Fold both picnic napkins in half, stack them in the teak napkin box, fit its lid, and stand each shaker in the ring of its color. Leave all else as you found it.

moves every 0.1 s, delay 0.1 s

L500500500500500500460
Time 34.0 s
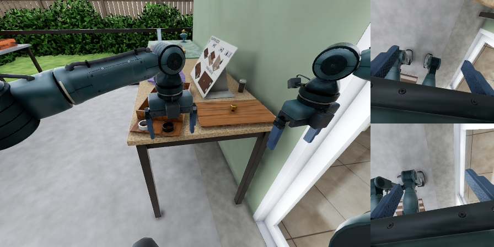C536 R571576329499600500597501523110e622514274 L489578341500600499597501523110e429531298

L496500499500502500460
L489499498500506500460
L480498496500511500460
L474497494500515500463
L470497493500517500500
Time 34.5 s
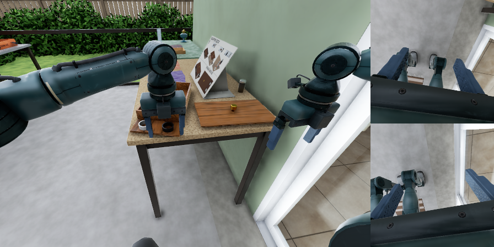C536 R571576329499600500597501523110e622514274 L481577339500600500600500508071e421532297

L467497493500518500500
L467497493500518500500
L467497493500518500500
L468497493500518500500e474498487
L467497493500518501500
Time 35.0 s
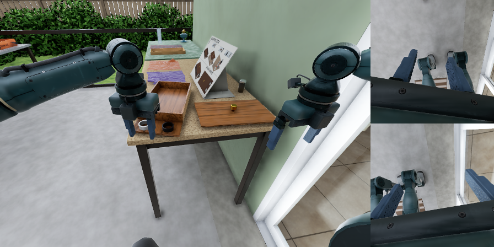C536 R571576329499600500597501523110e622514274 L462575334500600500596500471052e406533290

L467496493500518501500
L467497493500518500500
L468497493499518500500
L468497494499518500500
L468496494500518500500
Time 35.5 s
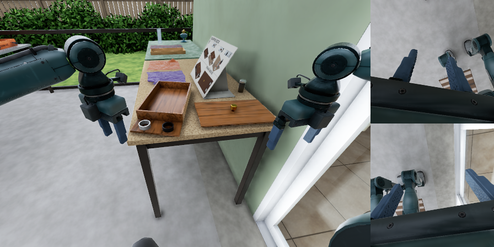C536 R571576329499600500597501523110e622514274 L446574331500600500583500444052e393534282

L467497493500518501500
L467497492500518501500
L467497493500518500500e482499481
L467497493500518500500e482498479
L468497493500518500500
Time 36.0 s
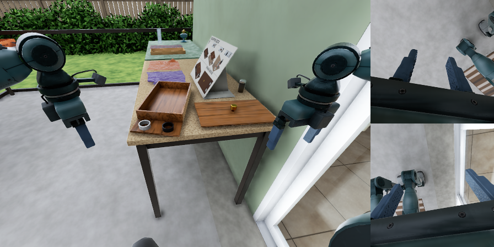C536 R571576329499600500597501523110e622514274 L429572327500600500560500420052e383534271

L468497493500518500500
L468496493500518500500
L468497493500518501500
L469497494500517501500
L474498495500515500500
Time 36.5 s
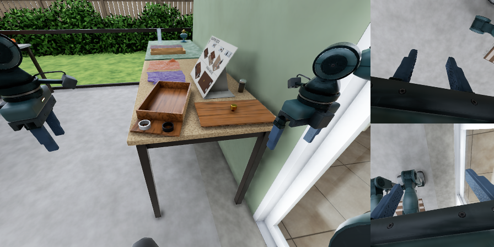C536 R571576329499600500597501523110e622514274 L412570323500600500531500405052e376535262

L481498495500511500500
L489499497500506500500
hold
L499500500
hold
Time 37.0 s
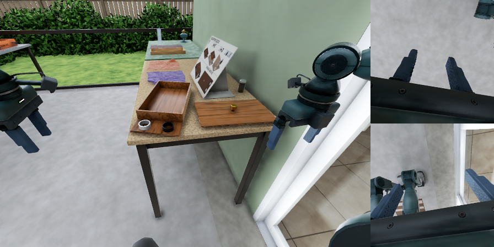C536 R571576329499600500597501523110e622514274 L406570322500600500520500402052e374536258

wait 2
R501500500
R502501500500501501500
R503501500500502503500
R503502500500502504500e506509494
R503502500500502504500
R503503500500502505500e506511493
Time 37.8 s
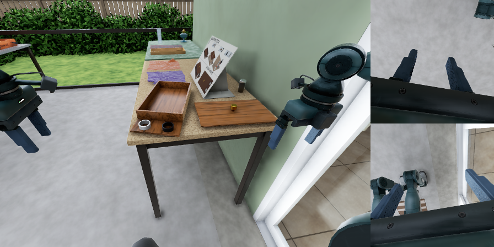C536 R572577329495600500598505520110e624518272 L406570322500600500520500402052e374536258

R503505500500502506500
R502505500500502507500e507519494
R499506500499502508500e507521495
R496508501499501509500e506524497
R493509502499500510500e505527499
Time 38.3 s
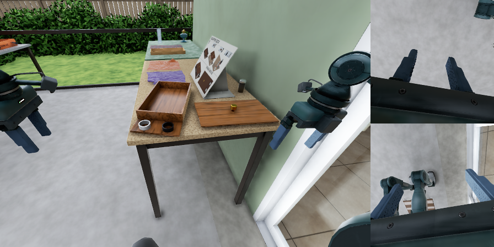C536 R573579329482598500597518517110e628529269 L406570322500600500520500402052e374536258

R489509503499499511500e503527502
R484509503499497511500e502529505
R480509504500496511500e499531510
R475507505500494511500e496532514
R470506505499492510500e493528519
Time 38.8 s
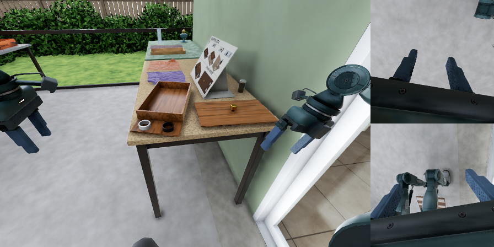C536 R565584331462593497590537521110e628545273 L406570322500600500520500402052e374536258

R465504505500490509500e489524524
R461501505501489508500e486522527
R458499504501487508500e483518530 L500500500500501500500
R457496503502485506500e480512533 L500500500
R456494502502485504500e478507534
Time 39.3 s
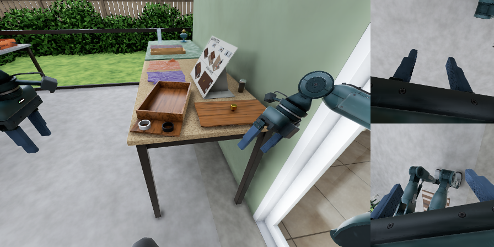C536 R544585333450586488577551539110e620556288 L406570322500600500520500402052e374536258

R456492500503484502500e475503535
R457491499504483501500e474496534
R459490498505483499500e472489534
R463489496506484497500e472485531
R466489495507485495500e472480528
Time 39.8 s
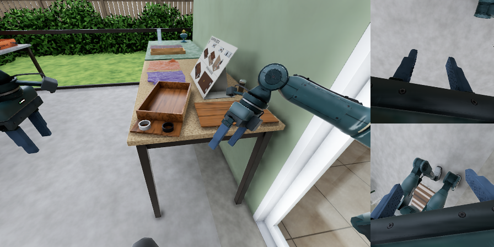C536 R522580333455586478561548564110e605553306 L406570322500600500520500402052e374536258

R470490496507485494500e471474526
R474491496507486492500e473473522
R478491496508487491500e473471518 Le500500500
R482491498508489491500e475470514
R486492499508490491500e478470510
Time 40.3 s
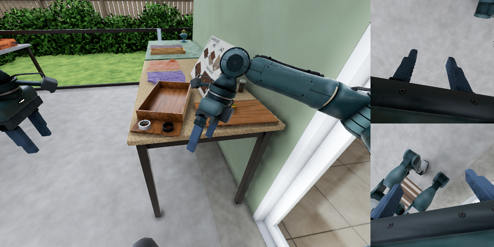C536 R507575330473594481546530583110e590538317 L406570322500600500520500402052e374536258

R489493500508491491500e479471507
R492493501508493491500e482472504
R494494501507494492500e483474502
R496494502507495492500e485477501
R497495502506496493500e487480500
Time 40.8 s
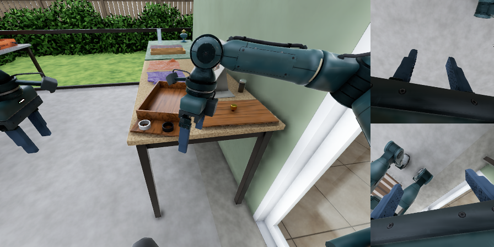C536 R502572330491599492537511592110e580524319 L406570322500600500520500402052e374536258

R498496502505497494500e489483499
R499497502504498496500e492487498
R500497502503499497500
hold
hold
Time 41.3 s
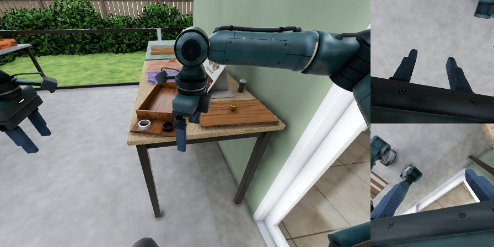C536 R502570331499600500534500594110e576518319 L406570322500600500520500402052e374536258

R500500500
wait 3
B503502500
B506505500
B510509500
B513512500
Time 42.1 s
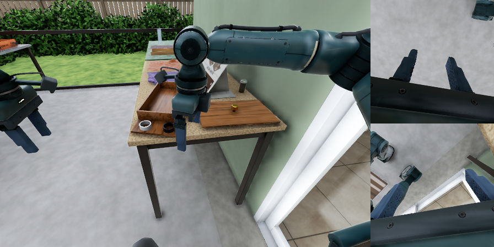C536 R502570331499600500534500594110e576518319 L406570322500600500520500402052e374536258

B517515500
B520518500
B524521499
B526523499
B529525500
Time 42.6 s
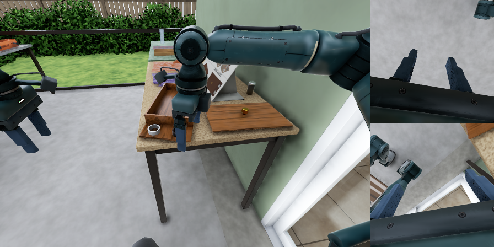C536 R502570331499600500534500594110e576518319 L406570322500600500520500402052e374536258

B532528500
B535530500
B537532499
B538534499
B540536499
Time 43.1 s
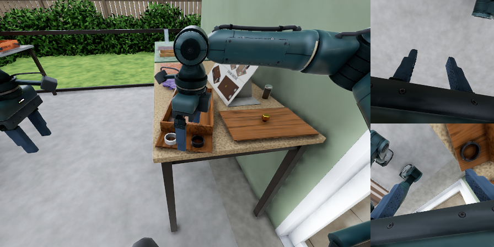C536 R502570331499600500534500594110e576518319 L406569322500600500520500402052e374536258

B542537500
B544538500
B544538500
B545539499
B545540499
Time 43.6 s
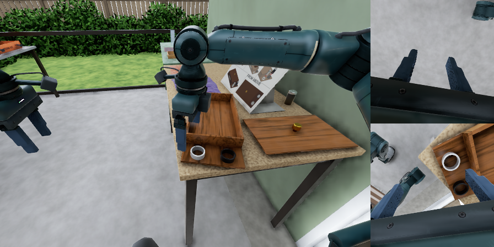C536 R502570331499600500534500594110e576518319 L406569322500600500520500402052e374536258

B545540499
B545540500
B545539500
B544539500
B543538499
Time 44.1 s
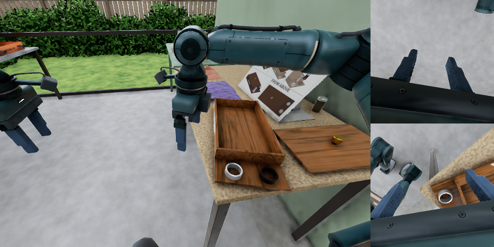C536 R502570331499600500534500594110e576518319 L406570322500600500520500402052e374536258

B542537499
B541535499
B539534500
B536532500
B533530500
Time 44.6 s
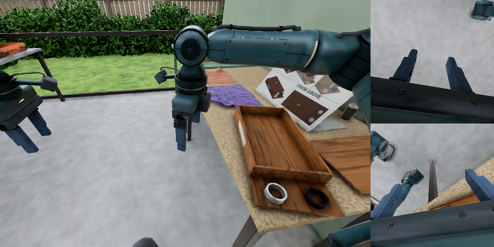C536 R502570331500600500534500594110e576518319 L406570322500600500520500402052e374536258

B531527499
B529525499
B526523500
B523520500
B520517500
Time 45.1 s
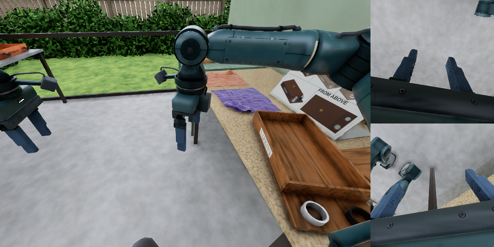C536 R502570331500600500534500594110e576518319 L406570322500600500520500402052e374536258

B516514500
B513511500
B509508500
B506505500
B503503499
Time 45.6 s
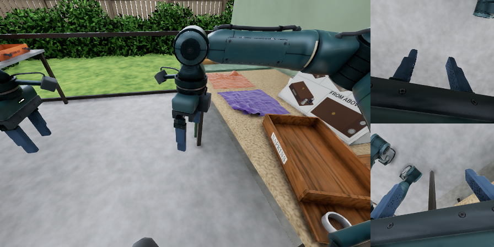C536 R502570331500600500534500594110e576518319 L406570322500600500520500402052e374536258

B506502496
B513502489
B524503481
B534505474
B544507467
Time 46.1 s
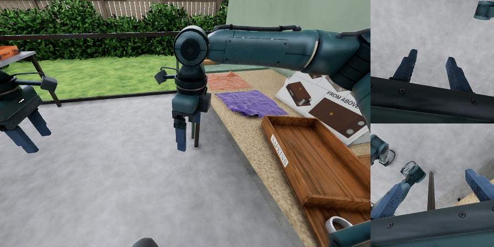C536 R502569331499600500534500594110e576518319 L406569322500600500520500402052e374536259

B551508461
B557508456
B562508452
B566509448
B568509446
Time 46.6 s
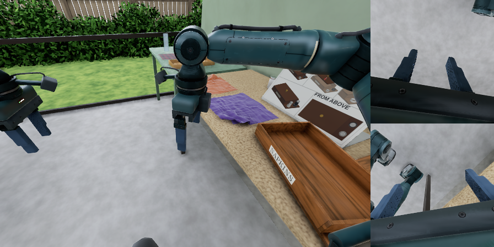C536 R502570331499600500534500594110e576518319 L406570322500600500520500402052e374536258

B569509446
B568508448
B566508449
B561508452
B555508456
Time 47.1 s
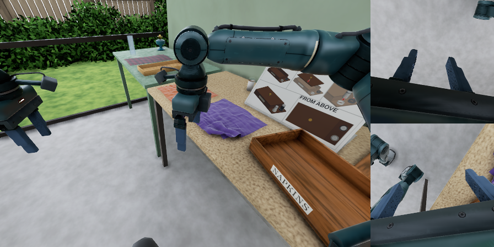C536 R502570331499600500534500594110e576518319 L406570322500600500520500402052e374536258

B549507462
B541506468
B533505474
B524504481
B514503489
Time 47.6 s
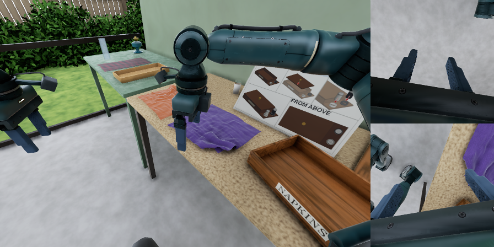C536 R502570331499600500534501594110e576518319 L406570322500600500520500402052e374536258

hold
B504503495
B510507487
R500501501500500499500 B519512478
B525517470
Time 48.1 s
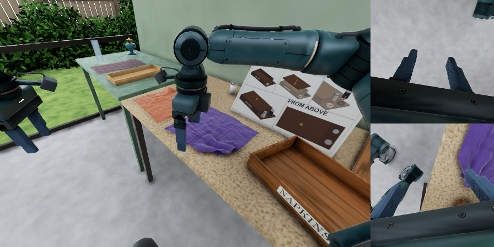C536 R502570331500600500534500594110e576518319 L406569322500600500520500402052e374536258

B531521463
B537524456
R499500501 B542527451
B546529446
B549531442
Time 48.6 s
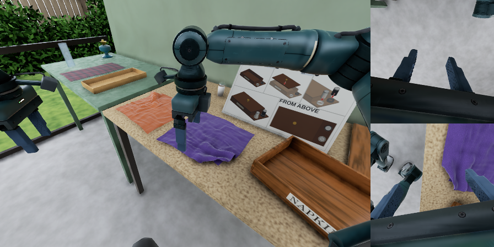C536 R502569331500600500534500594110e576518319 L406570322500600500520500402052e374536259

B553532438
B555534436
B556535434
B556534434
B555534434
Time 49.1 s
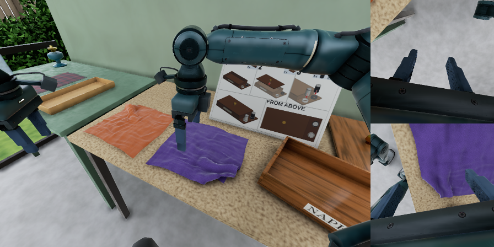C536 R502569331500600500534500594110e576518319 L406570322500600500520500402052e374536259

B554533436
B552532439
B549530442
B545529447
B540526452
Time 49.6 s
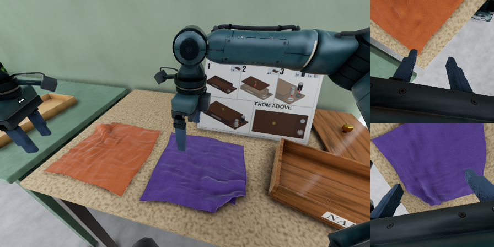C536 R502570331500600500534500594110e576518319 L406570322500600500520500402052e374536258

B535523458
B529519464
B523515472
B517511480
B510507488
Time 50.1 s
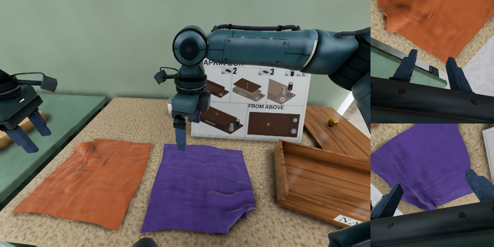C536 R502570331500600500534500594110e576518319 L406570322500600500520500402052e374536258

hold
hold
hold
hold
R498500500500500500460
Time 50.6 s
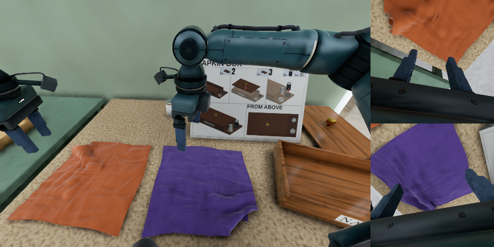C536 R502570331500600500534500594110e576518319 L406570322500600500520500402052e374536258

R490502497500498500460 L497502501500502500500
R479504494500496500460 L493504503500505500500
R467507490500495500460 L488507506500508500500
R458508488500494500460 L485508507500510500500
R454509486500492500500e456499505 L484509507500511500500
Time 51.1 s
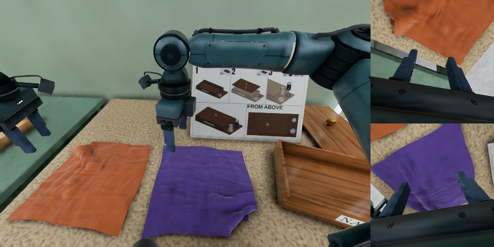C536 R489572327500600500527500596074e563518322 L402572324500600500509500400052e374537258

R452509486500492500500 L484509507500511500500
R454508486500492500500 L484509507500510501500
R457508487500493501500 L485509507501510501500
R466507490500495501500 L489507506501508500500
R476504493500496501500 L492504504500506500500
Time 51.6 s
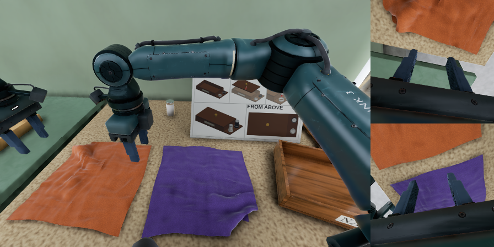C536 R466577320501600500514500599052e541520322 L394577327500600500490500400052e374539258

R488502497 L496502502
R496501499
hold
hold
R499510500e498501500 L503510499
R497521501 L507521498500501500500
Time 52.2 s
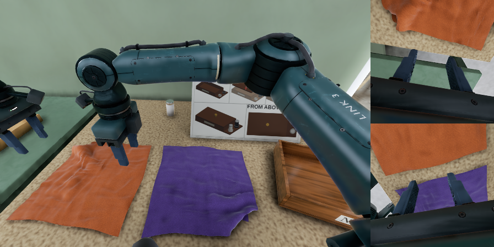C536 R462577319500600500512500599052e538521321 L393577328500600500488500401052e374539258

R495531501500501500500 L510532496
R493537501 L512537496500501500500
R493539500501501500500 L513540495500501500500
R493539501501501500500 L513539496
R495534501500501500500e492515500 L509534497500501500500e500509498
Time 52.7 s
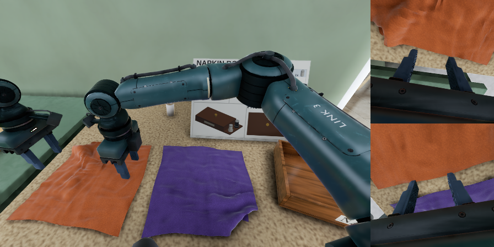C536 R459595320500600500514500599052e533531323 L399596326500600500486500401052e373547257

R497527501 L506528498
R499520500 L502521499
R500515500 L501516500
R500509500 L500509500
hold
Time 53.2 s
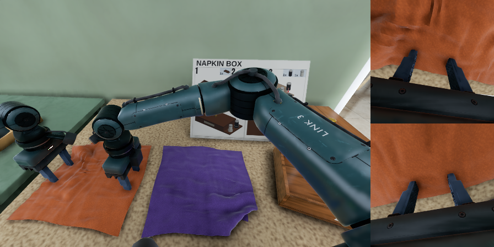C536 R458606320500600500515500599052e531535323 L401606326499600500485500401052e373549257

L500509500
hold
R500509500501501499490 L500509500501500499490
R500508500500501499490 L500509500500500499490
R500508501500500500490 L500508500500500499490
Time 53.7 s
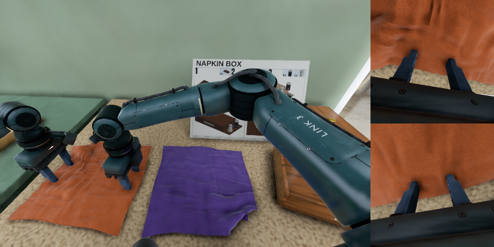C536 R458606320500600499515501599043e531535323 L401606325500600499485499401043e373549257

R500507503500500500490 L500508502500500500490
R500507502500500500490 L500507501500500500490
R500506501500500500490 L500506501500500499490
R500506501500500500490 L500506501500500499490
R501505501500500499490 L500505501500500499490
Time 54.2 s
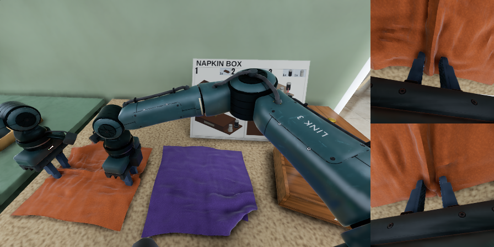C536 R458606320499600499515501599024e532535323 L401606325500600499485499401024e373549257

R501504501500500499490 L500505501500500500490
R500504501500500500492 L499505500500500500492
R500504501500500500493 L499505500500500500493
hold
hold
hold
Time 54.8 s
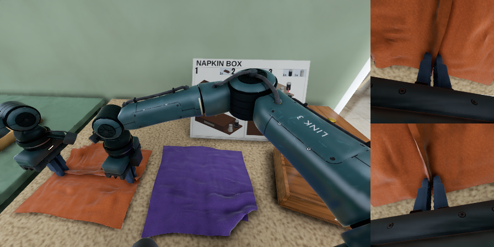C536 R458606320500600499515501599006e532535323 L401606325500600500485500401006e373549257

R502493500 L500493499
R503479500 L502479499
R503462499500500500495e507479499 L504461499500500499495
R504451498e507472497 L505451498
R505447499e508471496 L504447498
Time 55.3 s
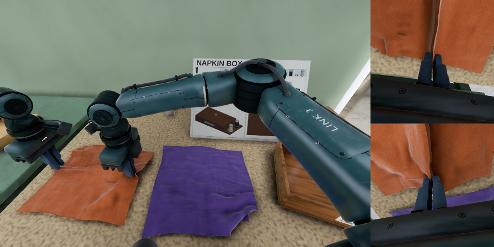C536 R460589319500600499515501599002e534527322 L403589324500600500485500401000e373544257

R505448498e507474495 L505448498
R503466499 L503466499
R501488500 L501489499
hold
L500501500
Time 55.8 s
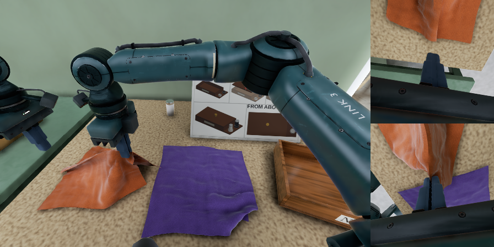C536 R461577319500600499515501599002e536520321 L404577324500600499485499401000e374539258

hold
R500500500 L500500500
hold
hold
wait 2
L504509501500500500540
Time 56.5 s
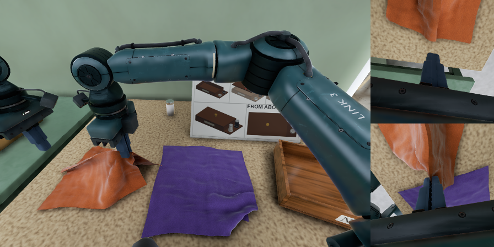C536 R461577319500600499515501599002e536520321 L404577324500600499485499401000e374539258

L508518501500500500540
L511523502500500500540
L512524502500500500540
L512525502501500500540
L511525502501500500540
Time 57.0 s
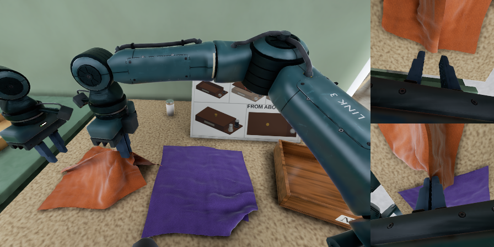C536 R461577319500600499515501599002e536520321 L409589325500600500485500401035e375544260

L508524502
L506523501
L503521501
L501520500
L500520500
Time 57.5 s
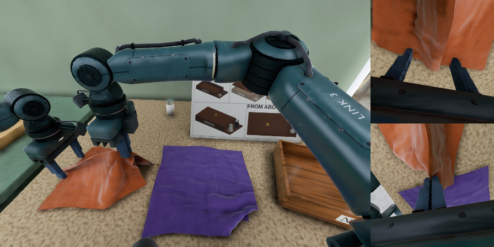C536 R461577319500600499515501599002e536520321 L412601325500600500485500401066e375549261

L499517500
L500510500
hold
hold
hold
L500500500500500500460
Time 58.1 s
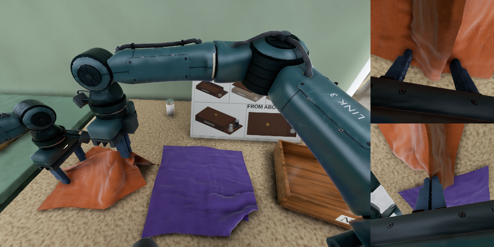C536 R461577319500600499515501599002e536520321 L412605325500600500485500401066e375551261

L500500500500500500460
L500500500500500500460
L500500500500500500460
L500500500500500500490
L500500500500500500490
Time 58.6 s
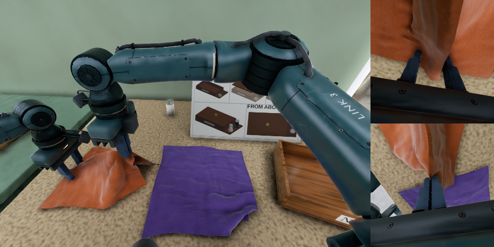C536 R461577319500600499515501599002e536520321 L412605325500600500485500401037e375551261

L500500500500500500490
L500500500500500500490
L500500500500500500490
L500500500500500500490
L500500500500500500492
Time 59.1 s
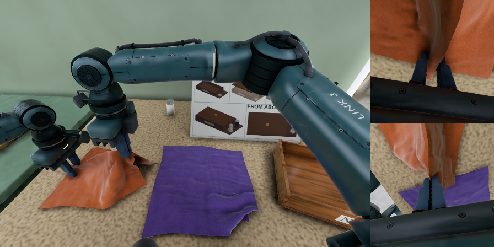C536 R461577319500600499515501599002e536520321 L412605325500600500485500401012e375551261

L500500500500500500494
L500500500500500500495
hold
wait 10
R501494500 L499488500e499491500
R503488500 L498473500
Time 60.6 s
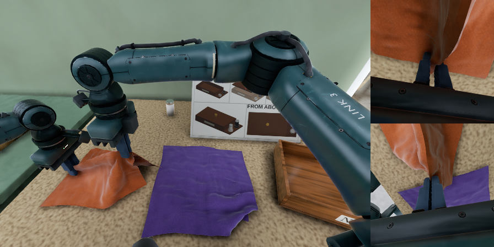C536 R461577319500600499515501599002e536519321 L412605325500600500485500401009e375549261

R505481500 L498458500
R505479500 L498450499
R505476500 L497443499
R506475499501500500500 L498443499
R509476499 L501444498e505470505
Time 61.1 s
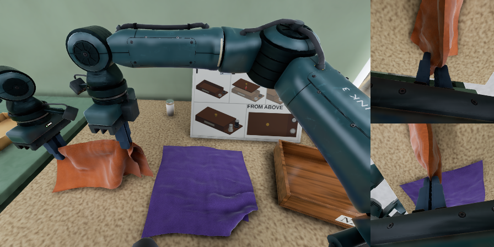C536 R463566319500600499515501599002e539514320 L411580325500600500485500401009e376540262

R514476498 L506445496e506462503
R526480495500498500500 L519453491500498500500e507459500
R539484491500496500500 L534465485500496500500e508465500
R549492489500495500500e547495500 L545481480500495500500e510478505
R552496488500495499500e550498498 L550492479499494500500e511488510
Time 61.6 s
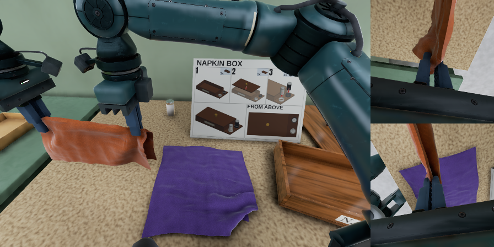C536 R477555316499600500511500599002e555510319 L421556320500600501489501401009e379522263

R553498487499494499500e551502496 L552498478499494500500e513490514
R554499487499494499500 L553499478500495500500e515489515
R555500487500494499500 L554500477500495499500
R554500486500495499500 L553500477500494499500
R553499487499495499500 L553500478500494499500
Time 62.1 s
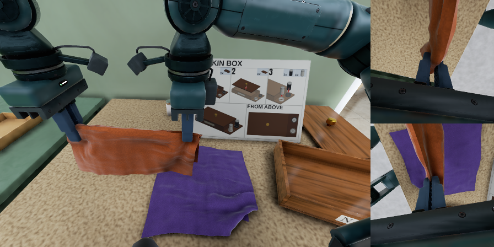C536 R506554310499600501500499600002e583513315 L449555309500600500499500400009e388515272

R553499487499495499500 L553500478499495499500e530484520
R552499487500494499500 L552499478499495499500
R549499488500495499500 L549499479500495499500
R539499491500496498500 L539500483500496499500
R528500493499497498500e523507481 L528500488500497500500
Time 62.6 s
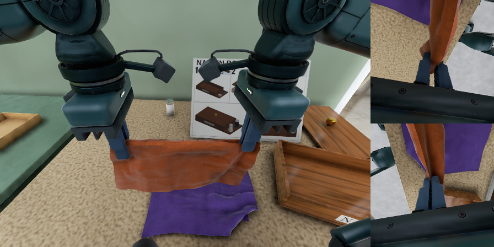C536 R533554303499600500491499600002e606521302 L475554297500600500509500400009e405507281

R514500497 L514500494
R505500499
hold
L499501501
hold
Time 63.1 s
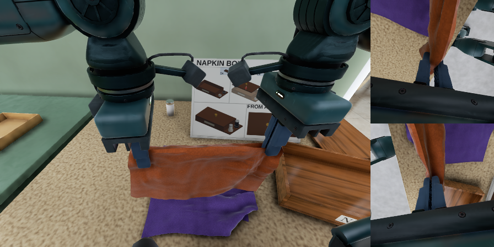C536 R538554301500600500489500599002e610522299 L481554295499600500511500401009e409506282

R500500501
B500497497
B499493492
B497488486
B496483481
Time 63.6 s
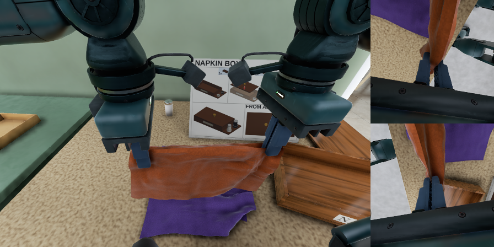C536 R538554301500600500489500599002e611522298 L481554295499600500511500401009e410506283

B496478476
B495474471
B494471466
B493469463
B493466461
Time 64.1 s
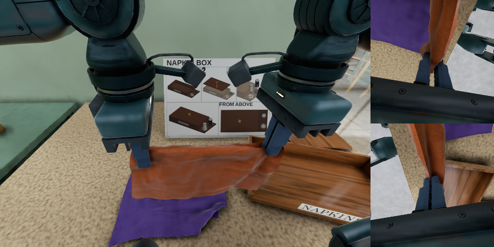C536 R538554302500600500489500599002e613522297 L481554295499600500511500401009e411506284

B492464459
B492463458
B492463457
B492463457
B492464458
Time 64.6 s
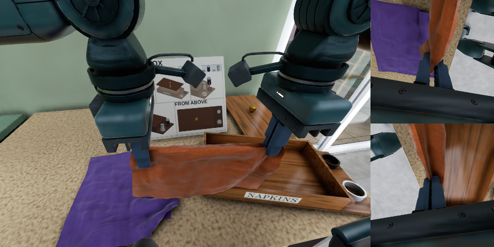C536 R538554301500600500489500599002e613522297 L481554295499600500511500401009e411506284

B493466461
L499500500500500499500 B493469464
B494471467
B495475471
B496479476
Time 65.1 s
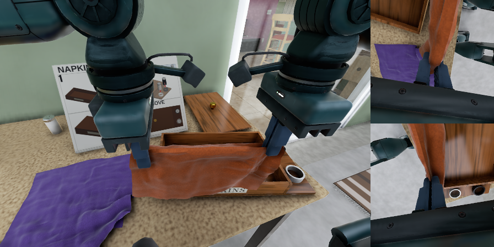C536 R538554302500600500489500599002e612522298 L481554295500600500511500401009e410506283

B497484481
B498488487
B499493492
hold
hold
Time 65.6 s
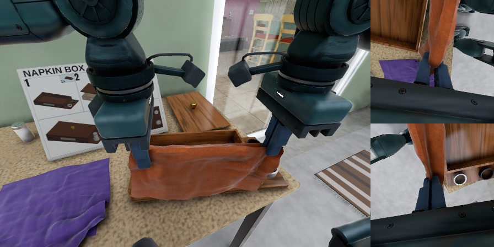C536 R538554302500600500489500599002e610522299 L481554295500600500511500401009e408506282

hold
hold
hold
R500500500500500500500 L500500500500500500500
R500501500 L500501500
R498511503 L498511503
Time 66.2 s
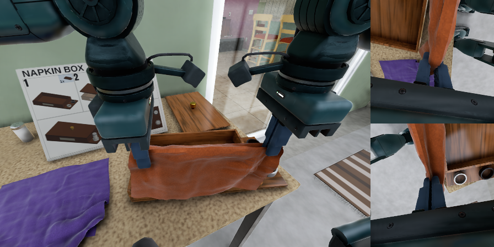C536 R538554301500600500488500599002e610522299 L481554295500600500511500401009e409506282

R495522506 L495523507
R494531512500501500500 L493532514500501499500
R494535518 L493536520
R495534524 L494535525e497519507
R496531529501501499500 L495531530
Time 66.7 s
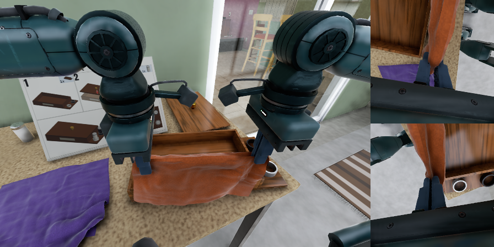C536 R536567307500600499489501599002e610529301 L479568301500600500511500401009e406515286

R497528531 L496527532
R497526532 L496526532
R497525532 L496526531
R497526532e492506508 L496526532
R497525532 L496526532
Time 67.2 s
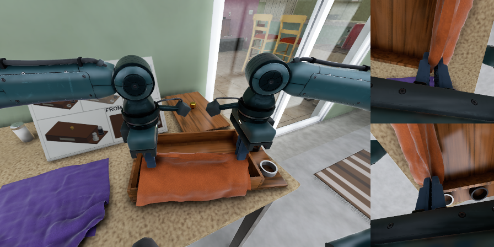C536 R534583324500600500489500599002e607534305 L477583319500600499511499401009e409524290

R497524532 L495524531
R497523531 L495523530
R497522531 L496522530e510512507
R497521530 L496522530
R497521530 L495521530
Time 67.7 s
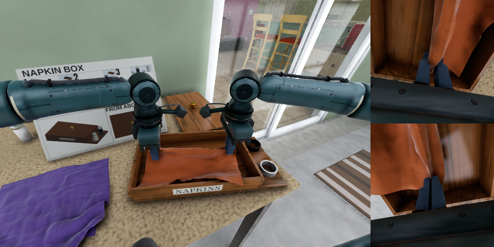C536 R533593339500600500489500599002e601538310 L476594333500600499510499401009e414531294

R498519527 L496519526
R498516523 L496516522501500501500
R499510514 L497510514
L498505506
R500502502
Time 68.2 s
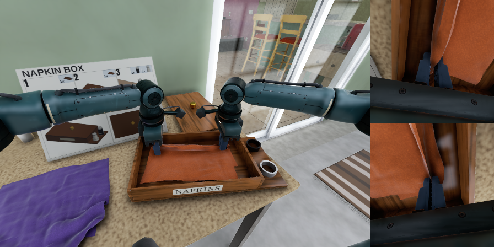C536 R531600349500600500489500599002e598541313 L475601343500600500511500401009e418536296

hold
hold
R500501501500500500540 L498500500500500500540
R500495500500500500540 L498495499500500500540
R499488498500501500540 L500488498500500499535
R499477496500501500539 L501478496
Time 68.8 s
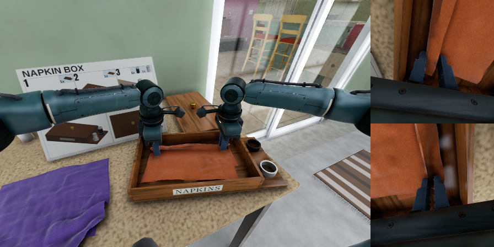C536 R532599349500600500489500599018e598540313 L474599343500600500511500401030e417534296

R499469495 L500470494e496482496
R495463493e498483500 L495463491
R489463490500499500500e494481502 L489462487500499500500
R477473487500497500500 L475473481500498500500
R465486484500496500500 L462486476499497500500
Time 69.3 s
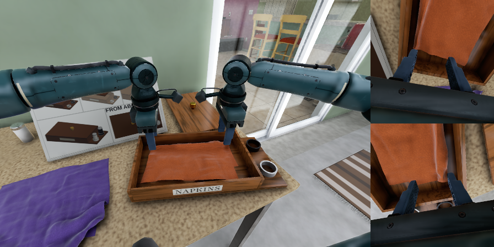C536 R528582345500600500489500599052e595532314 L471582338500600501512501401052e410525291

R457494483500496499500 L454495473499496500500
R456498483500496499500 L452499473500496500500e456498469
R456500483500496500500 L452500473500496500500
R456500483500496501500e463495513 L452500472499496500500
R456500483500496501500e462495511 L452500472499495500500
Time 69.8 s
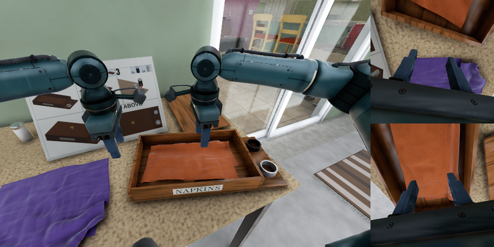C536 R506579335500600500481500598052e577530322 L447579323501600501519500402052e387525274

R457500484500495500500e461495509 L453501473499495501500
R456501483500495500500e459496507 L452501473499496501500
R456500483500496501500 L452500473500496500500
R457500483500496501500 L452500472500496500500
R457500483500496500500 L452499472500496501500
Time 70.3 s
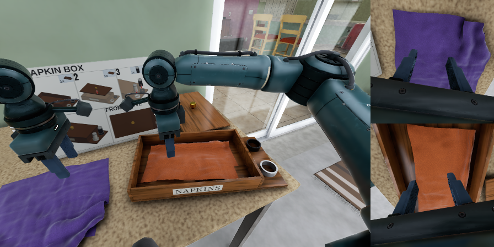C536 R483579326500600500473500596052e555528325 L422580308501600500527500404052e371529250

R457500483500496500500 L453499473499496501500
R456500483500496500500e458498495 L452500473499495500500
R456500483500496501500e457497492 L452500472500495500500
R457500484500495501500e457497489 L453500472500496500500
R458500484500495500500 L454500473500496501500
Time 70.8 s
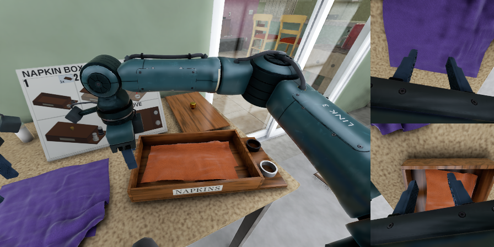C536 R459579317500600500466500594052e532527322 L396580293500600500535500406052e365536224

R460500485500496500500 L456500475499496501500
R468499487500497501500 L466500480499497500500
R479500491 L477500486500498500500
R490500496 L488500493
hold
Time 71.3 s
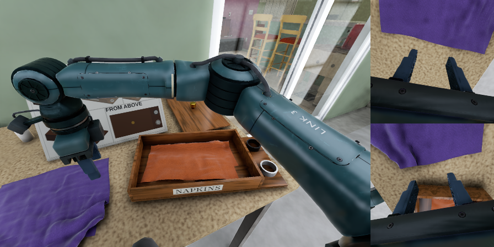C536 R443579310500600499461501592052e517528316 L378579282500600500539500408052e366541211

R500500501
hold
R501500500 L501500501
R507500501500504500500 L507500503
R514501503500509500500 L515500507500501500500
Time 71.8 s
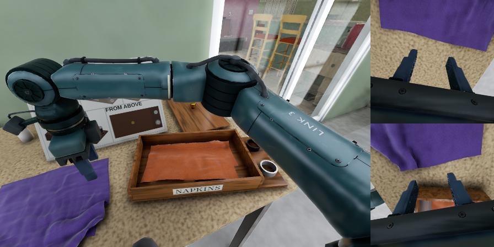C536 R443579310500600500461500592052e519528316 L378579283500600500540500408052e366540211

R522501504500513500500 L524501511500503500500
R527502504500517500500 L530502513500503500500
R530502505500519500500e528494510 L533501514500503500500
R531502505500520500500 L534501515500503500500e500489525
R532501505500520500500 L533502515500503500500e501488527
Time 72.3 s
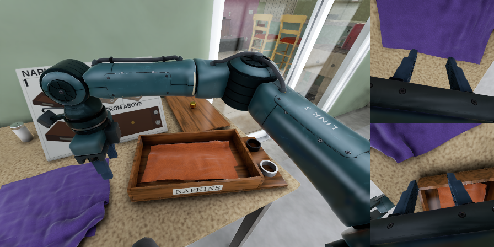C536 R456580313500600500489500599052e533526322 L393580289500600500535500406052e365537222

R532501505500519500500 L533501515500503500500
R531501505500519500500 L533502515500503499500
R530502505500519500500 L533502514500504499500
R531501505500519500500 L533502514500504500500
R531501505500519499500 L534501515500503500500
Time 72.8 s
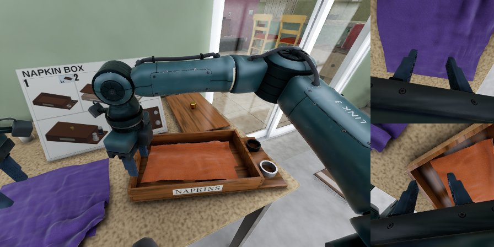C536 R473581315499600500525500597052e550526324 L410581297500600500529500404052e367532239

R531501505499519499500 L533501515500503500500e510488531
R531502505499520500500 L533501515500503499500e512489531
R532502505500520500500 L533501514500503500500
R531502505500519500500 L534502514500503500500
R530501505500519500500e531497494 L533502515501503500500
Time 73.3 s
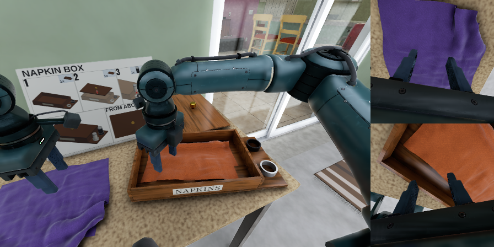C536 R489582318500600500558500581052e566526324 L428582305500600499524499403052e374528256

R531501505500519500500 L533501515501503499500
R531501504500519500500 L533501514500503499500
R531502504500519500500 L533502514500503500500
R531502505500520500500 L533502515500503500500e524494528
R531502505500520499500 L533501515500504500500
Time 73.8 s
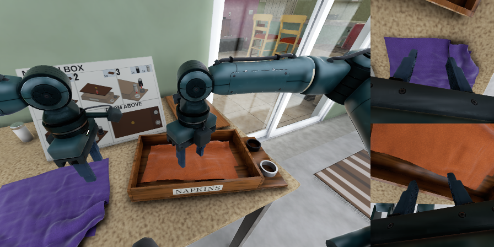C536 R506582321499600500583500555052e583526319 L445583313500600500518500402052e385525272

R530501505500519499500 L533501514501504500500
R530501505500519500500 L533502513501503500500
R531501505500519500500 L532502514500503499500
R529502504500517500500 L530501513500503499500
R522501504500514500500e518500487 L524501511500502500500
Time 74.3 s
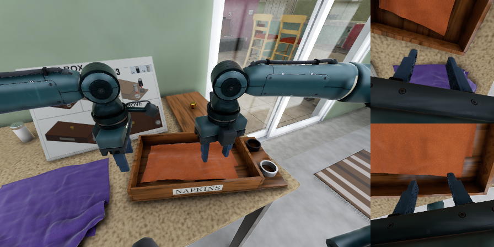C536 R522583323500600500597500522052e598529311 L463583320500600500512500401052e399525285

R516501502500510500500 L517501508
R508500501500505500500 L508501504500501500500
hold
hold
hold
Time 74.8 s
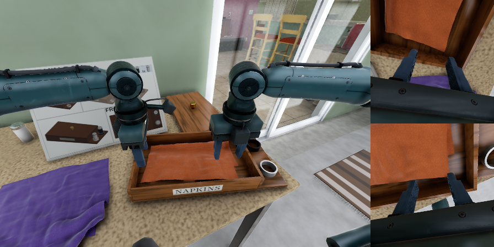C536 R528583324500600500599500510052e602529308 L469584323500600499510500401052e404526288

hold
hold
R501509497 L500509500
R502518494 L499518501e500504501
R503524493 L499523501e499507501
R502524493 L499523501
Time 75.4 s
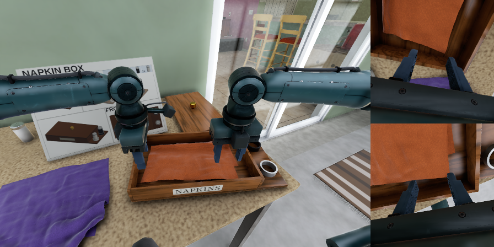C536 R529588323500600500599500510052e603531308 L468589323500600500510500401052e404527288

R502522495 L499522501
R501519498 L499519501
R500517500 L500517500
R500516500 L500516500
R500515500 L500515500
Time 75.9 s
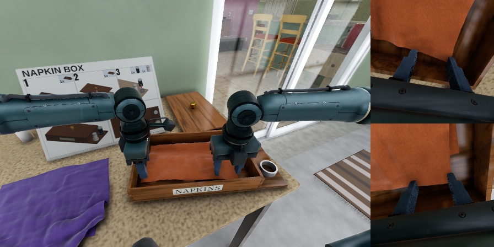C536 R529599321500600500599500510052e603536309 L468599323500600499510499401052e404533289

R500513500 L500514500
R500508500 L500509500
L500506500500500500500
hold
hold
R499507500499500499490 L500507502500500500490
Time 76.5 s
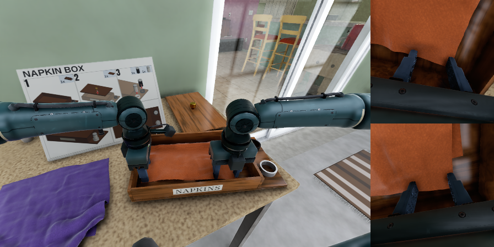C536 R529602322499600501599501510052e603537309 L468603324500600500510500401052e404535290

R498508500499500499490 L499508503500500500490
R498507500500500499490 L499507505500500500490
R499507500500500499490 L499507506500500501490
R498506500499500499490 L499506507500500501490
R499506500499500499490 L498506505500500501490
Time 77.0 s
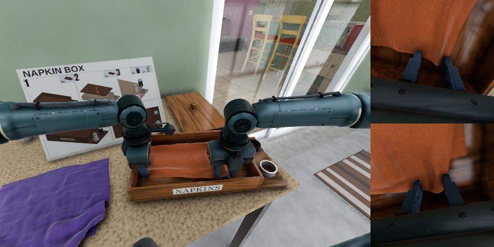C536 R528602321499600501599501511031e602537310 L468602326500600500510500401031e405535290

R500505500499500499490 L498505503500500500490
R501504500500500499490 L498504501500500500490
R502504500500500499490 L498504501500500501490
R502504500500500499493 L498504500500500501493
R502504500499500499494 L498504500500500501494
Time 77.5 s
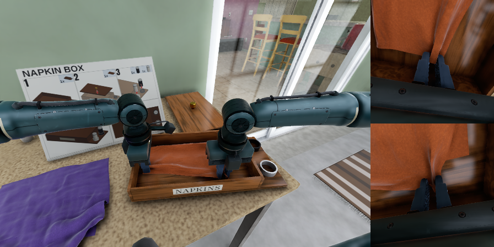C536 R527602321499600500599500510008e601537310 L468602327501600500510500401005e404535290

hold
L498504500500500501495
R501503500 L498503501
R502495503 L499499503
R502485506e500490499 L499493506
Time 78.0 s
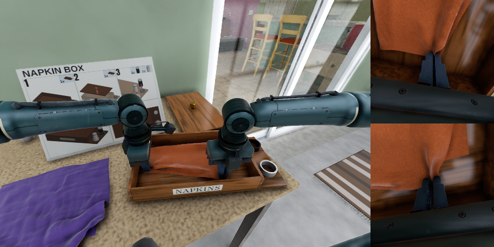C536 R527602322500600500599500510006e601536310 L468602327501600500510500401002e405535290

R501476509500500500495 L500486507
R501470510 L500481508
R502469512 L501481509e505488501
R502469513 L501482509
R501471516 L500483510
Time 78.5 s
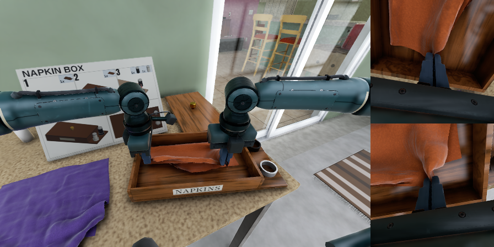C536 R527589327499600500599501510002e601530309 L469595331500600500510500401002e407531291

R501473519 L501485511
R501476523500500499500 L501487513
R500479525 L501488514
R500482527 L501490515
R500484527e489491505 L501492514
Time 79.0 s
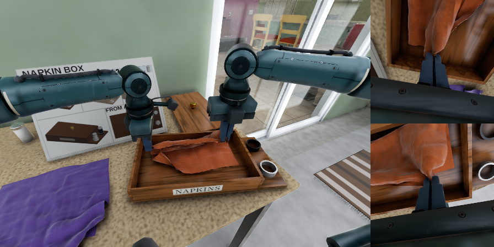C536 R527576338500600500599500510002e597526311 L470588337500600500510500401002e411529292

R500487525 L502493513
R500490519 L501495510500500500500
R500494511
L500500501
L500500500
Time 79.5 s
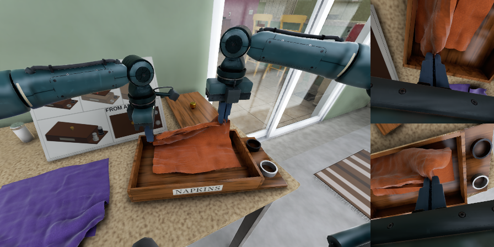C536 R527570348500600500599500510002e593524313 L471585342500600500510500401002e414528293

hold
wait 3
R501501500 L500499500
R502502502 L500490501
R503503504 L501480502
R504507502 L502476500e504486498
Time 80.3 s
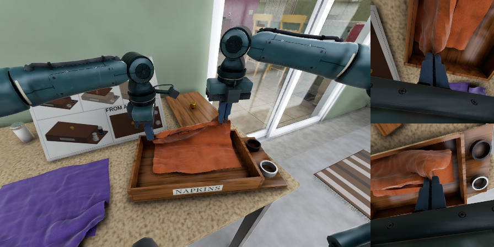C536 R528571349500600500599500510002e594524313 L471581343500600500510500401002e415526293

R505512498 L503480496
R506520490 L503498488
R506526482 L503517480
R505529478 L503527477
R504529478 L503528477
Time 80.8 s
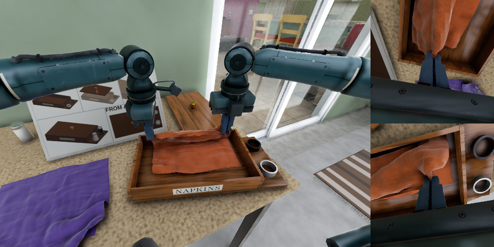C536 R531582342500600500599500510002e599529311 L473582335500600500510500401002e412525292

R504529479e510508494 L503529477e491509498
R504530479 L502529477e492508498
R504529480 L502527478
R503528482 L502526481
R502523488 L501521487
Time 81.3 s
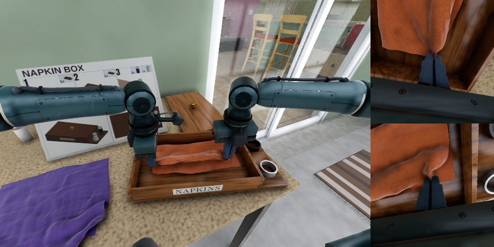C536 R532597332500600500599500510002e604535308 L474597324500600500510500401002e408531291

R502517493 L500516492
R501510497 L500508497
hold
hold
hold
R503501500500500500540 L500500497500500500540
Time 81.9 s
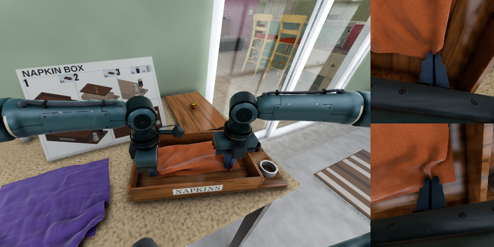C536 R533602330500600500600500510002e604537308 L474601321500600500510500401002e407533291

R505500500500500500540 L500500495500500500540
R506497500500500500540 L500497494500500500540
R504493501499499500537 L501492495500500500538
R501485501 L501485496
R498478500 L500478498
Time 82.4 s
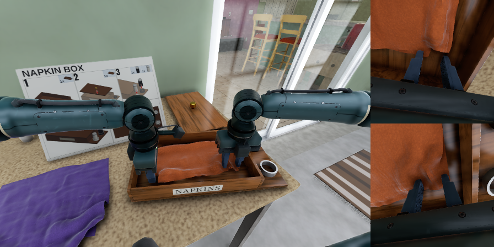C536 R535599330500600500599501511042e606536306 L475598319500600500510500401041e406531290

R496468499 L500469501e501482497
R494461500 L498463503500499500500
R485463500501500500500e488481507 L490465502500495499500
R475471499502499500500 L480474500500489498500
R467485500503498500500 L472487498500485498500
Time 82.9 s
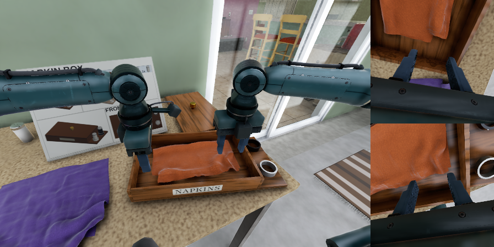C536 R528581330499600501599500511052e601528309 L470582319502600501518500402052e403523286

R464497500503497500500 L468497497500482497500
R462502500503497500500 L466502497501481497500
R462502500503497501500 L466502496501481497500
R462502500503497501500e467493514 L466502496501481498500e473501474
R462502500503497501500 L466502496501481498500e475501473
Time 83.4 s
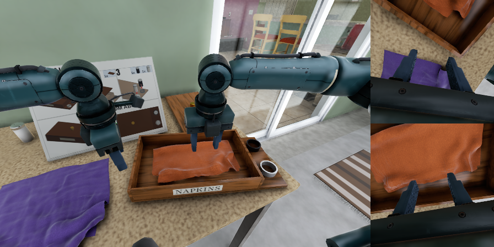C536 R508581330499600506599500517052e584525318 L453581317506600503551500414052e387525274

R462502499503497501500 L466502496502481497500e476503472
R462502499503497501500 L466502496502481497500
R462502500504497501500 L466502496502482498500
R463502500504497501500 L466502496502482499500
R463501500503497501500 L465502497502481498500
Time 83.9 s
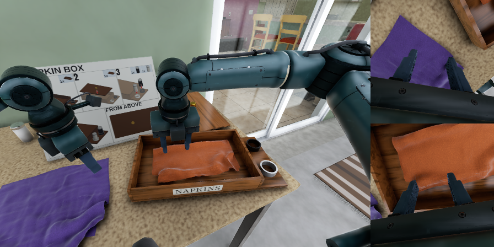C536 R488582329497599512598500522052e565523323 L435582315508599510577500436052e376527259

R462501500503497501500 L465501497502481498500
R462502500503497501500 L465502496502481499500
R462502500503497501500e465498499 L465502496503481499500
R462502500503497501500 L465502496503481499500
R462501499503497501500 L465502496503481499500
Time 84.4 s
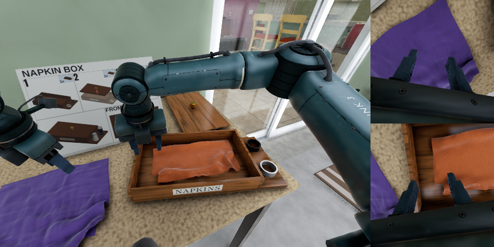C536 R468583329495598517596500527052e545523323 L416583313506598517595500468052e369532243

R462502499503497501500 L465502496503481499500
R462502500503497501500 L465502496503481500500
R462502500503497501500 L464501496503481500500
R462501500504497502500e467501489 L465501496503481500500
R462501499504497502500e467501487 L464502496503481500500
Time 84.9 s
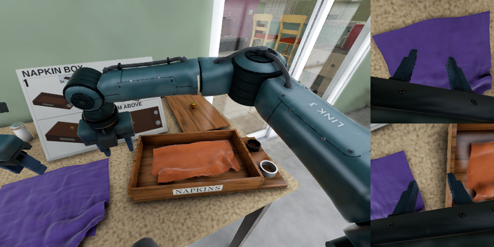C536 R447584328493597522595500532052e526525319 L397584311500597524600500502052e366536230

R462501499503497502500e467504486 L464502496503481501500
R464502500503497501500e467505484 L466502496503482501500
R466502500503497501500 L468501496503483501500
R472501499502498501500 L473501496502486500500
R480501500502498501500 L482500498501491500500
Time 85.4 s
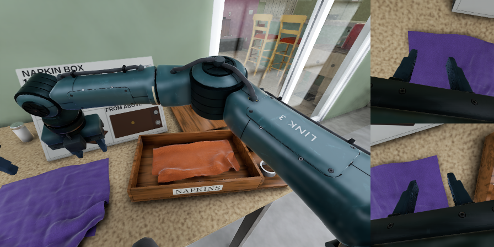C536 R429585328490596526593500537052e510528311 L380585308491596527594500534052e365538222

R490500500501499501500 L491500499501495501500
L497500500
hold
hold
R499510504 L499510503
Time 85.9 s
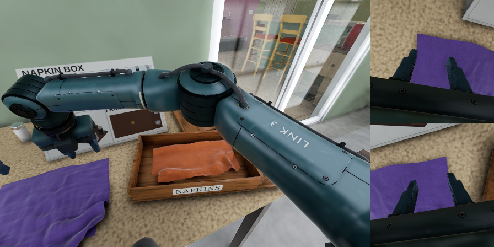C536 R426585328489596527593500538052e508528309 L378585308489595528593500538052e365538221

R497521508 L497521507
R496531510 L495531510e501499509
R496534511 L495535512
R497532509 L496532509
R498527505 L497527505
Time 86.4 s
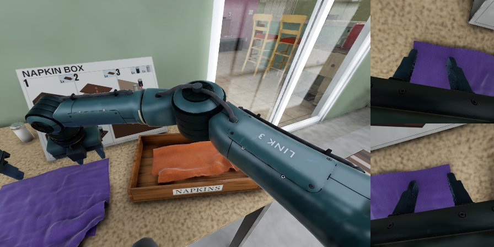C536 R424601333489596527593500538052e505538308 L375602313489596527593500538052e365539226

R499520502 L499520502
R500515500 L500515500
R500508500 L500508499
R500506500
L500506499
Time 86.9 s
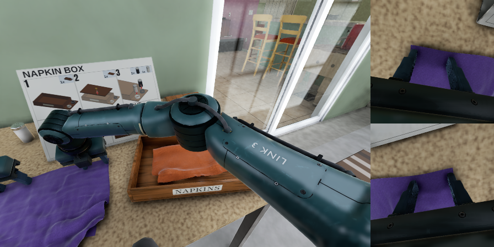C536 R424605334488595527593501538052e504541309 L375605314488595528593500538052e365540227

hold
R500506500500500499490 L500506499499501499490
R499507499500500499490e499510499 L501507500499500499490e500500500
R498508499500500499490e501519499 L502508500499500500490
R498508499499500499490e501525498 L503507501498500500490
R499507500499500499490e499528497 L503507501498500499490
R500507501499501499490e500518497 L501506500499500499490
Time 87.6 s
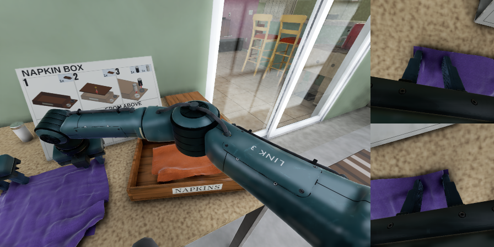C536 R423605333488595528592501538030e504549308 L376605314489595528593500537030e365540228

R501507501500501499490e500505499 L500506500499500500490
R501507501500500499490 L500506499499500500490
R501507501499500499490 L500506499499500500490
R501507501499500499492 L498506499499499500493
R500507500499500500495 L498506499499499500494
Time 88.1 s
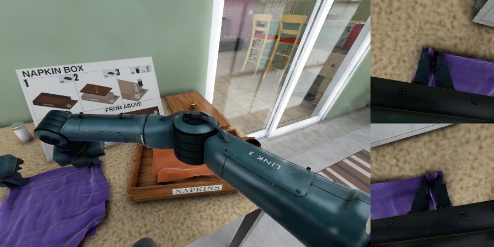C536 R423605333489595528593500537007e504550308 L377605315489595528593500537007e365540228

hold
hold
R505495501500501499500 L504494501499500499500
R510482503 L509481503499501499500
R517464506500502499500 L513463506
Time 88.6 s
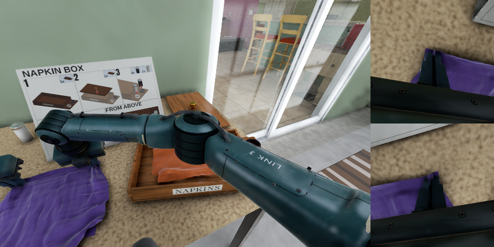C536 R424603333488595528593500538003e506548309 L379603314490596527593500537002e365539228

R520453505 L517452506500501501500
R522448506500502500500 L519447507
R523447507500503500500e519470512 L519446507500501500500
R523446507500503499500e517469508 L520445508
R522447506e515472505 L520446507499501500500
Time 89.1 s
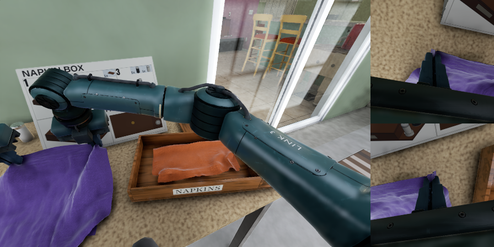C536 R434579336489595528594501535003e515536316 L388579318490595528594500534002e367533235

R522447505500502499500e514473503 L520446507499502500500
R522446505500502499500e512471501 L520445507e510474519
R522447505500502499500e512471499 L520445507500501500500
R523448505500502499500e514465496 L521446508500501500500
R526450506500503500500e517465496 L525448509500502500500
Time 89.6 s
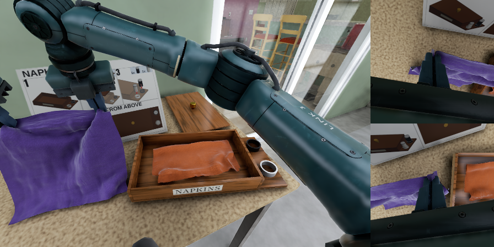C536 R445550338490595528595500532003e523520316 L399550323491596528595499532002e372519246

R531454507500503500500e522466496 L530452510500502500500
R538461509500503499500e530468497 L537459513500503501500
R544469511500503499500e537472498 L543468515500504501500
R550479512500504500500e544478500 L548478518500504500500
R553488512499504500500e547486501 L551487519500504500500
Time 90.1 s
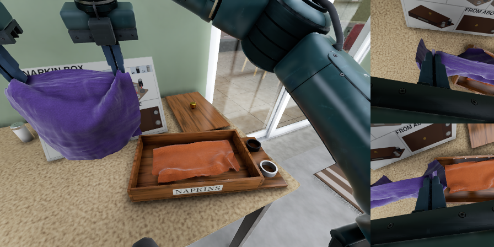C536 R465529343492595529596500527003e540504315 L417529330492596528596500526002e385506260

R554493512499505499500e549489499 L553493519500504500500
R555496513500505499500e548494498 L554496519500504500500
R555497512500504499500e546500498 L554498520500504500500
R555497513500504499500e544500494 L554498520500504500500
R555496513500505499495e543498490 L554497520500504500500
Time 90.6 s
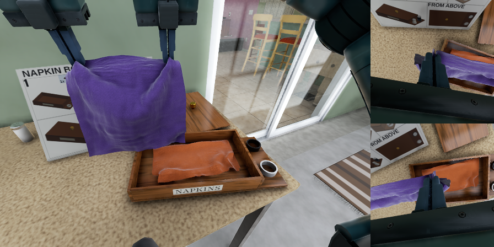C536 R494525350495596529598500519002e566501314 L446526341494596528598500519002e405500275

R555496512500505500500e540501490 L553497519500504500500
R553496512499504500500e537505491 L552498519500504500500
R551497512499504499500e532507491 L549498519501504499500
R540498509500503499500 L538498515501503499500
R528498506500503499500 L526499510500503500500
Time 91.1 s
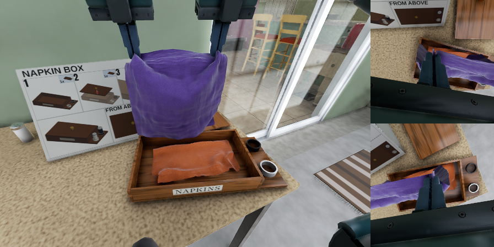C536 R522523357497596529599500512002e585504309 L473524351497596528599499512002e429498285

R514498503 L513499506
L504500502
R500500500
hold
L499500501
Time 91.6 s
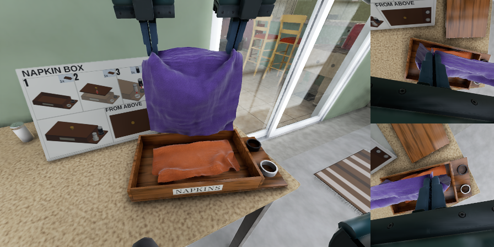C536 R527523358498596529600499510002e587504308 L478523353498596528600500510002e433499286

hold
hold
hold
hold
hold
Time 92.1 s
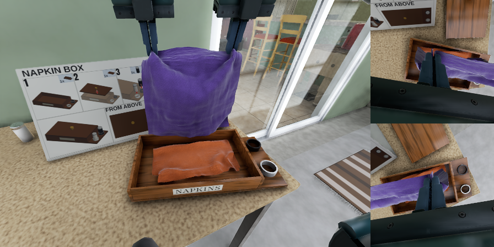C536 R527523358498596529600499510002e586504308 L478523353498596528600499510002e433499286

hold
hold
hold
hold
hold
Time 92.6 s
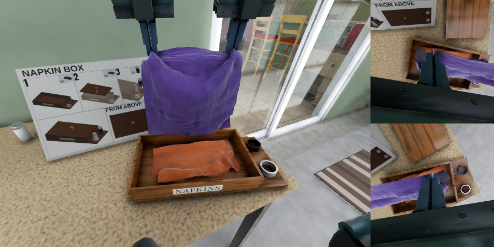C536 R527523358498596529600499510002e586504308 L478523353498596528600499510002e433499286

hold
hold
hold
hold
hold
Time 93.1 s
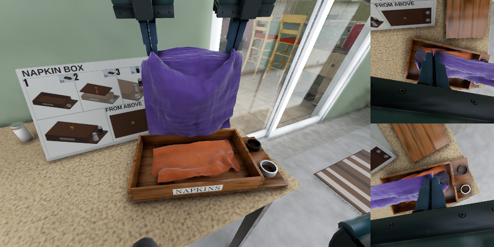C536 R527523358498596529600499510002e586504308 L478523353498596528600499510002e433499286

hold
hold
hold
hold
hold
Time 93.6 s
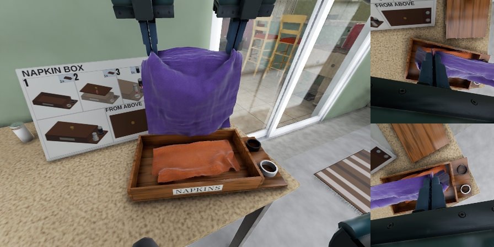C536 R527523358498596529600499510002e586504308 L478523353498596528600499510002e433499286

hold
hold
R501506492 L500506492
R502513485 L501512485
R502520487 L501519487
R501525495500500500500 L500525494
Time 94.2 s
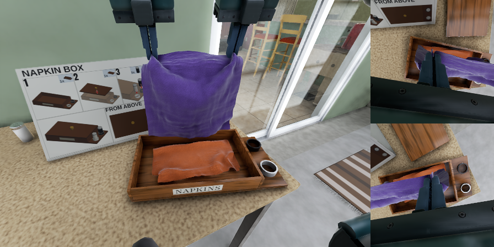C536 R528526354498596529600499510002e590507308 L479527349498596529600499510002e428500286

R500529504 L499529504e490509503
R500529507 L499530507
R501530497 L501530497
R503531483e515510495 L502531483
R503531473 L502530473
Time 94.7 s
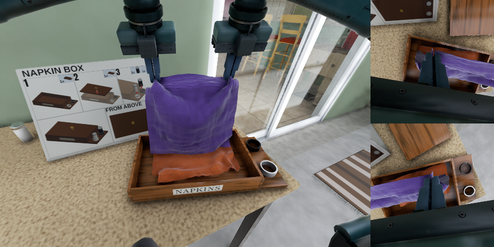C536 R528542353498596529599499510002e596513307 L479543348498596528600500510002e422505287

R503530468 L502530468
R504530467 L503530467
R504529467 L503529467e487503496
R503529468 L503529468
R503530468 L503530468
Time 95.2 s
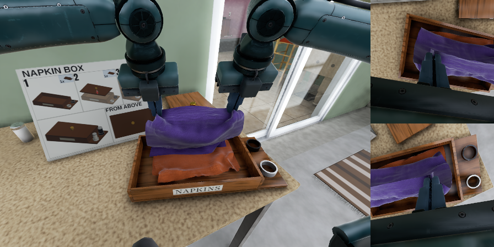C536 R530558336498596529599499510002e604520304 L480558331498596529600499510002e413508286

R504530468 L503531468
R503530472e509508495 L503530471
R501530492e504509500 L501530492500500500500
R499530515e499511505 L498530515
R498530528e496512508 L497529528
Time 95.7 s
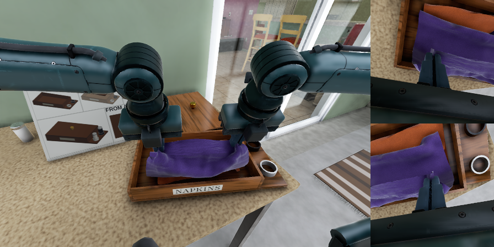C536 R531574326498596529600499510002e607525303 L482575321498596529600499510002e412513288

R498529529e495511508 L497529530
R498527527 L497527527
R499526524 L497526524
R499523520 L497523520
R499519516 L498519515e505509505
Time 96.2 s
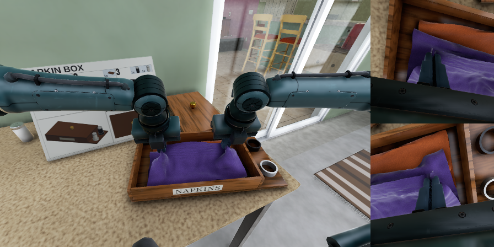C536 R530589339498596528600499510002e604531307 L480589335498596528599499510002e414523292

R500511509 L499511509
hold
hold
R500499501
R500500502 L499500501
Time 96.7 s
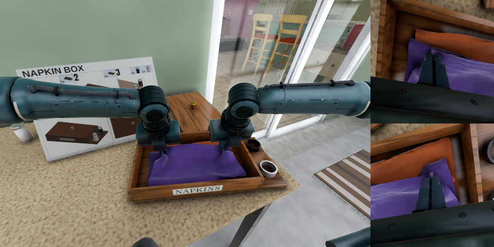C536 R529593342498596529600499510002e603532308 L480594338498596528600499510002e415524293

R499505505 L497506504
R497512507 L496512508
R497516508 L496515509
R499516507 L497515507
R500514505 L498514504
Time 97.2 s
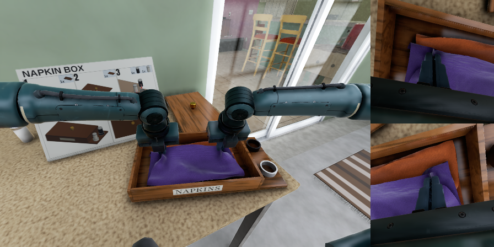C536 R528598345498596529600499510002e601534310 L479599341498596528600499510002e415528294

R500512503 L499512502
R501508501 L500508501
L500504500
hold
hold
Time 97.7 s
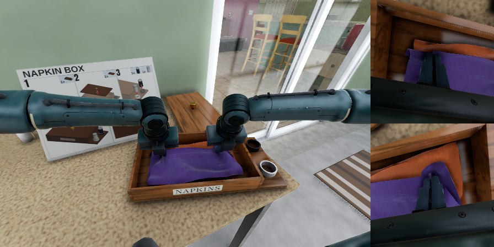C536 R528602347497596529600500510002e601536311 L479602342498596529600499510002e415530294

R504503500500500499540 L497504500500500500540
R507503500500500499540 L494504500500500500540
R508502501499500500540 L492503500500499501540
R506501501499500500540 L494502499499500501540
R504497499499500500535 L497498498499500500537
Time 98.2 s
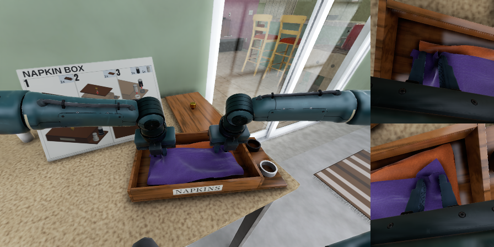C536 R531601347498596529600499510034e603536309 L476602341497596529599500510032e413529294

R501491497 L499491497
R498480497 L502479497e500486497
R496470496 L505470496e502480496
R495462495e499481498 L506462496
R495459497500501500500 L505457495500501500500
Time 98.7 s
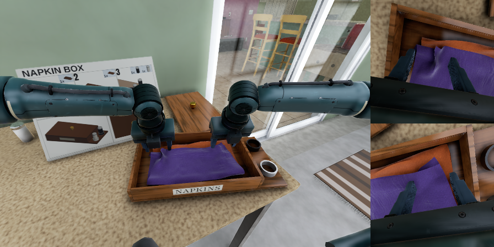C536 R530589345498596529599499510060e603531308 L477589339498596528599499510060e413522291

R497461506501504500500 L502456493498505500500
R499468518501507500500 L499458490496509500500
R502482532501510500500 L495468489495513500500
R504495542501512500500 L492479488494516500500
R505503546501513500500 L490485488493518501500
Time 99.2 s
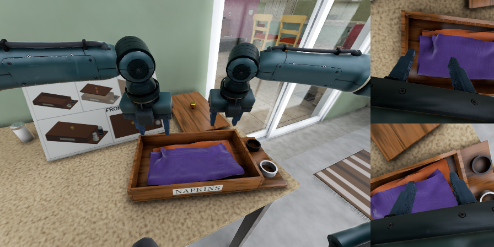C536 R530576357502595530600499496060e598526311 L476571334502598522600499492060e409516287

R505503546501513499500e481498512 L491485488493518501500
R505503546502513499500e478498513 L490485488494518502500
R505503546502513500500e477501513 L489485488494518502500
R506504546502514500500e475503513 L489485488494518502500
R506503546502513500500e471503514 L489485488494518503500
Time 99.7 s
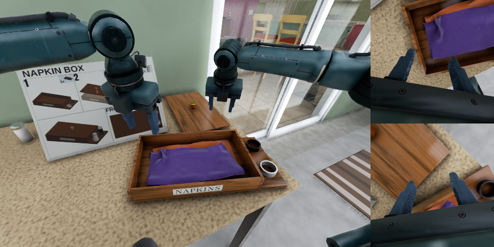C536 R532577381510595530596499471060e586526318 L470562328505599509591499459060e404515284

R505503544502513499500e468503513 L489485488494517504500
R505503542502512499500 L490486488494516504500
R504503534502510499500 L492489491496513503500
R503502523501507500500 L494492494497509502500
R501501512501503500500 L497496497498505501500
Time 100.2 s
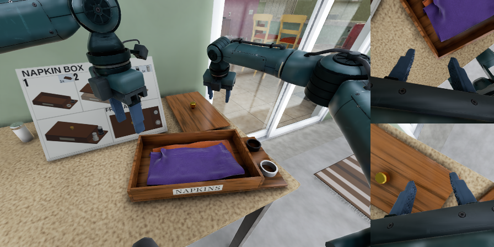C536 R535579401517594529588499453060e570528323 L465555322501600499577499436060e404513283

hold
R500500501
hold
B501501501
B506506508
B516513519
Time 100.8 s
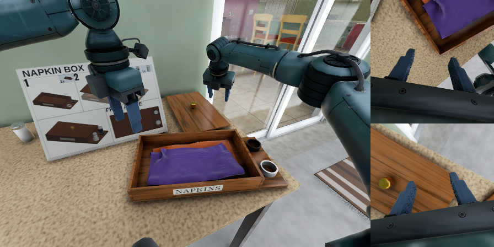C536 R534579402517594530588499453060e568529324 L465555323500600499576499436060e403513283

B524520528
B527522530
B522518525
B512510514
hold
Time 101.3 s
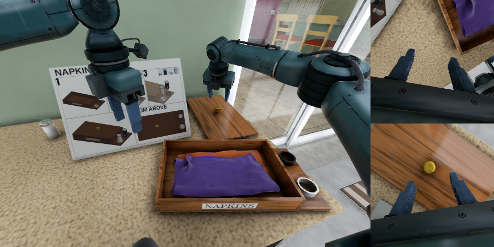C536 R535579401517594530588499453060e569528323 L465555322501600499576498436060e404513283

L502499498
hold
hold
hold
hold
R502509503
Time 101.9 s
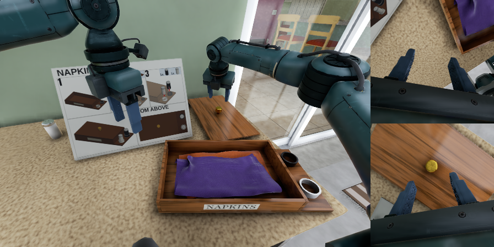C536 R534579402517594530588499453060e569529324 L465555322501600499577499436060e404513283

R504519507
R505529510
R506533511
R506533511
R506530510501500501500
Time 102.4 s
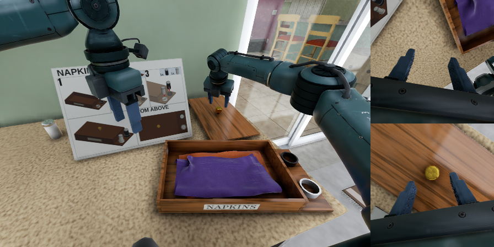C536 R537591406517594530588499453060e566537325 L465555322501600499577499436060e404513283

R504523508
R503516505
R501508503
hold
hold
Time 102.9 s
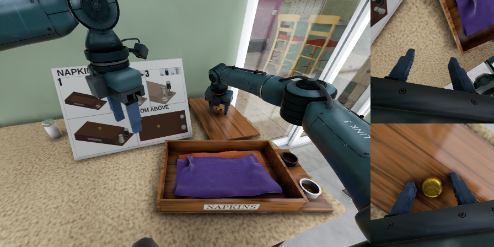C536 R539601409516594530588500453060e564541326 L465555322501600499577499436060e404513283

R500500500
R500500500500500500460
R500500500500500500460
R500500500500500500460
R500500500500500500460
R500500500500500500460
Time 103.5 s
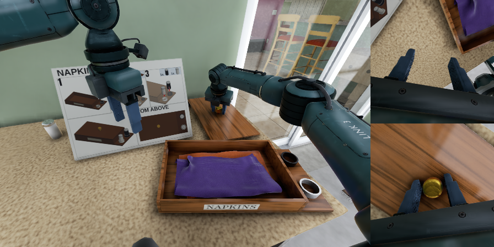C536 R539601409516594530588500453032e564541326 L465555322501600499577499436060e404513283

hold
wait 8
R500498500
R500488500
R500475500
R500459500e499479500
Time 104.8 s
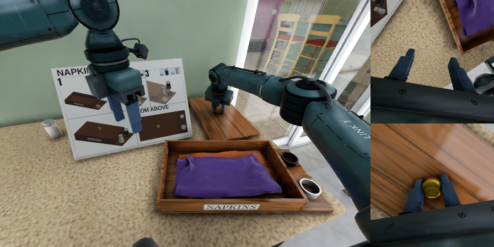C536 R539596409516594530588500453030e564539325 L465555322501600499577499436060e404513283

R501451497500499500500e503475498
R506459485500496500500e525476493
R512473471500492500500e547481487
R518487461500489500500e558489481
R520495454500487500500e559494476
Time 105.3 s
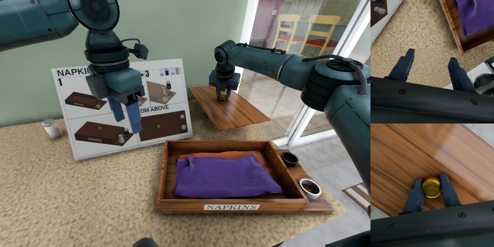C536 R542580401514594532592500461030e581529320 L465555322501600499577499436060e403513283

R521499450500486500500e558500471
R521500449499486500500e552501468
R521500450499487500500
R520500450499486500500
R520499450500486500500
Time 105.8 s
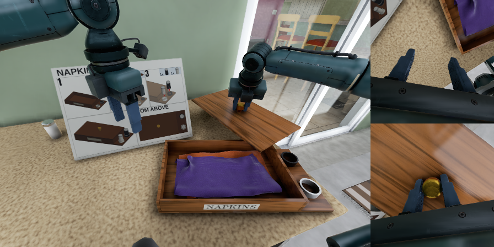C536 R553579375505594534599500485030e608530303 L465555322501600499577499436060e404513283

R521499450500486500500
R521499450499486500500
R521499450499486500500
R521500450500487500500
R520500449500487500500
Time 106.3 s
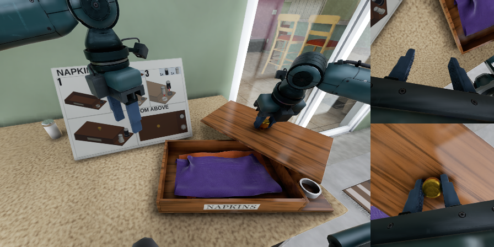C536 R565579348496594534599500512030e626538279 L465555322501600499577499436060e404513283

R518500449499485500500
R515499450499484500500
R498499460500484500500
R477499472500483499500
R458499486500483499500
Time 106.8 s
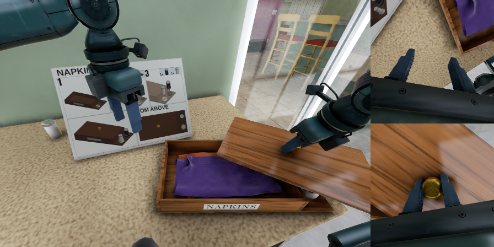C536 R567579324486594531591500542030e631545259 L465555322501600499577499436060e403513283

R449499496500485500500
R446499502500486500500
R444499503500485500500e480476554
R446499503500486501500e474474551
R449498502500487501500
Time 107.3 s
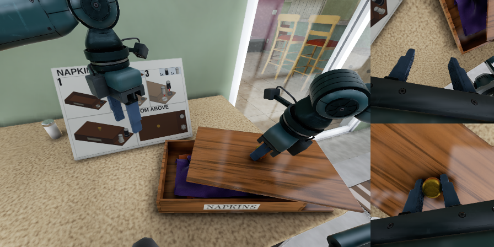C536 R542579323479594526577500563030e622534285 L465555322501600499577499436060e404513283

R458498501500489500500
R469498501500492500500
R483498502500496501500
R494499501
hold
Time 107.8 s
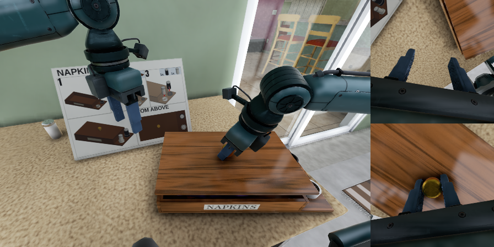C536 R525579323475594523567500574030e613529298 L465555322501600499577499436060e404513283

R500498500501500500500
hold
hold
R501499500502500499500
R502499501505500497500
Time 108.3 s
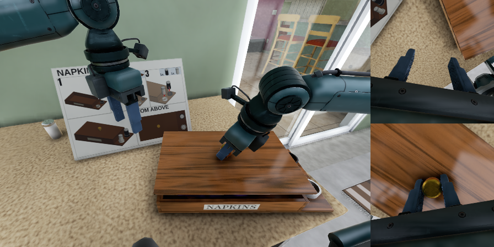C536 R525579323475594524567500574030e613529298 L465555322501600499577499436060e404513283

R503504501505499497500
R502510501503499498500
R499511499
R497507497
R496504495
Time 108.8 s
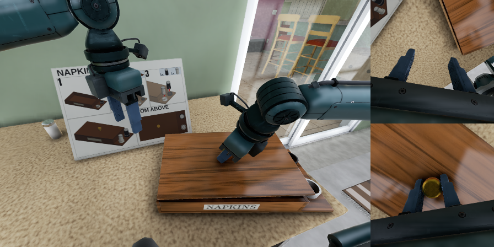C536 R525583324478593529567493574030e612530299 L465555322501600499577499436060e403513283

R497503496499500501500
R498505498497500502500
R498507499495500503500
R499509500495500503500
R499509500496500502500
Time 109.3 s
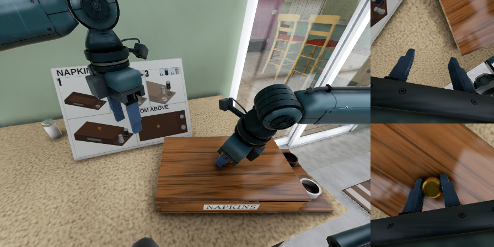C536 R525587323475594524567499574030e613533298 L465555322501600499577499436060e403513283

R499506500498500501500
R499505500
hold
hold
R499504500498500501530 L488503503501497499500
R499500500 L475506505503493498500
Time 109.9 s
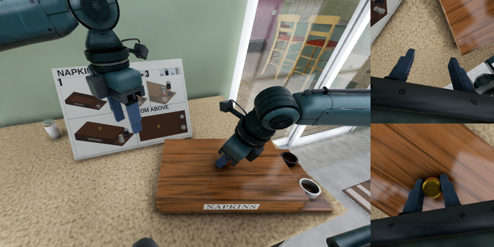C536 R525588323474594523567500574030e613533298 L465555322501600499577499436060e402514283

R502489498 L461509507504489497500
R505477496500501501500 L453510509506486496500
R501468501502505502500e501487495 L448512510507485496500
R495464509504509503500e497483500 L445513510507484497500
R488470518506513505500 L445512509506484497500e471513469
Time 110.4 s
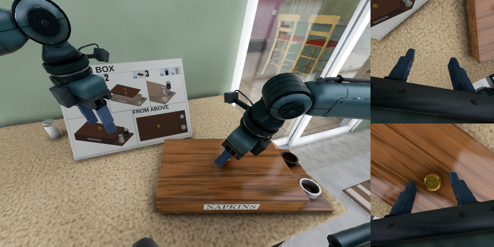C536 R525577324473593525571501571060e614528296 L442561326506599510589499455060e384521269

R483478523507515506500 L445512510507484497500e474512468
R481482526508516505500 L445512510508485498500e478512470
R481483526508516505500 L445512510508485499500e481513471
R481483527509516504500 L445512510507484499500e484513473
R482483527509516504500 L444512510507484500500e487512476
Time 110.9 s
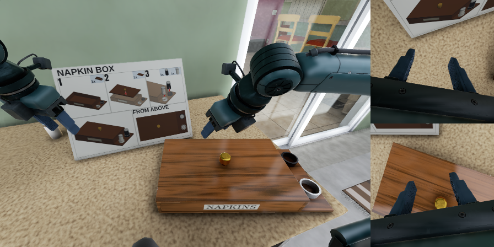C536 R516566336475586544587501549060e604521305 L413567331505597525598499483060e373528253

R482483525509516504500 L444512510508484500500e489511477
R484484523508515503500 L444512510508485500500e491511480
R487487518507512502500 L444512510508485501500e493510483
R491491513505508501500 L446511512507485501500e496507490
R496495507503504501500 L453509523506487501500
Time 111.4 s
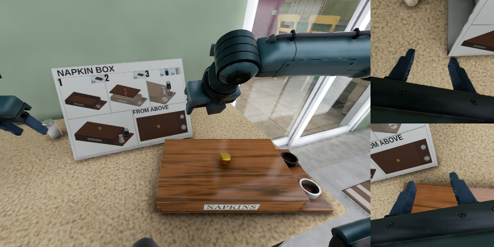C536 R508558348484578561597500524060e591515311 L383574337496592538599500511060e369533244

L462506536505491501500
L475503545
L485501548501498501500
L493500541
L497499529
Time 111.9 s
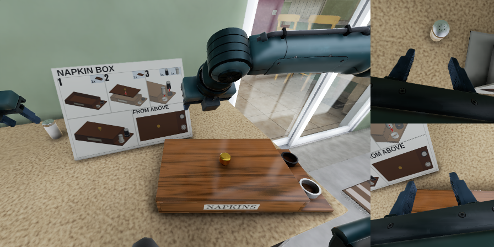C536 R507557349485576563597500522060e591515311 L367577357490590542597500523060e376534261

L499499515
L501499506
hold
hold
hold
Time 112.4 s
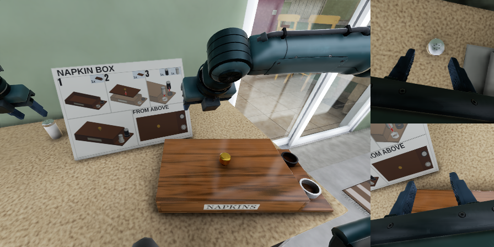C536 R507557349485576563597500523060e591515311 L366577363490590542597500523060e378534265

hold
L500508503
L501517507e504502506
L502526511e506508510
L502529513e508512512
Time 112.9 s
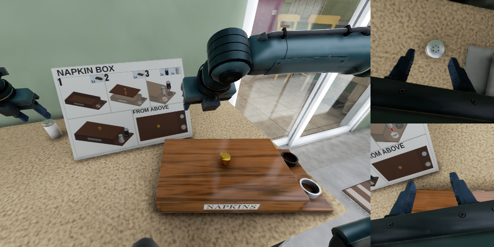C536 R507558349485576563597500523060e591515311 L367583365490590542597500523060e380536268

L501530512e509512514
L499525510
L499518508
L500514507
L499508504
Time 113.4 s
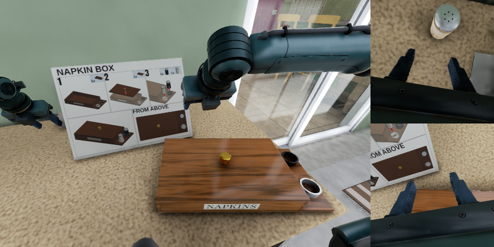C536 R507557349485576563597500523060e591515311 L367594370490590542597500523060e384541274

hold
hold
hold
L499498505503500501500
L499497510507500502500
L499495515511500502500
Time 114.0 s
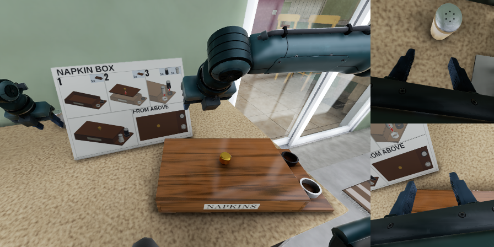C536 R507557349485576563597500523060e591515311 L366594372489589545597500523060e384542274

L498494518513500503500
L498493520514500503500
L499494520514501503500
L498497520512500503500
L497502520510500503500
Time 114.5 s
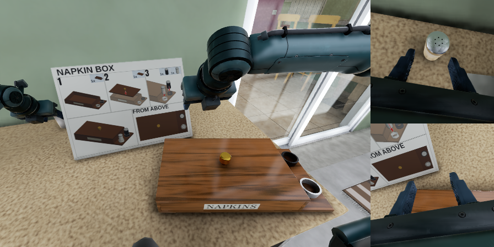C536 R507557349485576563597500523060e591515311 L365591382485575565597500522060e384544273

L497507518
L497509513502500500500
L499507507
hold
hold
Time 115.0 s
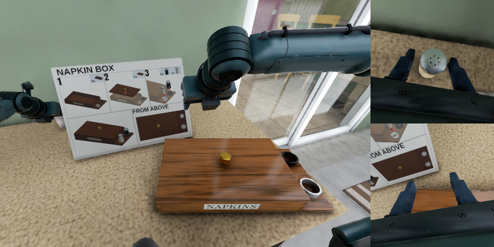C536 R507557349485576563597500523060e591515311 L364595389484570570597500522060e389548278

hold
L500500500500500500460
L500500500500500500460
L500500500500500500460
L500500500500500500460
L500500500500500500462
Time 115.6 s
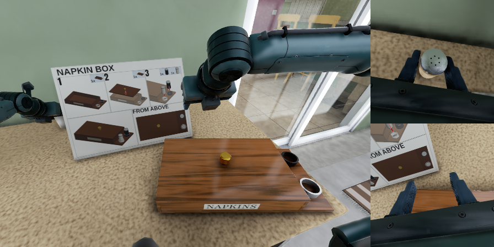C536 R507557349485576563597500523060e591515311 L364595389484570570597500522038e389548278

hold
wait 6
L500493499
L499481498
L495471489
L490466476e474480472
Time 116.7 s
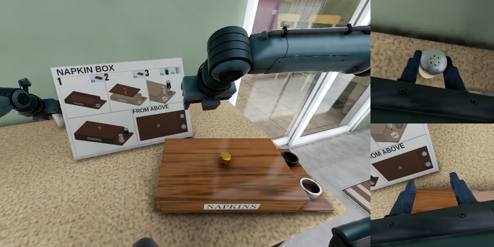C536 R507557349485576563597500523060e591515311 L363588387484570570597500523038e386545275

L485469463e469479461
L483475455500500500500
L493482453499497500500
L510485454499494500500
L527489458499490500500
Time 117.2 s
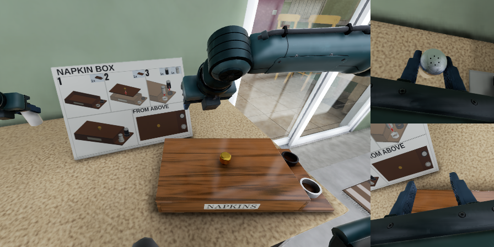C536 R507557349485576563597500523060e591514311 L360575364481570569596500527038e371537252

L537492464499488499500
L544494468498487499500
L546495469498487499500
L546495469499487499500
L545494468499487499500e503492507
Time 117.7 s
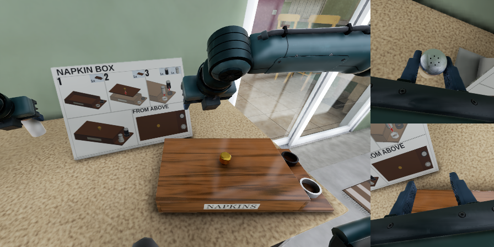C536 R507557349485576563597500523060e591514311 L382572346466572561588500548038e369535246

L546494468498487499500e505488512
L547495468498486499500
L547496469498486499500
L547495468499487498500
L547494467499487498500
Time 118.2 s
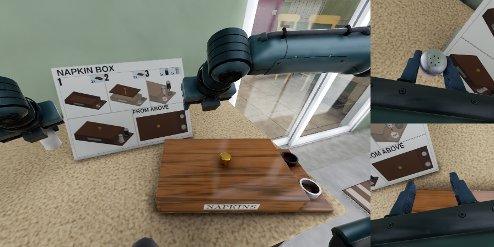C536 R507557349485576563597500523060e591515311 L406569329454573550573500568038e373530256

L547495468498487499500e524481535
L548495468498486499500e531469536
L548494467499486499500e537458532
L547494467499487498500e542454526
L546495468498487498500e547453521
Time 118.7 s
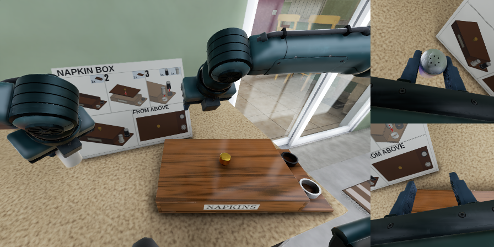C536 R507557349485576563597500523060e591515311 L431566312445575537555499584038e390514272

L539496472498489499500e546459514
L531497478499491499500e538467508
R500500500 L519499486499494499500e525479503
L509499494
L502500499
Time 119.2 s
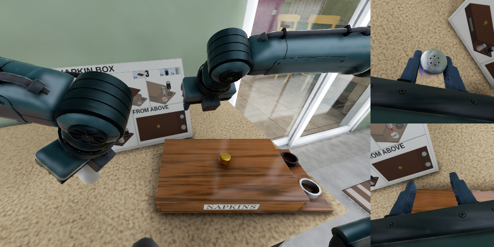C536 R507558349485576563597500523060e591515311 L444564303442576528543500590038e406499276

hold
hold
B499499501
B498497503
B495494507
B492491511
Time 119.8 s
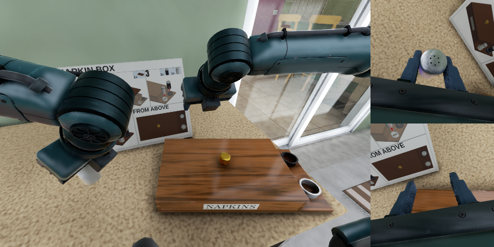C536 R507558349485576563597500523060e591515311 L444565303442577527543500590038e406499276

B490488515
B488485518
B486482522
B483479526
B481477529
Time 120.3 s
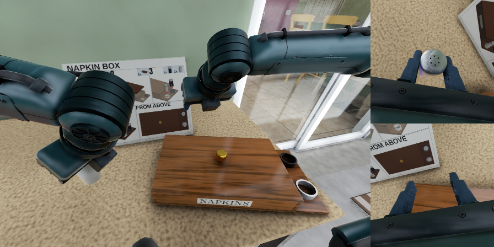C536 R507558349485576563597500523060e591515311 L444565303442576527543500590038e406499276

B479474532
B477472534
B475469537
B474467540
B473465542
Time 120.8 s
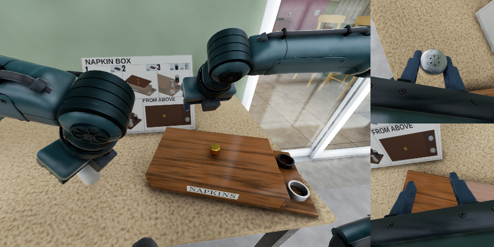C536 R507558349485576563597500523060e591515311 L444565303442577527543500590038e406499276

B472464544
B471463546
B470461547
B469460548
B468459549
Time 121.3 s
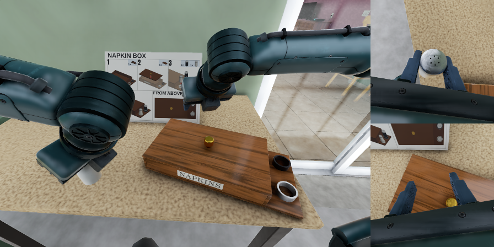C536 R507558349485576563597500523060e591515311 L444565303442576527543500590038e406499276

B468459550
B468458550
B468458551
B468458550
B468459549
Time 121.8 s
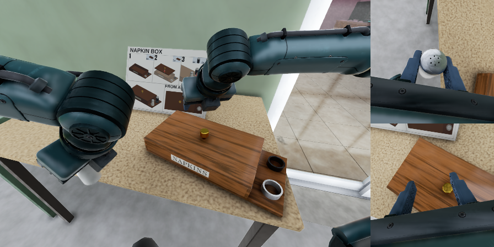C536 R507557349485576563597500523060e591515311 L444564303442576528543500590038e406499276

B468460549
B469461548
B471462546
B472463544
B473465542
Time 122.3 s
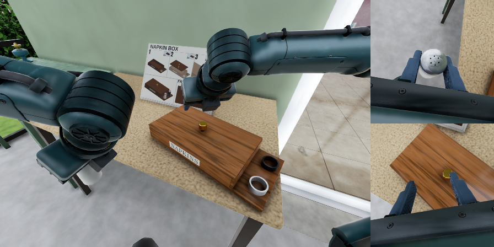C536 R507558349485576563597500523060e591515311 L444565303442576527543500590038e406499276

B474467540
B475469538
B477471535
B479474532
B481476530
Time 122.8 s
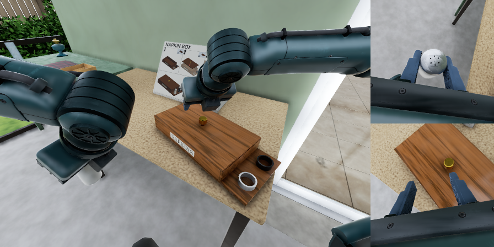C536 R507558349485576563597500523060e591515311 L444564303442576527543500590038e406499276

B483479526
B485482523
B487485519
B489487516
B492490512
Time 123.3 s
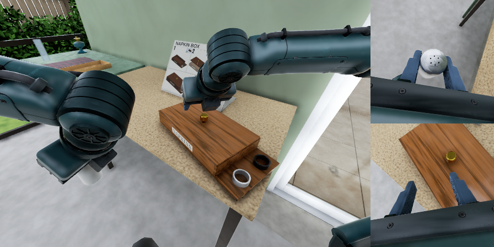C536 R507557349485576563597500523060e591515311 L444564303442576527543500590038e406499276

B494493508
B497497504
hold
B499497501
B498492502
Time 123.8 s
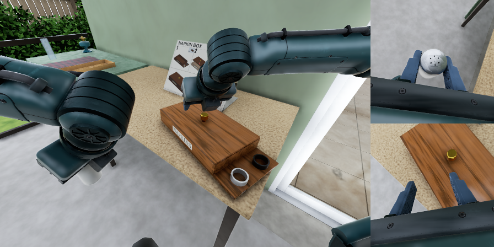C536 R507558349485576563597500523060e591515311 L444565303442577527543500590038e406499276

B497487504
B495483505
B494479506
B493476506
B493473507
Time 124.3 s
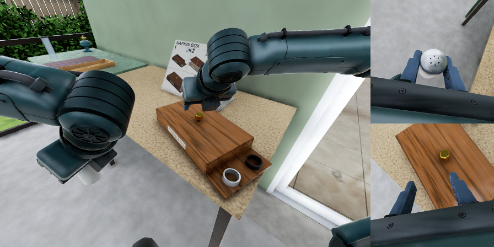C536 R507558349485576563597500523060e591515311 L444565303442576527543500590038e406499276

B492470508
B491467509
B490465510
B490463510
B490462511
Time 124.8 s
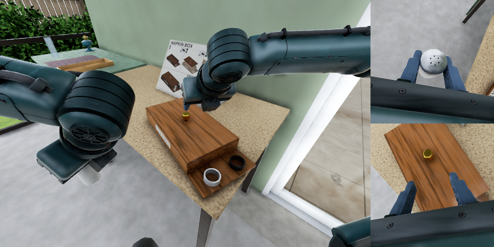C536 R507558349485576563597500523060e589515311 L444565303442576527543500590038e404499276

B490462511
B489462511
B489461510
B490462510
B491463510
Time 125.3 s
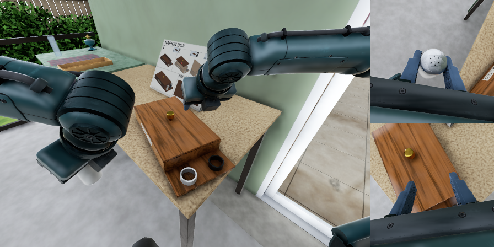C536 R507557349485576563597500523060e591515311 L444564303442576527543500590038e406499276

B491465510
B491467509
B491470509
B492473508
B493475507
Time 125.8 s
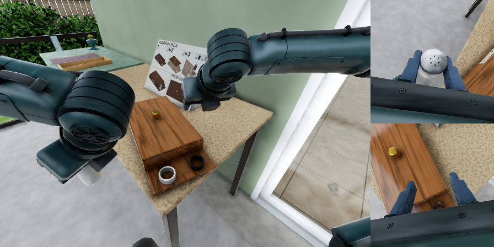C536 R507558349485576563597500523060e591515311 L444564303442576527543500590038e406499276

B494478506
B495483505
B497487503
B498491502
hold
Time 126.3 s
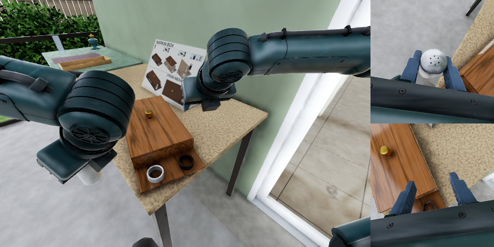C536 R507558349485576563597500523060e591515311 L444564303442576527543500590038e406499276

B500498501
B501496503
B503491506
B505485510
B507480513
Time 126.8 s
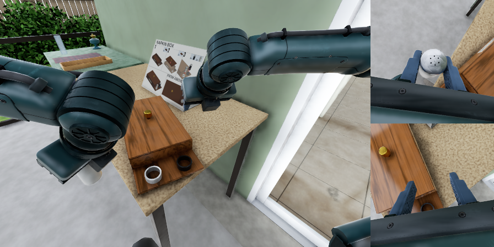C536 R507557349485576563597500523060e591515311 L444565303442576528543500590038e406499276

B509477516
B510474518
B512470521
B513467522
B514465524
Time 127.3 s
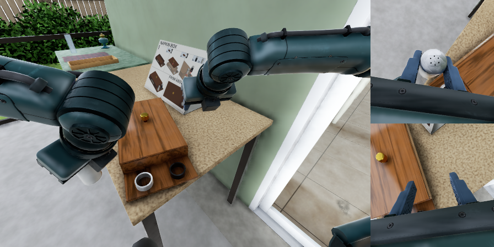C536 R507558349485576563597500523060e590515309 L444565303442576527543500590038e405499276

B514464525
B514463526
B514462526
B514463525
B514465524
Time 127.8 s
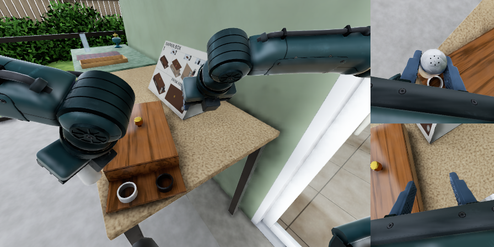C536 R507558349485576563597500523060e591515311 L444564303442576527543500590038e406499276

B513466523
B512468522
B511471520
B510475517
B508479515
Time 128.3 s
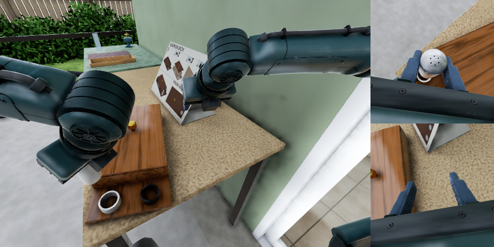C536 R507558349485576563597500523060e591515311 L444565303442576527543500590038e406499276

B506483512
B505488509
B503493505
hold
hold
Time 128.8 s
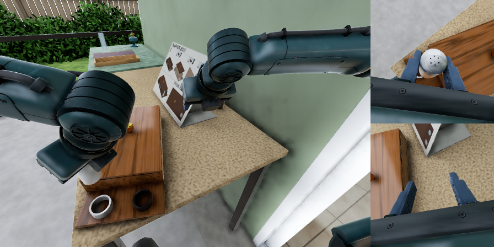C536 R507558349485576563597500523060e591515311 L444565303442576527543501590038e406499276

hold
hold
L500501499
L501506494e503495498
L502512487500499499500e508489496
L503519479499499498500e512484495
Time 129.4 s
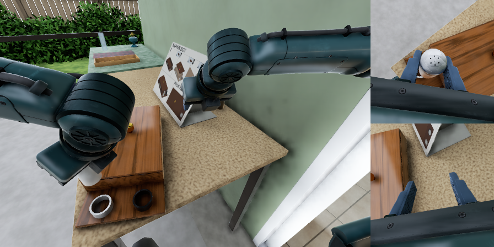C536 R507557349485576563597500523060e591515311 L444566301442577527543500590038e408497275

L503524473499498498500e513489499
L503526472499498498500e511499506
L503525474499498498500
L503519479499498498500
L502514485
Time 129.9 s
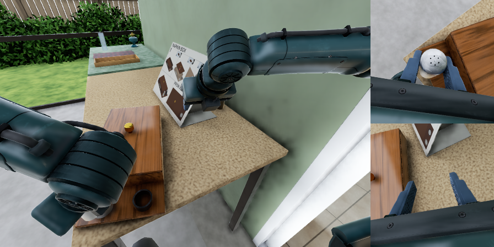C536 R507558349485576563597500523060e591515311 L445579287443579524540500592038e414496278

L501507492
hold
L500500500500500499500
L500500500
hold
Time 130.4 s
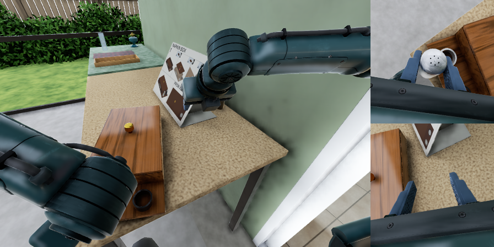C536 R507558349485576563597500523060e591515311 L446582285444580524539500592038e414497279

L500500502
L497502510
L494505519
L493507526
L493508528
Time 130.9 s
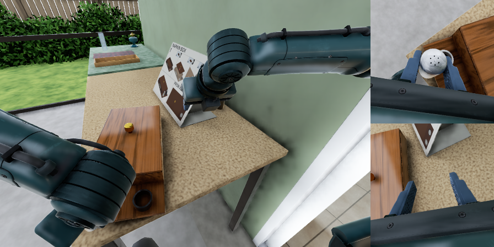C536 R507558349485576563597500523060e591515311 L444583290444580523539500592038e411500280

L494509522
L496510514
L496508508
L496505504
L497503501501500502500
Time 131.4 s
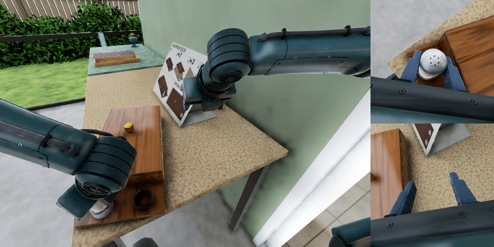C536 R507558349485576563597500523060e591515311 L441588299445580524539500592038e409503281

L498502501501500504500
L500502501502500506500
L501502500504500507500
L501503499504500507500
L501504499503500506500
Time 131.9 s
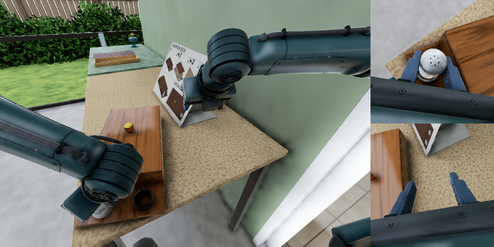C536 R507558349485576563597500523060e591515311 L442589299439575526539500592038e416504285

L502508499502499505500
L502509499502500504500
L502506499501500502500
hold
hold
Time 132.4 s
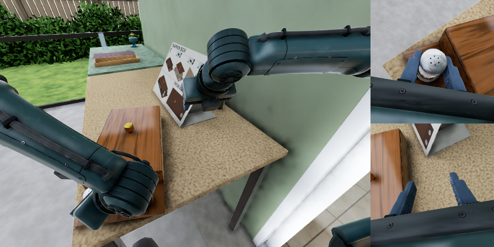C536 R507558349485576563597500523060e591515312 L443591298433569528539500592038e422506288

R505507509501501500500 L500503499500500499516
R512515520502503500500 L502501499
R518523531503505501500 L508494496499500499500
R521527537503505501500 L514484494e508488495
R524530539504506500500 L519471491e510478489
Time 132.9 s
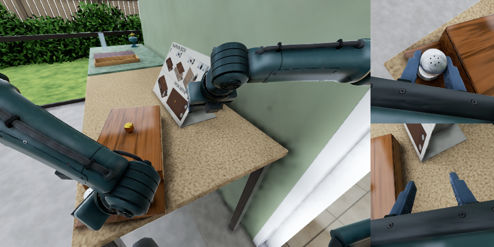C536 R513565359488574566598500518060e595521311 L444589297433569528539500592038e424504287

R526531540505506500500 L517460491e509465479
R525531541504506500500 L499459497499503497500e486465469
R525529542504505500500 L480463502498506495500
R525522545505504500500 L462475504496509493500
R526515548505503500500e501510501 L453487504495512492500
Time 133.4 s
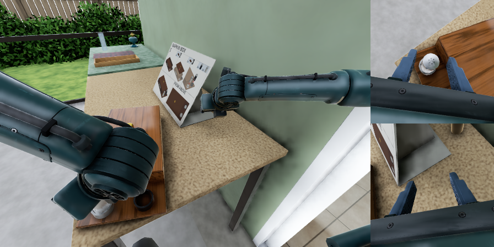C536 R526581381495569572600500507060e597531312 L443570296439573531545500589054e409491271

R526508550504502500500e500506501 L451494504495514492500
R525502550505500501500e497505503 L451494503495514493500
R526501550505500501500 L452494503494513493500e438543439
R525500547504500500500 L455495502494512493500e452547442
R519500538503500500500 L463496501495510495500
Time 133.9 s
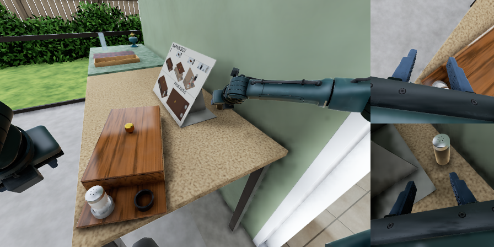C536 R540584408496563578600500505060e595534314 L418567297460585535565500576054e374509240

R512499527503500500500 L475497501496507497500
R506499514 L487499500498504499500
R501499505
hold
hold
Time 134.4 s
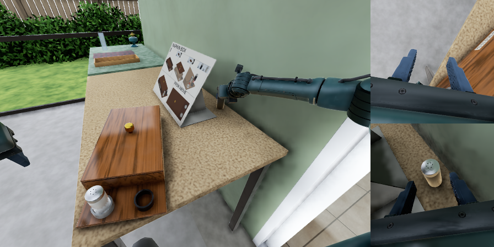C536 R545584417496561579600500505060e593535316 L409566298467588535572500569054e370516231

R500506509
R499513519
R499518525 L500500501
R498518525
R499515522
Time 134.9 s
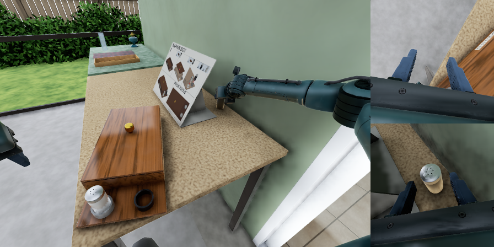C536 R544590425496561579600500505060e584540320 L410566298467588535572500570054e370516231

R499511516
R500506508
R500502503
hold
hold
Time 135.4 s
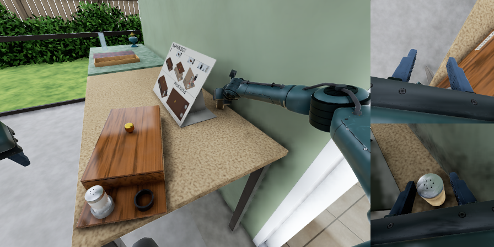C536 R544594431496561579600500505060e579543322 L410566298467588535572500570054e370516232

R500500499500500500460
R500500499500500500460
R500500500500500500460
R500500500500500500460
R500500500500499500460
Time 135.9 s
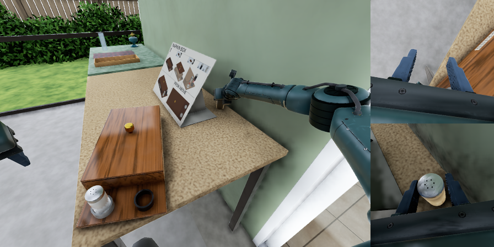C536 R544594431496561579600500505038e579543322 L410566298467588535572500570054e370516232

hold
R500500500500500500500
hold
hold
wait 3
R500499499
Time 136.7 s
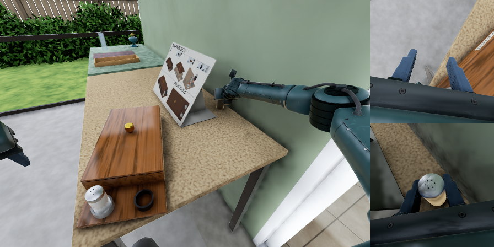C536 R544594431496561579600500505038e579543322 L410566298467588535572500570054e370516231

R501492492e509490496
R501484482
R500478470
R497478460499500500500
R489482454498500500500
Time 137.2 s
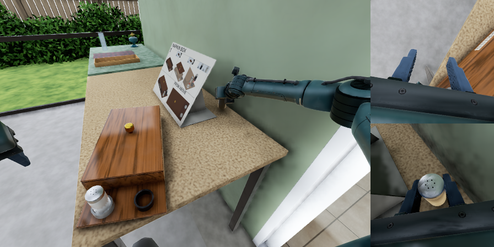C536 R543585417496561579600500506038e591536317 L410566298467588535572500570054e370516231

R481489451497500500500e518487488
R477495451496500500500
R476497451495500500500
R475497451496500500500
R475498451496500500500
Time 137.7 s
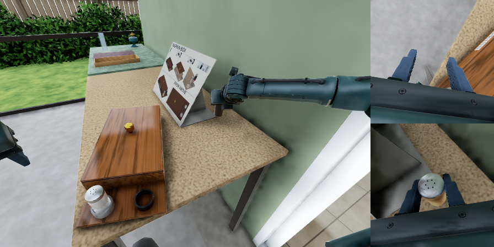C536 R532582393496566575600500506038e597532312 L409566298467588535572500570054e370516231

R474498451497500500500e499494500
R474497452498499500500e495492502
R474496451498498500500e493492503
R475497451498498500500e490495505
R475497451499498500500e487494507
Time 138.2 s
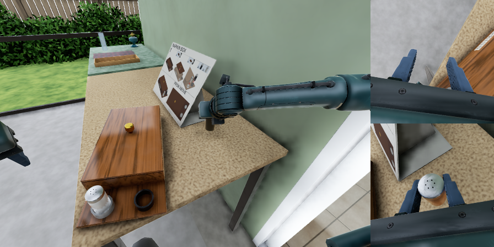C536 R519581367494569572600500508038e595529313 L410566298467588535572500570054e370516231

R474497451500498500500e483492509
R474496452499498500500e477492511
R475497452499498500500e473493512
R474497452499498500500e466491513
R473498452499497500500
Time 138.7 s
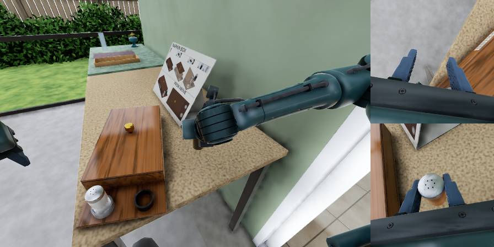C536 R506579341492569572599500512038e582524319 L410566298467588535572500570054e370516231

R471499453
R469501455499498500500
R467503457499498500500e441494508
R466503457498497500500e437481498
R467503459e437472489
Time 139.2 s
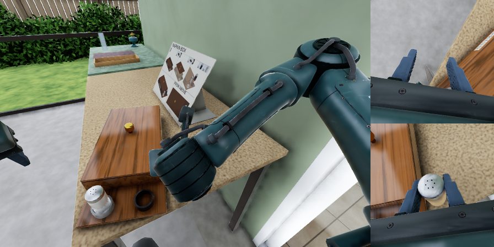C536 R490580316489571570599500516038e553520323 L410566298467588535572500570054e370516231

R469503462499498500500e442479486
R475503469499498500500e455486486
R483502479e470486487
R491501489499499500500e485490491
hold
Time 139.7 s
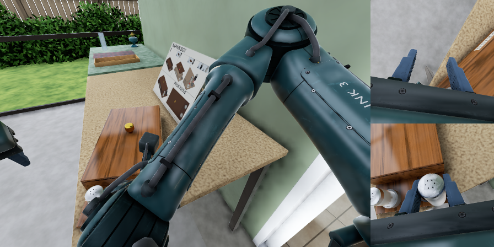C536 R479581302487572569598500518038e531511316 L410566298467588535572500570054e370516232

hold
hold
R492504506
R485510511
R483513511
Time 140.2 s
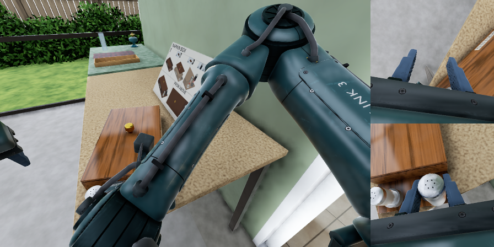C536 R475583304487572568598500518038e530513316 L410566298467588535572500570054e370516231

R487513509
R492510507
R497507505
R499504503501500500500
R500502503503500501500
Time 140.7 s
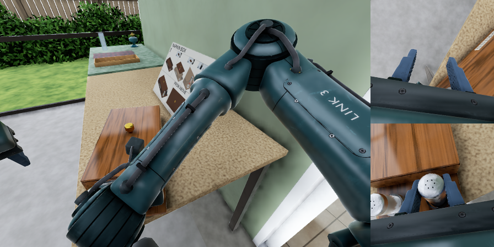C536 R471588307487572568598500519038e528516317 L410566298467588535572500570054e370516232

R500501502506500502500
R500501500508500502500
R500502499509501502500
R500503499508501502500
R500505499506500501500
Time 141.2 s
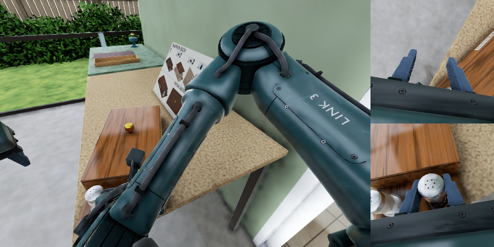C536 R472589306486564576598500518038e522517315 L410566298467588535572500570054e370516232

R500506499
R500505500
R500502500
R500502500500500500500
hold
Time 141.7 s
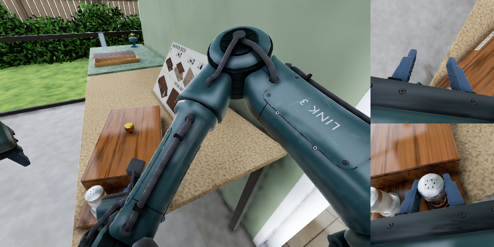C536 R472591306485561578598500518038e519518314 L410566298467588535572500570054e370516232

R500502500500500500522
R500500500e500497499
R500497500499500500500e502495499
R501487499496500500500e512490502
R501478499492500499500
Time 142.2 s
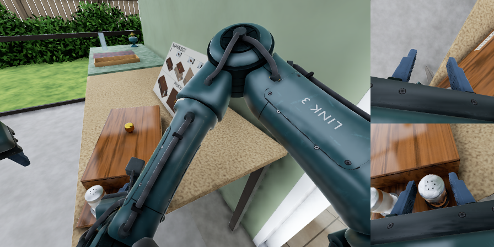C536 R472588306486563577598500518060e521516314 L410566298467588535572500570054e370516231

R501472499489500498500
R502469500488500498500
R507470503487500498500
R514471507486500497500
R521473511484500497500
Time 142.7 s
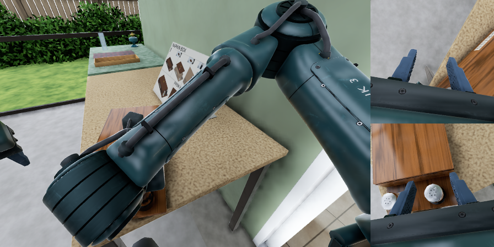C536 R475572307488579560598500519060e539510318 L410566298467588535572500570054e370516231

R525476514484500497500
R523481513487500497500
R516486509491500498500
R509492504495501499500
R503498502
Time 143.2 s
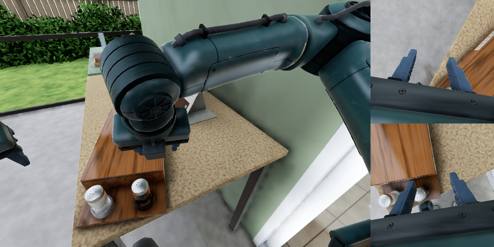C536 R485563312491590542598501519060e558511320 L410566298467588535572500570054e370516231

R500500501500500499500
hold
R500500500500500500500
hold
hold
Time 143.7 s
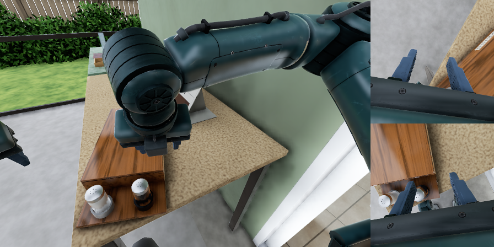C536 R485563312492590542598500518060e558511320 L410566298467588535572500570054e370516231

hold
hold
hold
hold
hold
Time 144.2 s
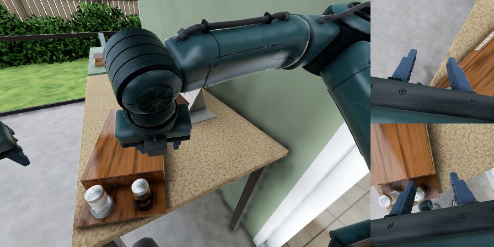C536 R485563312492590542598500518060e558511320 L410566298467588535572500570054e370516231

done
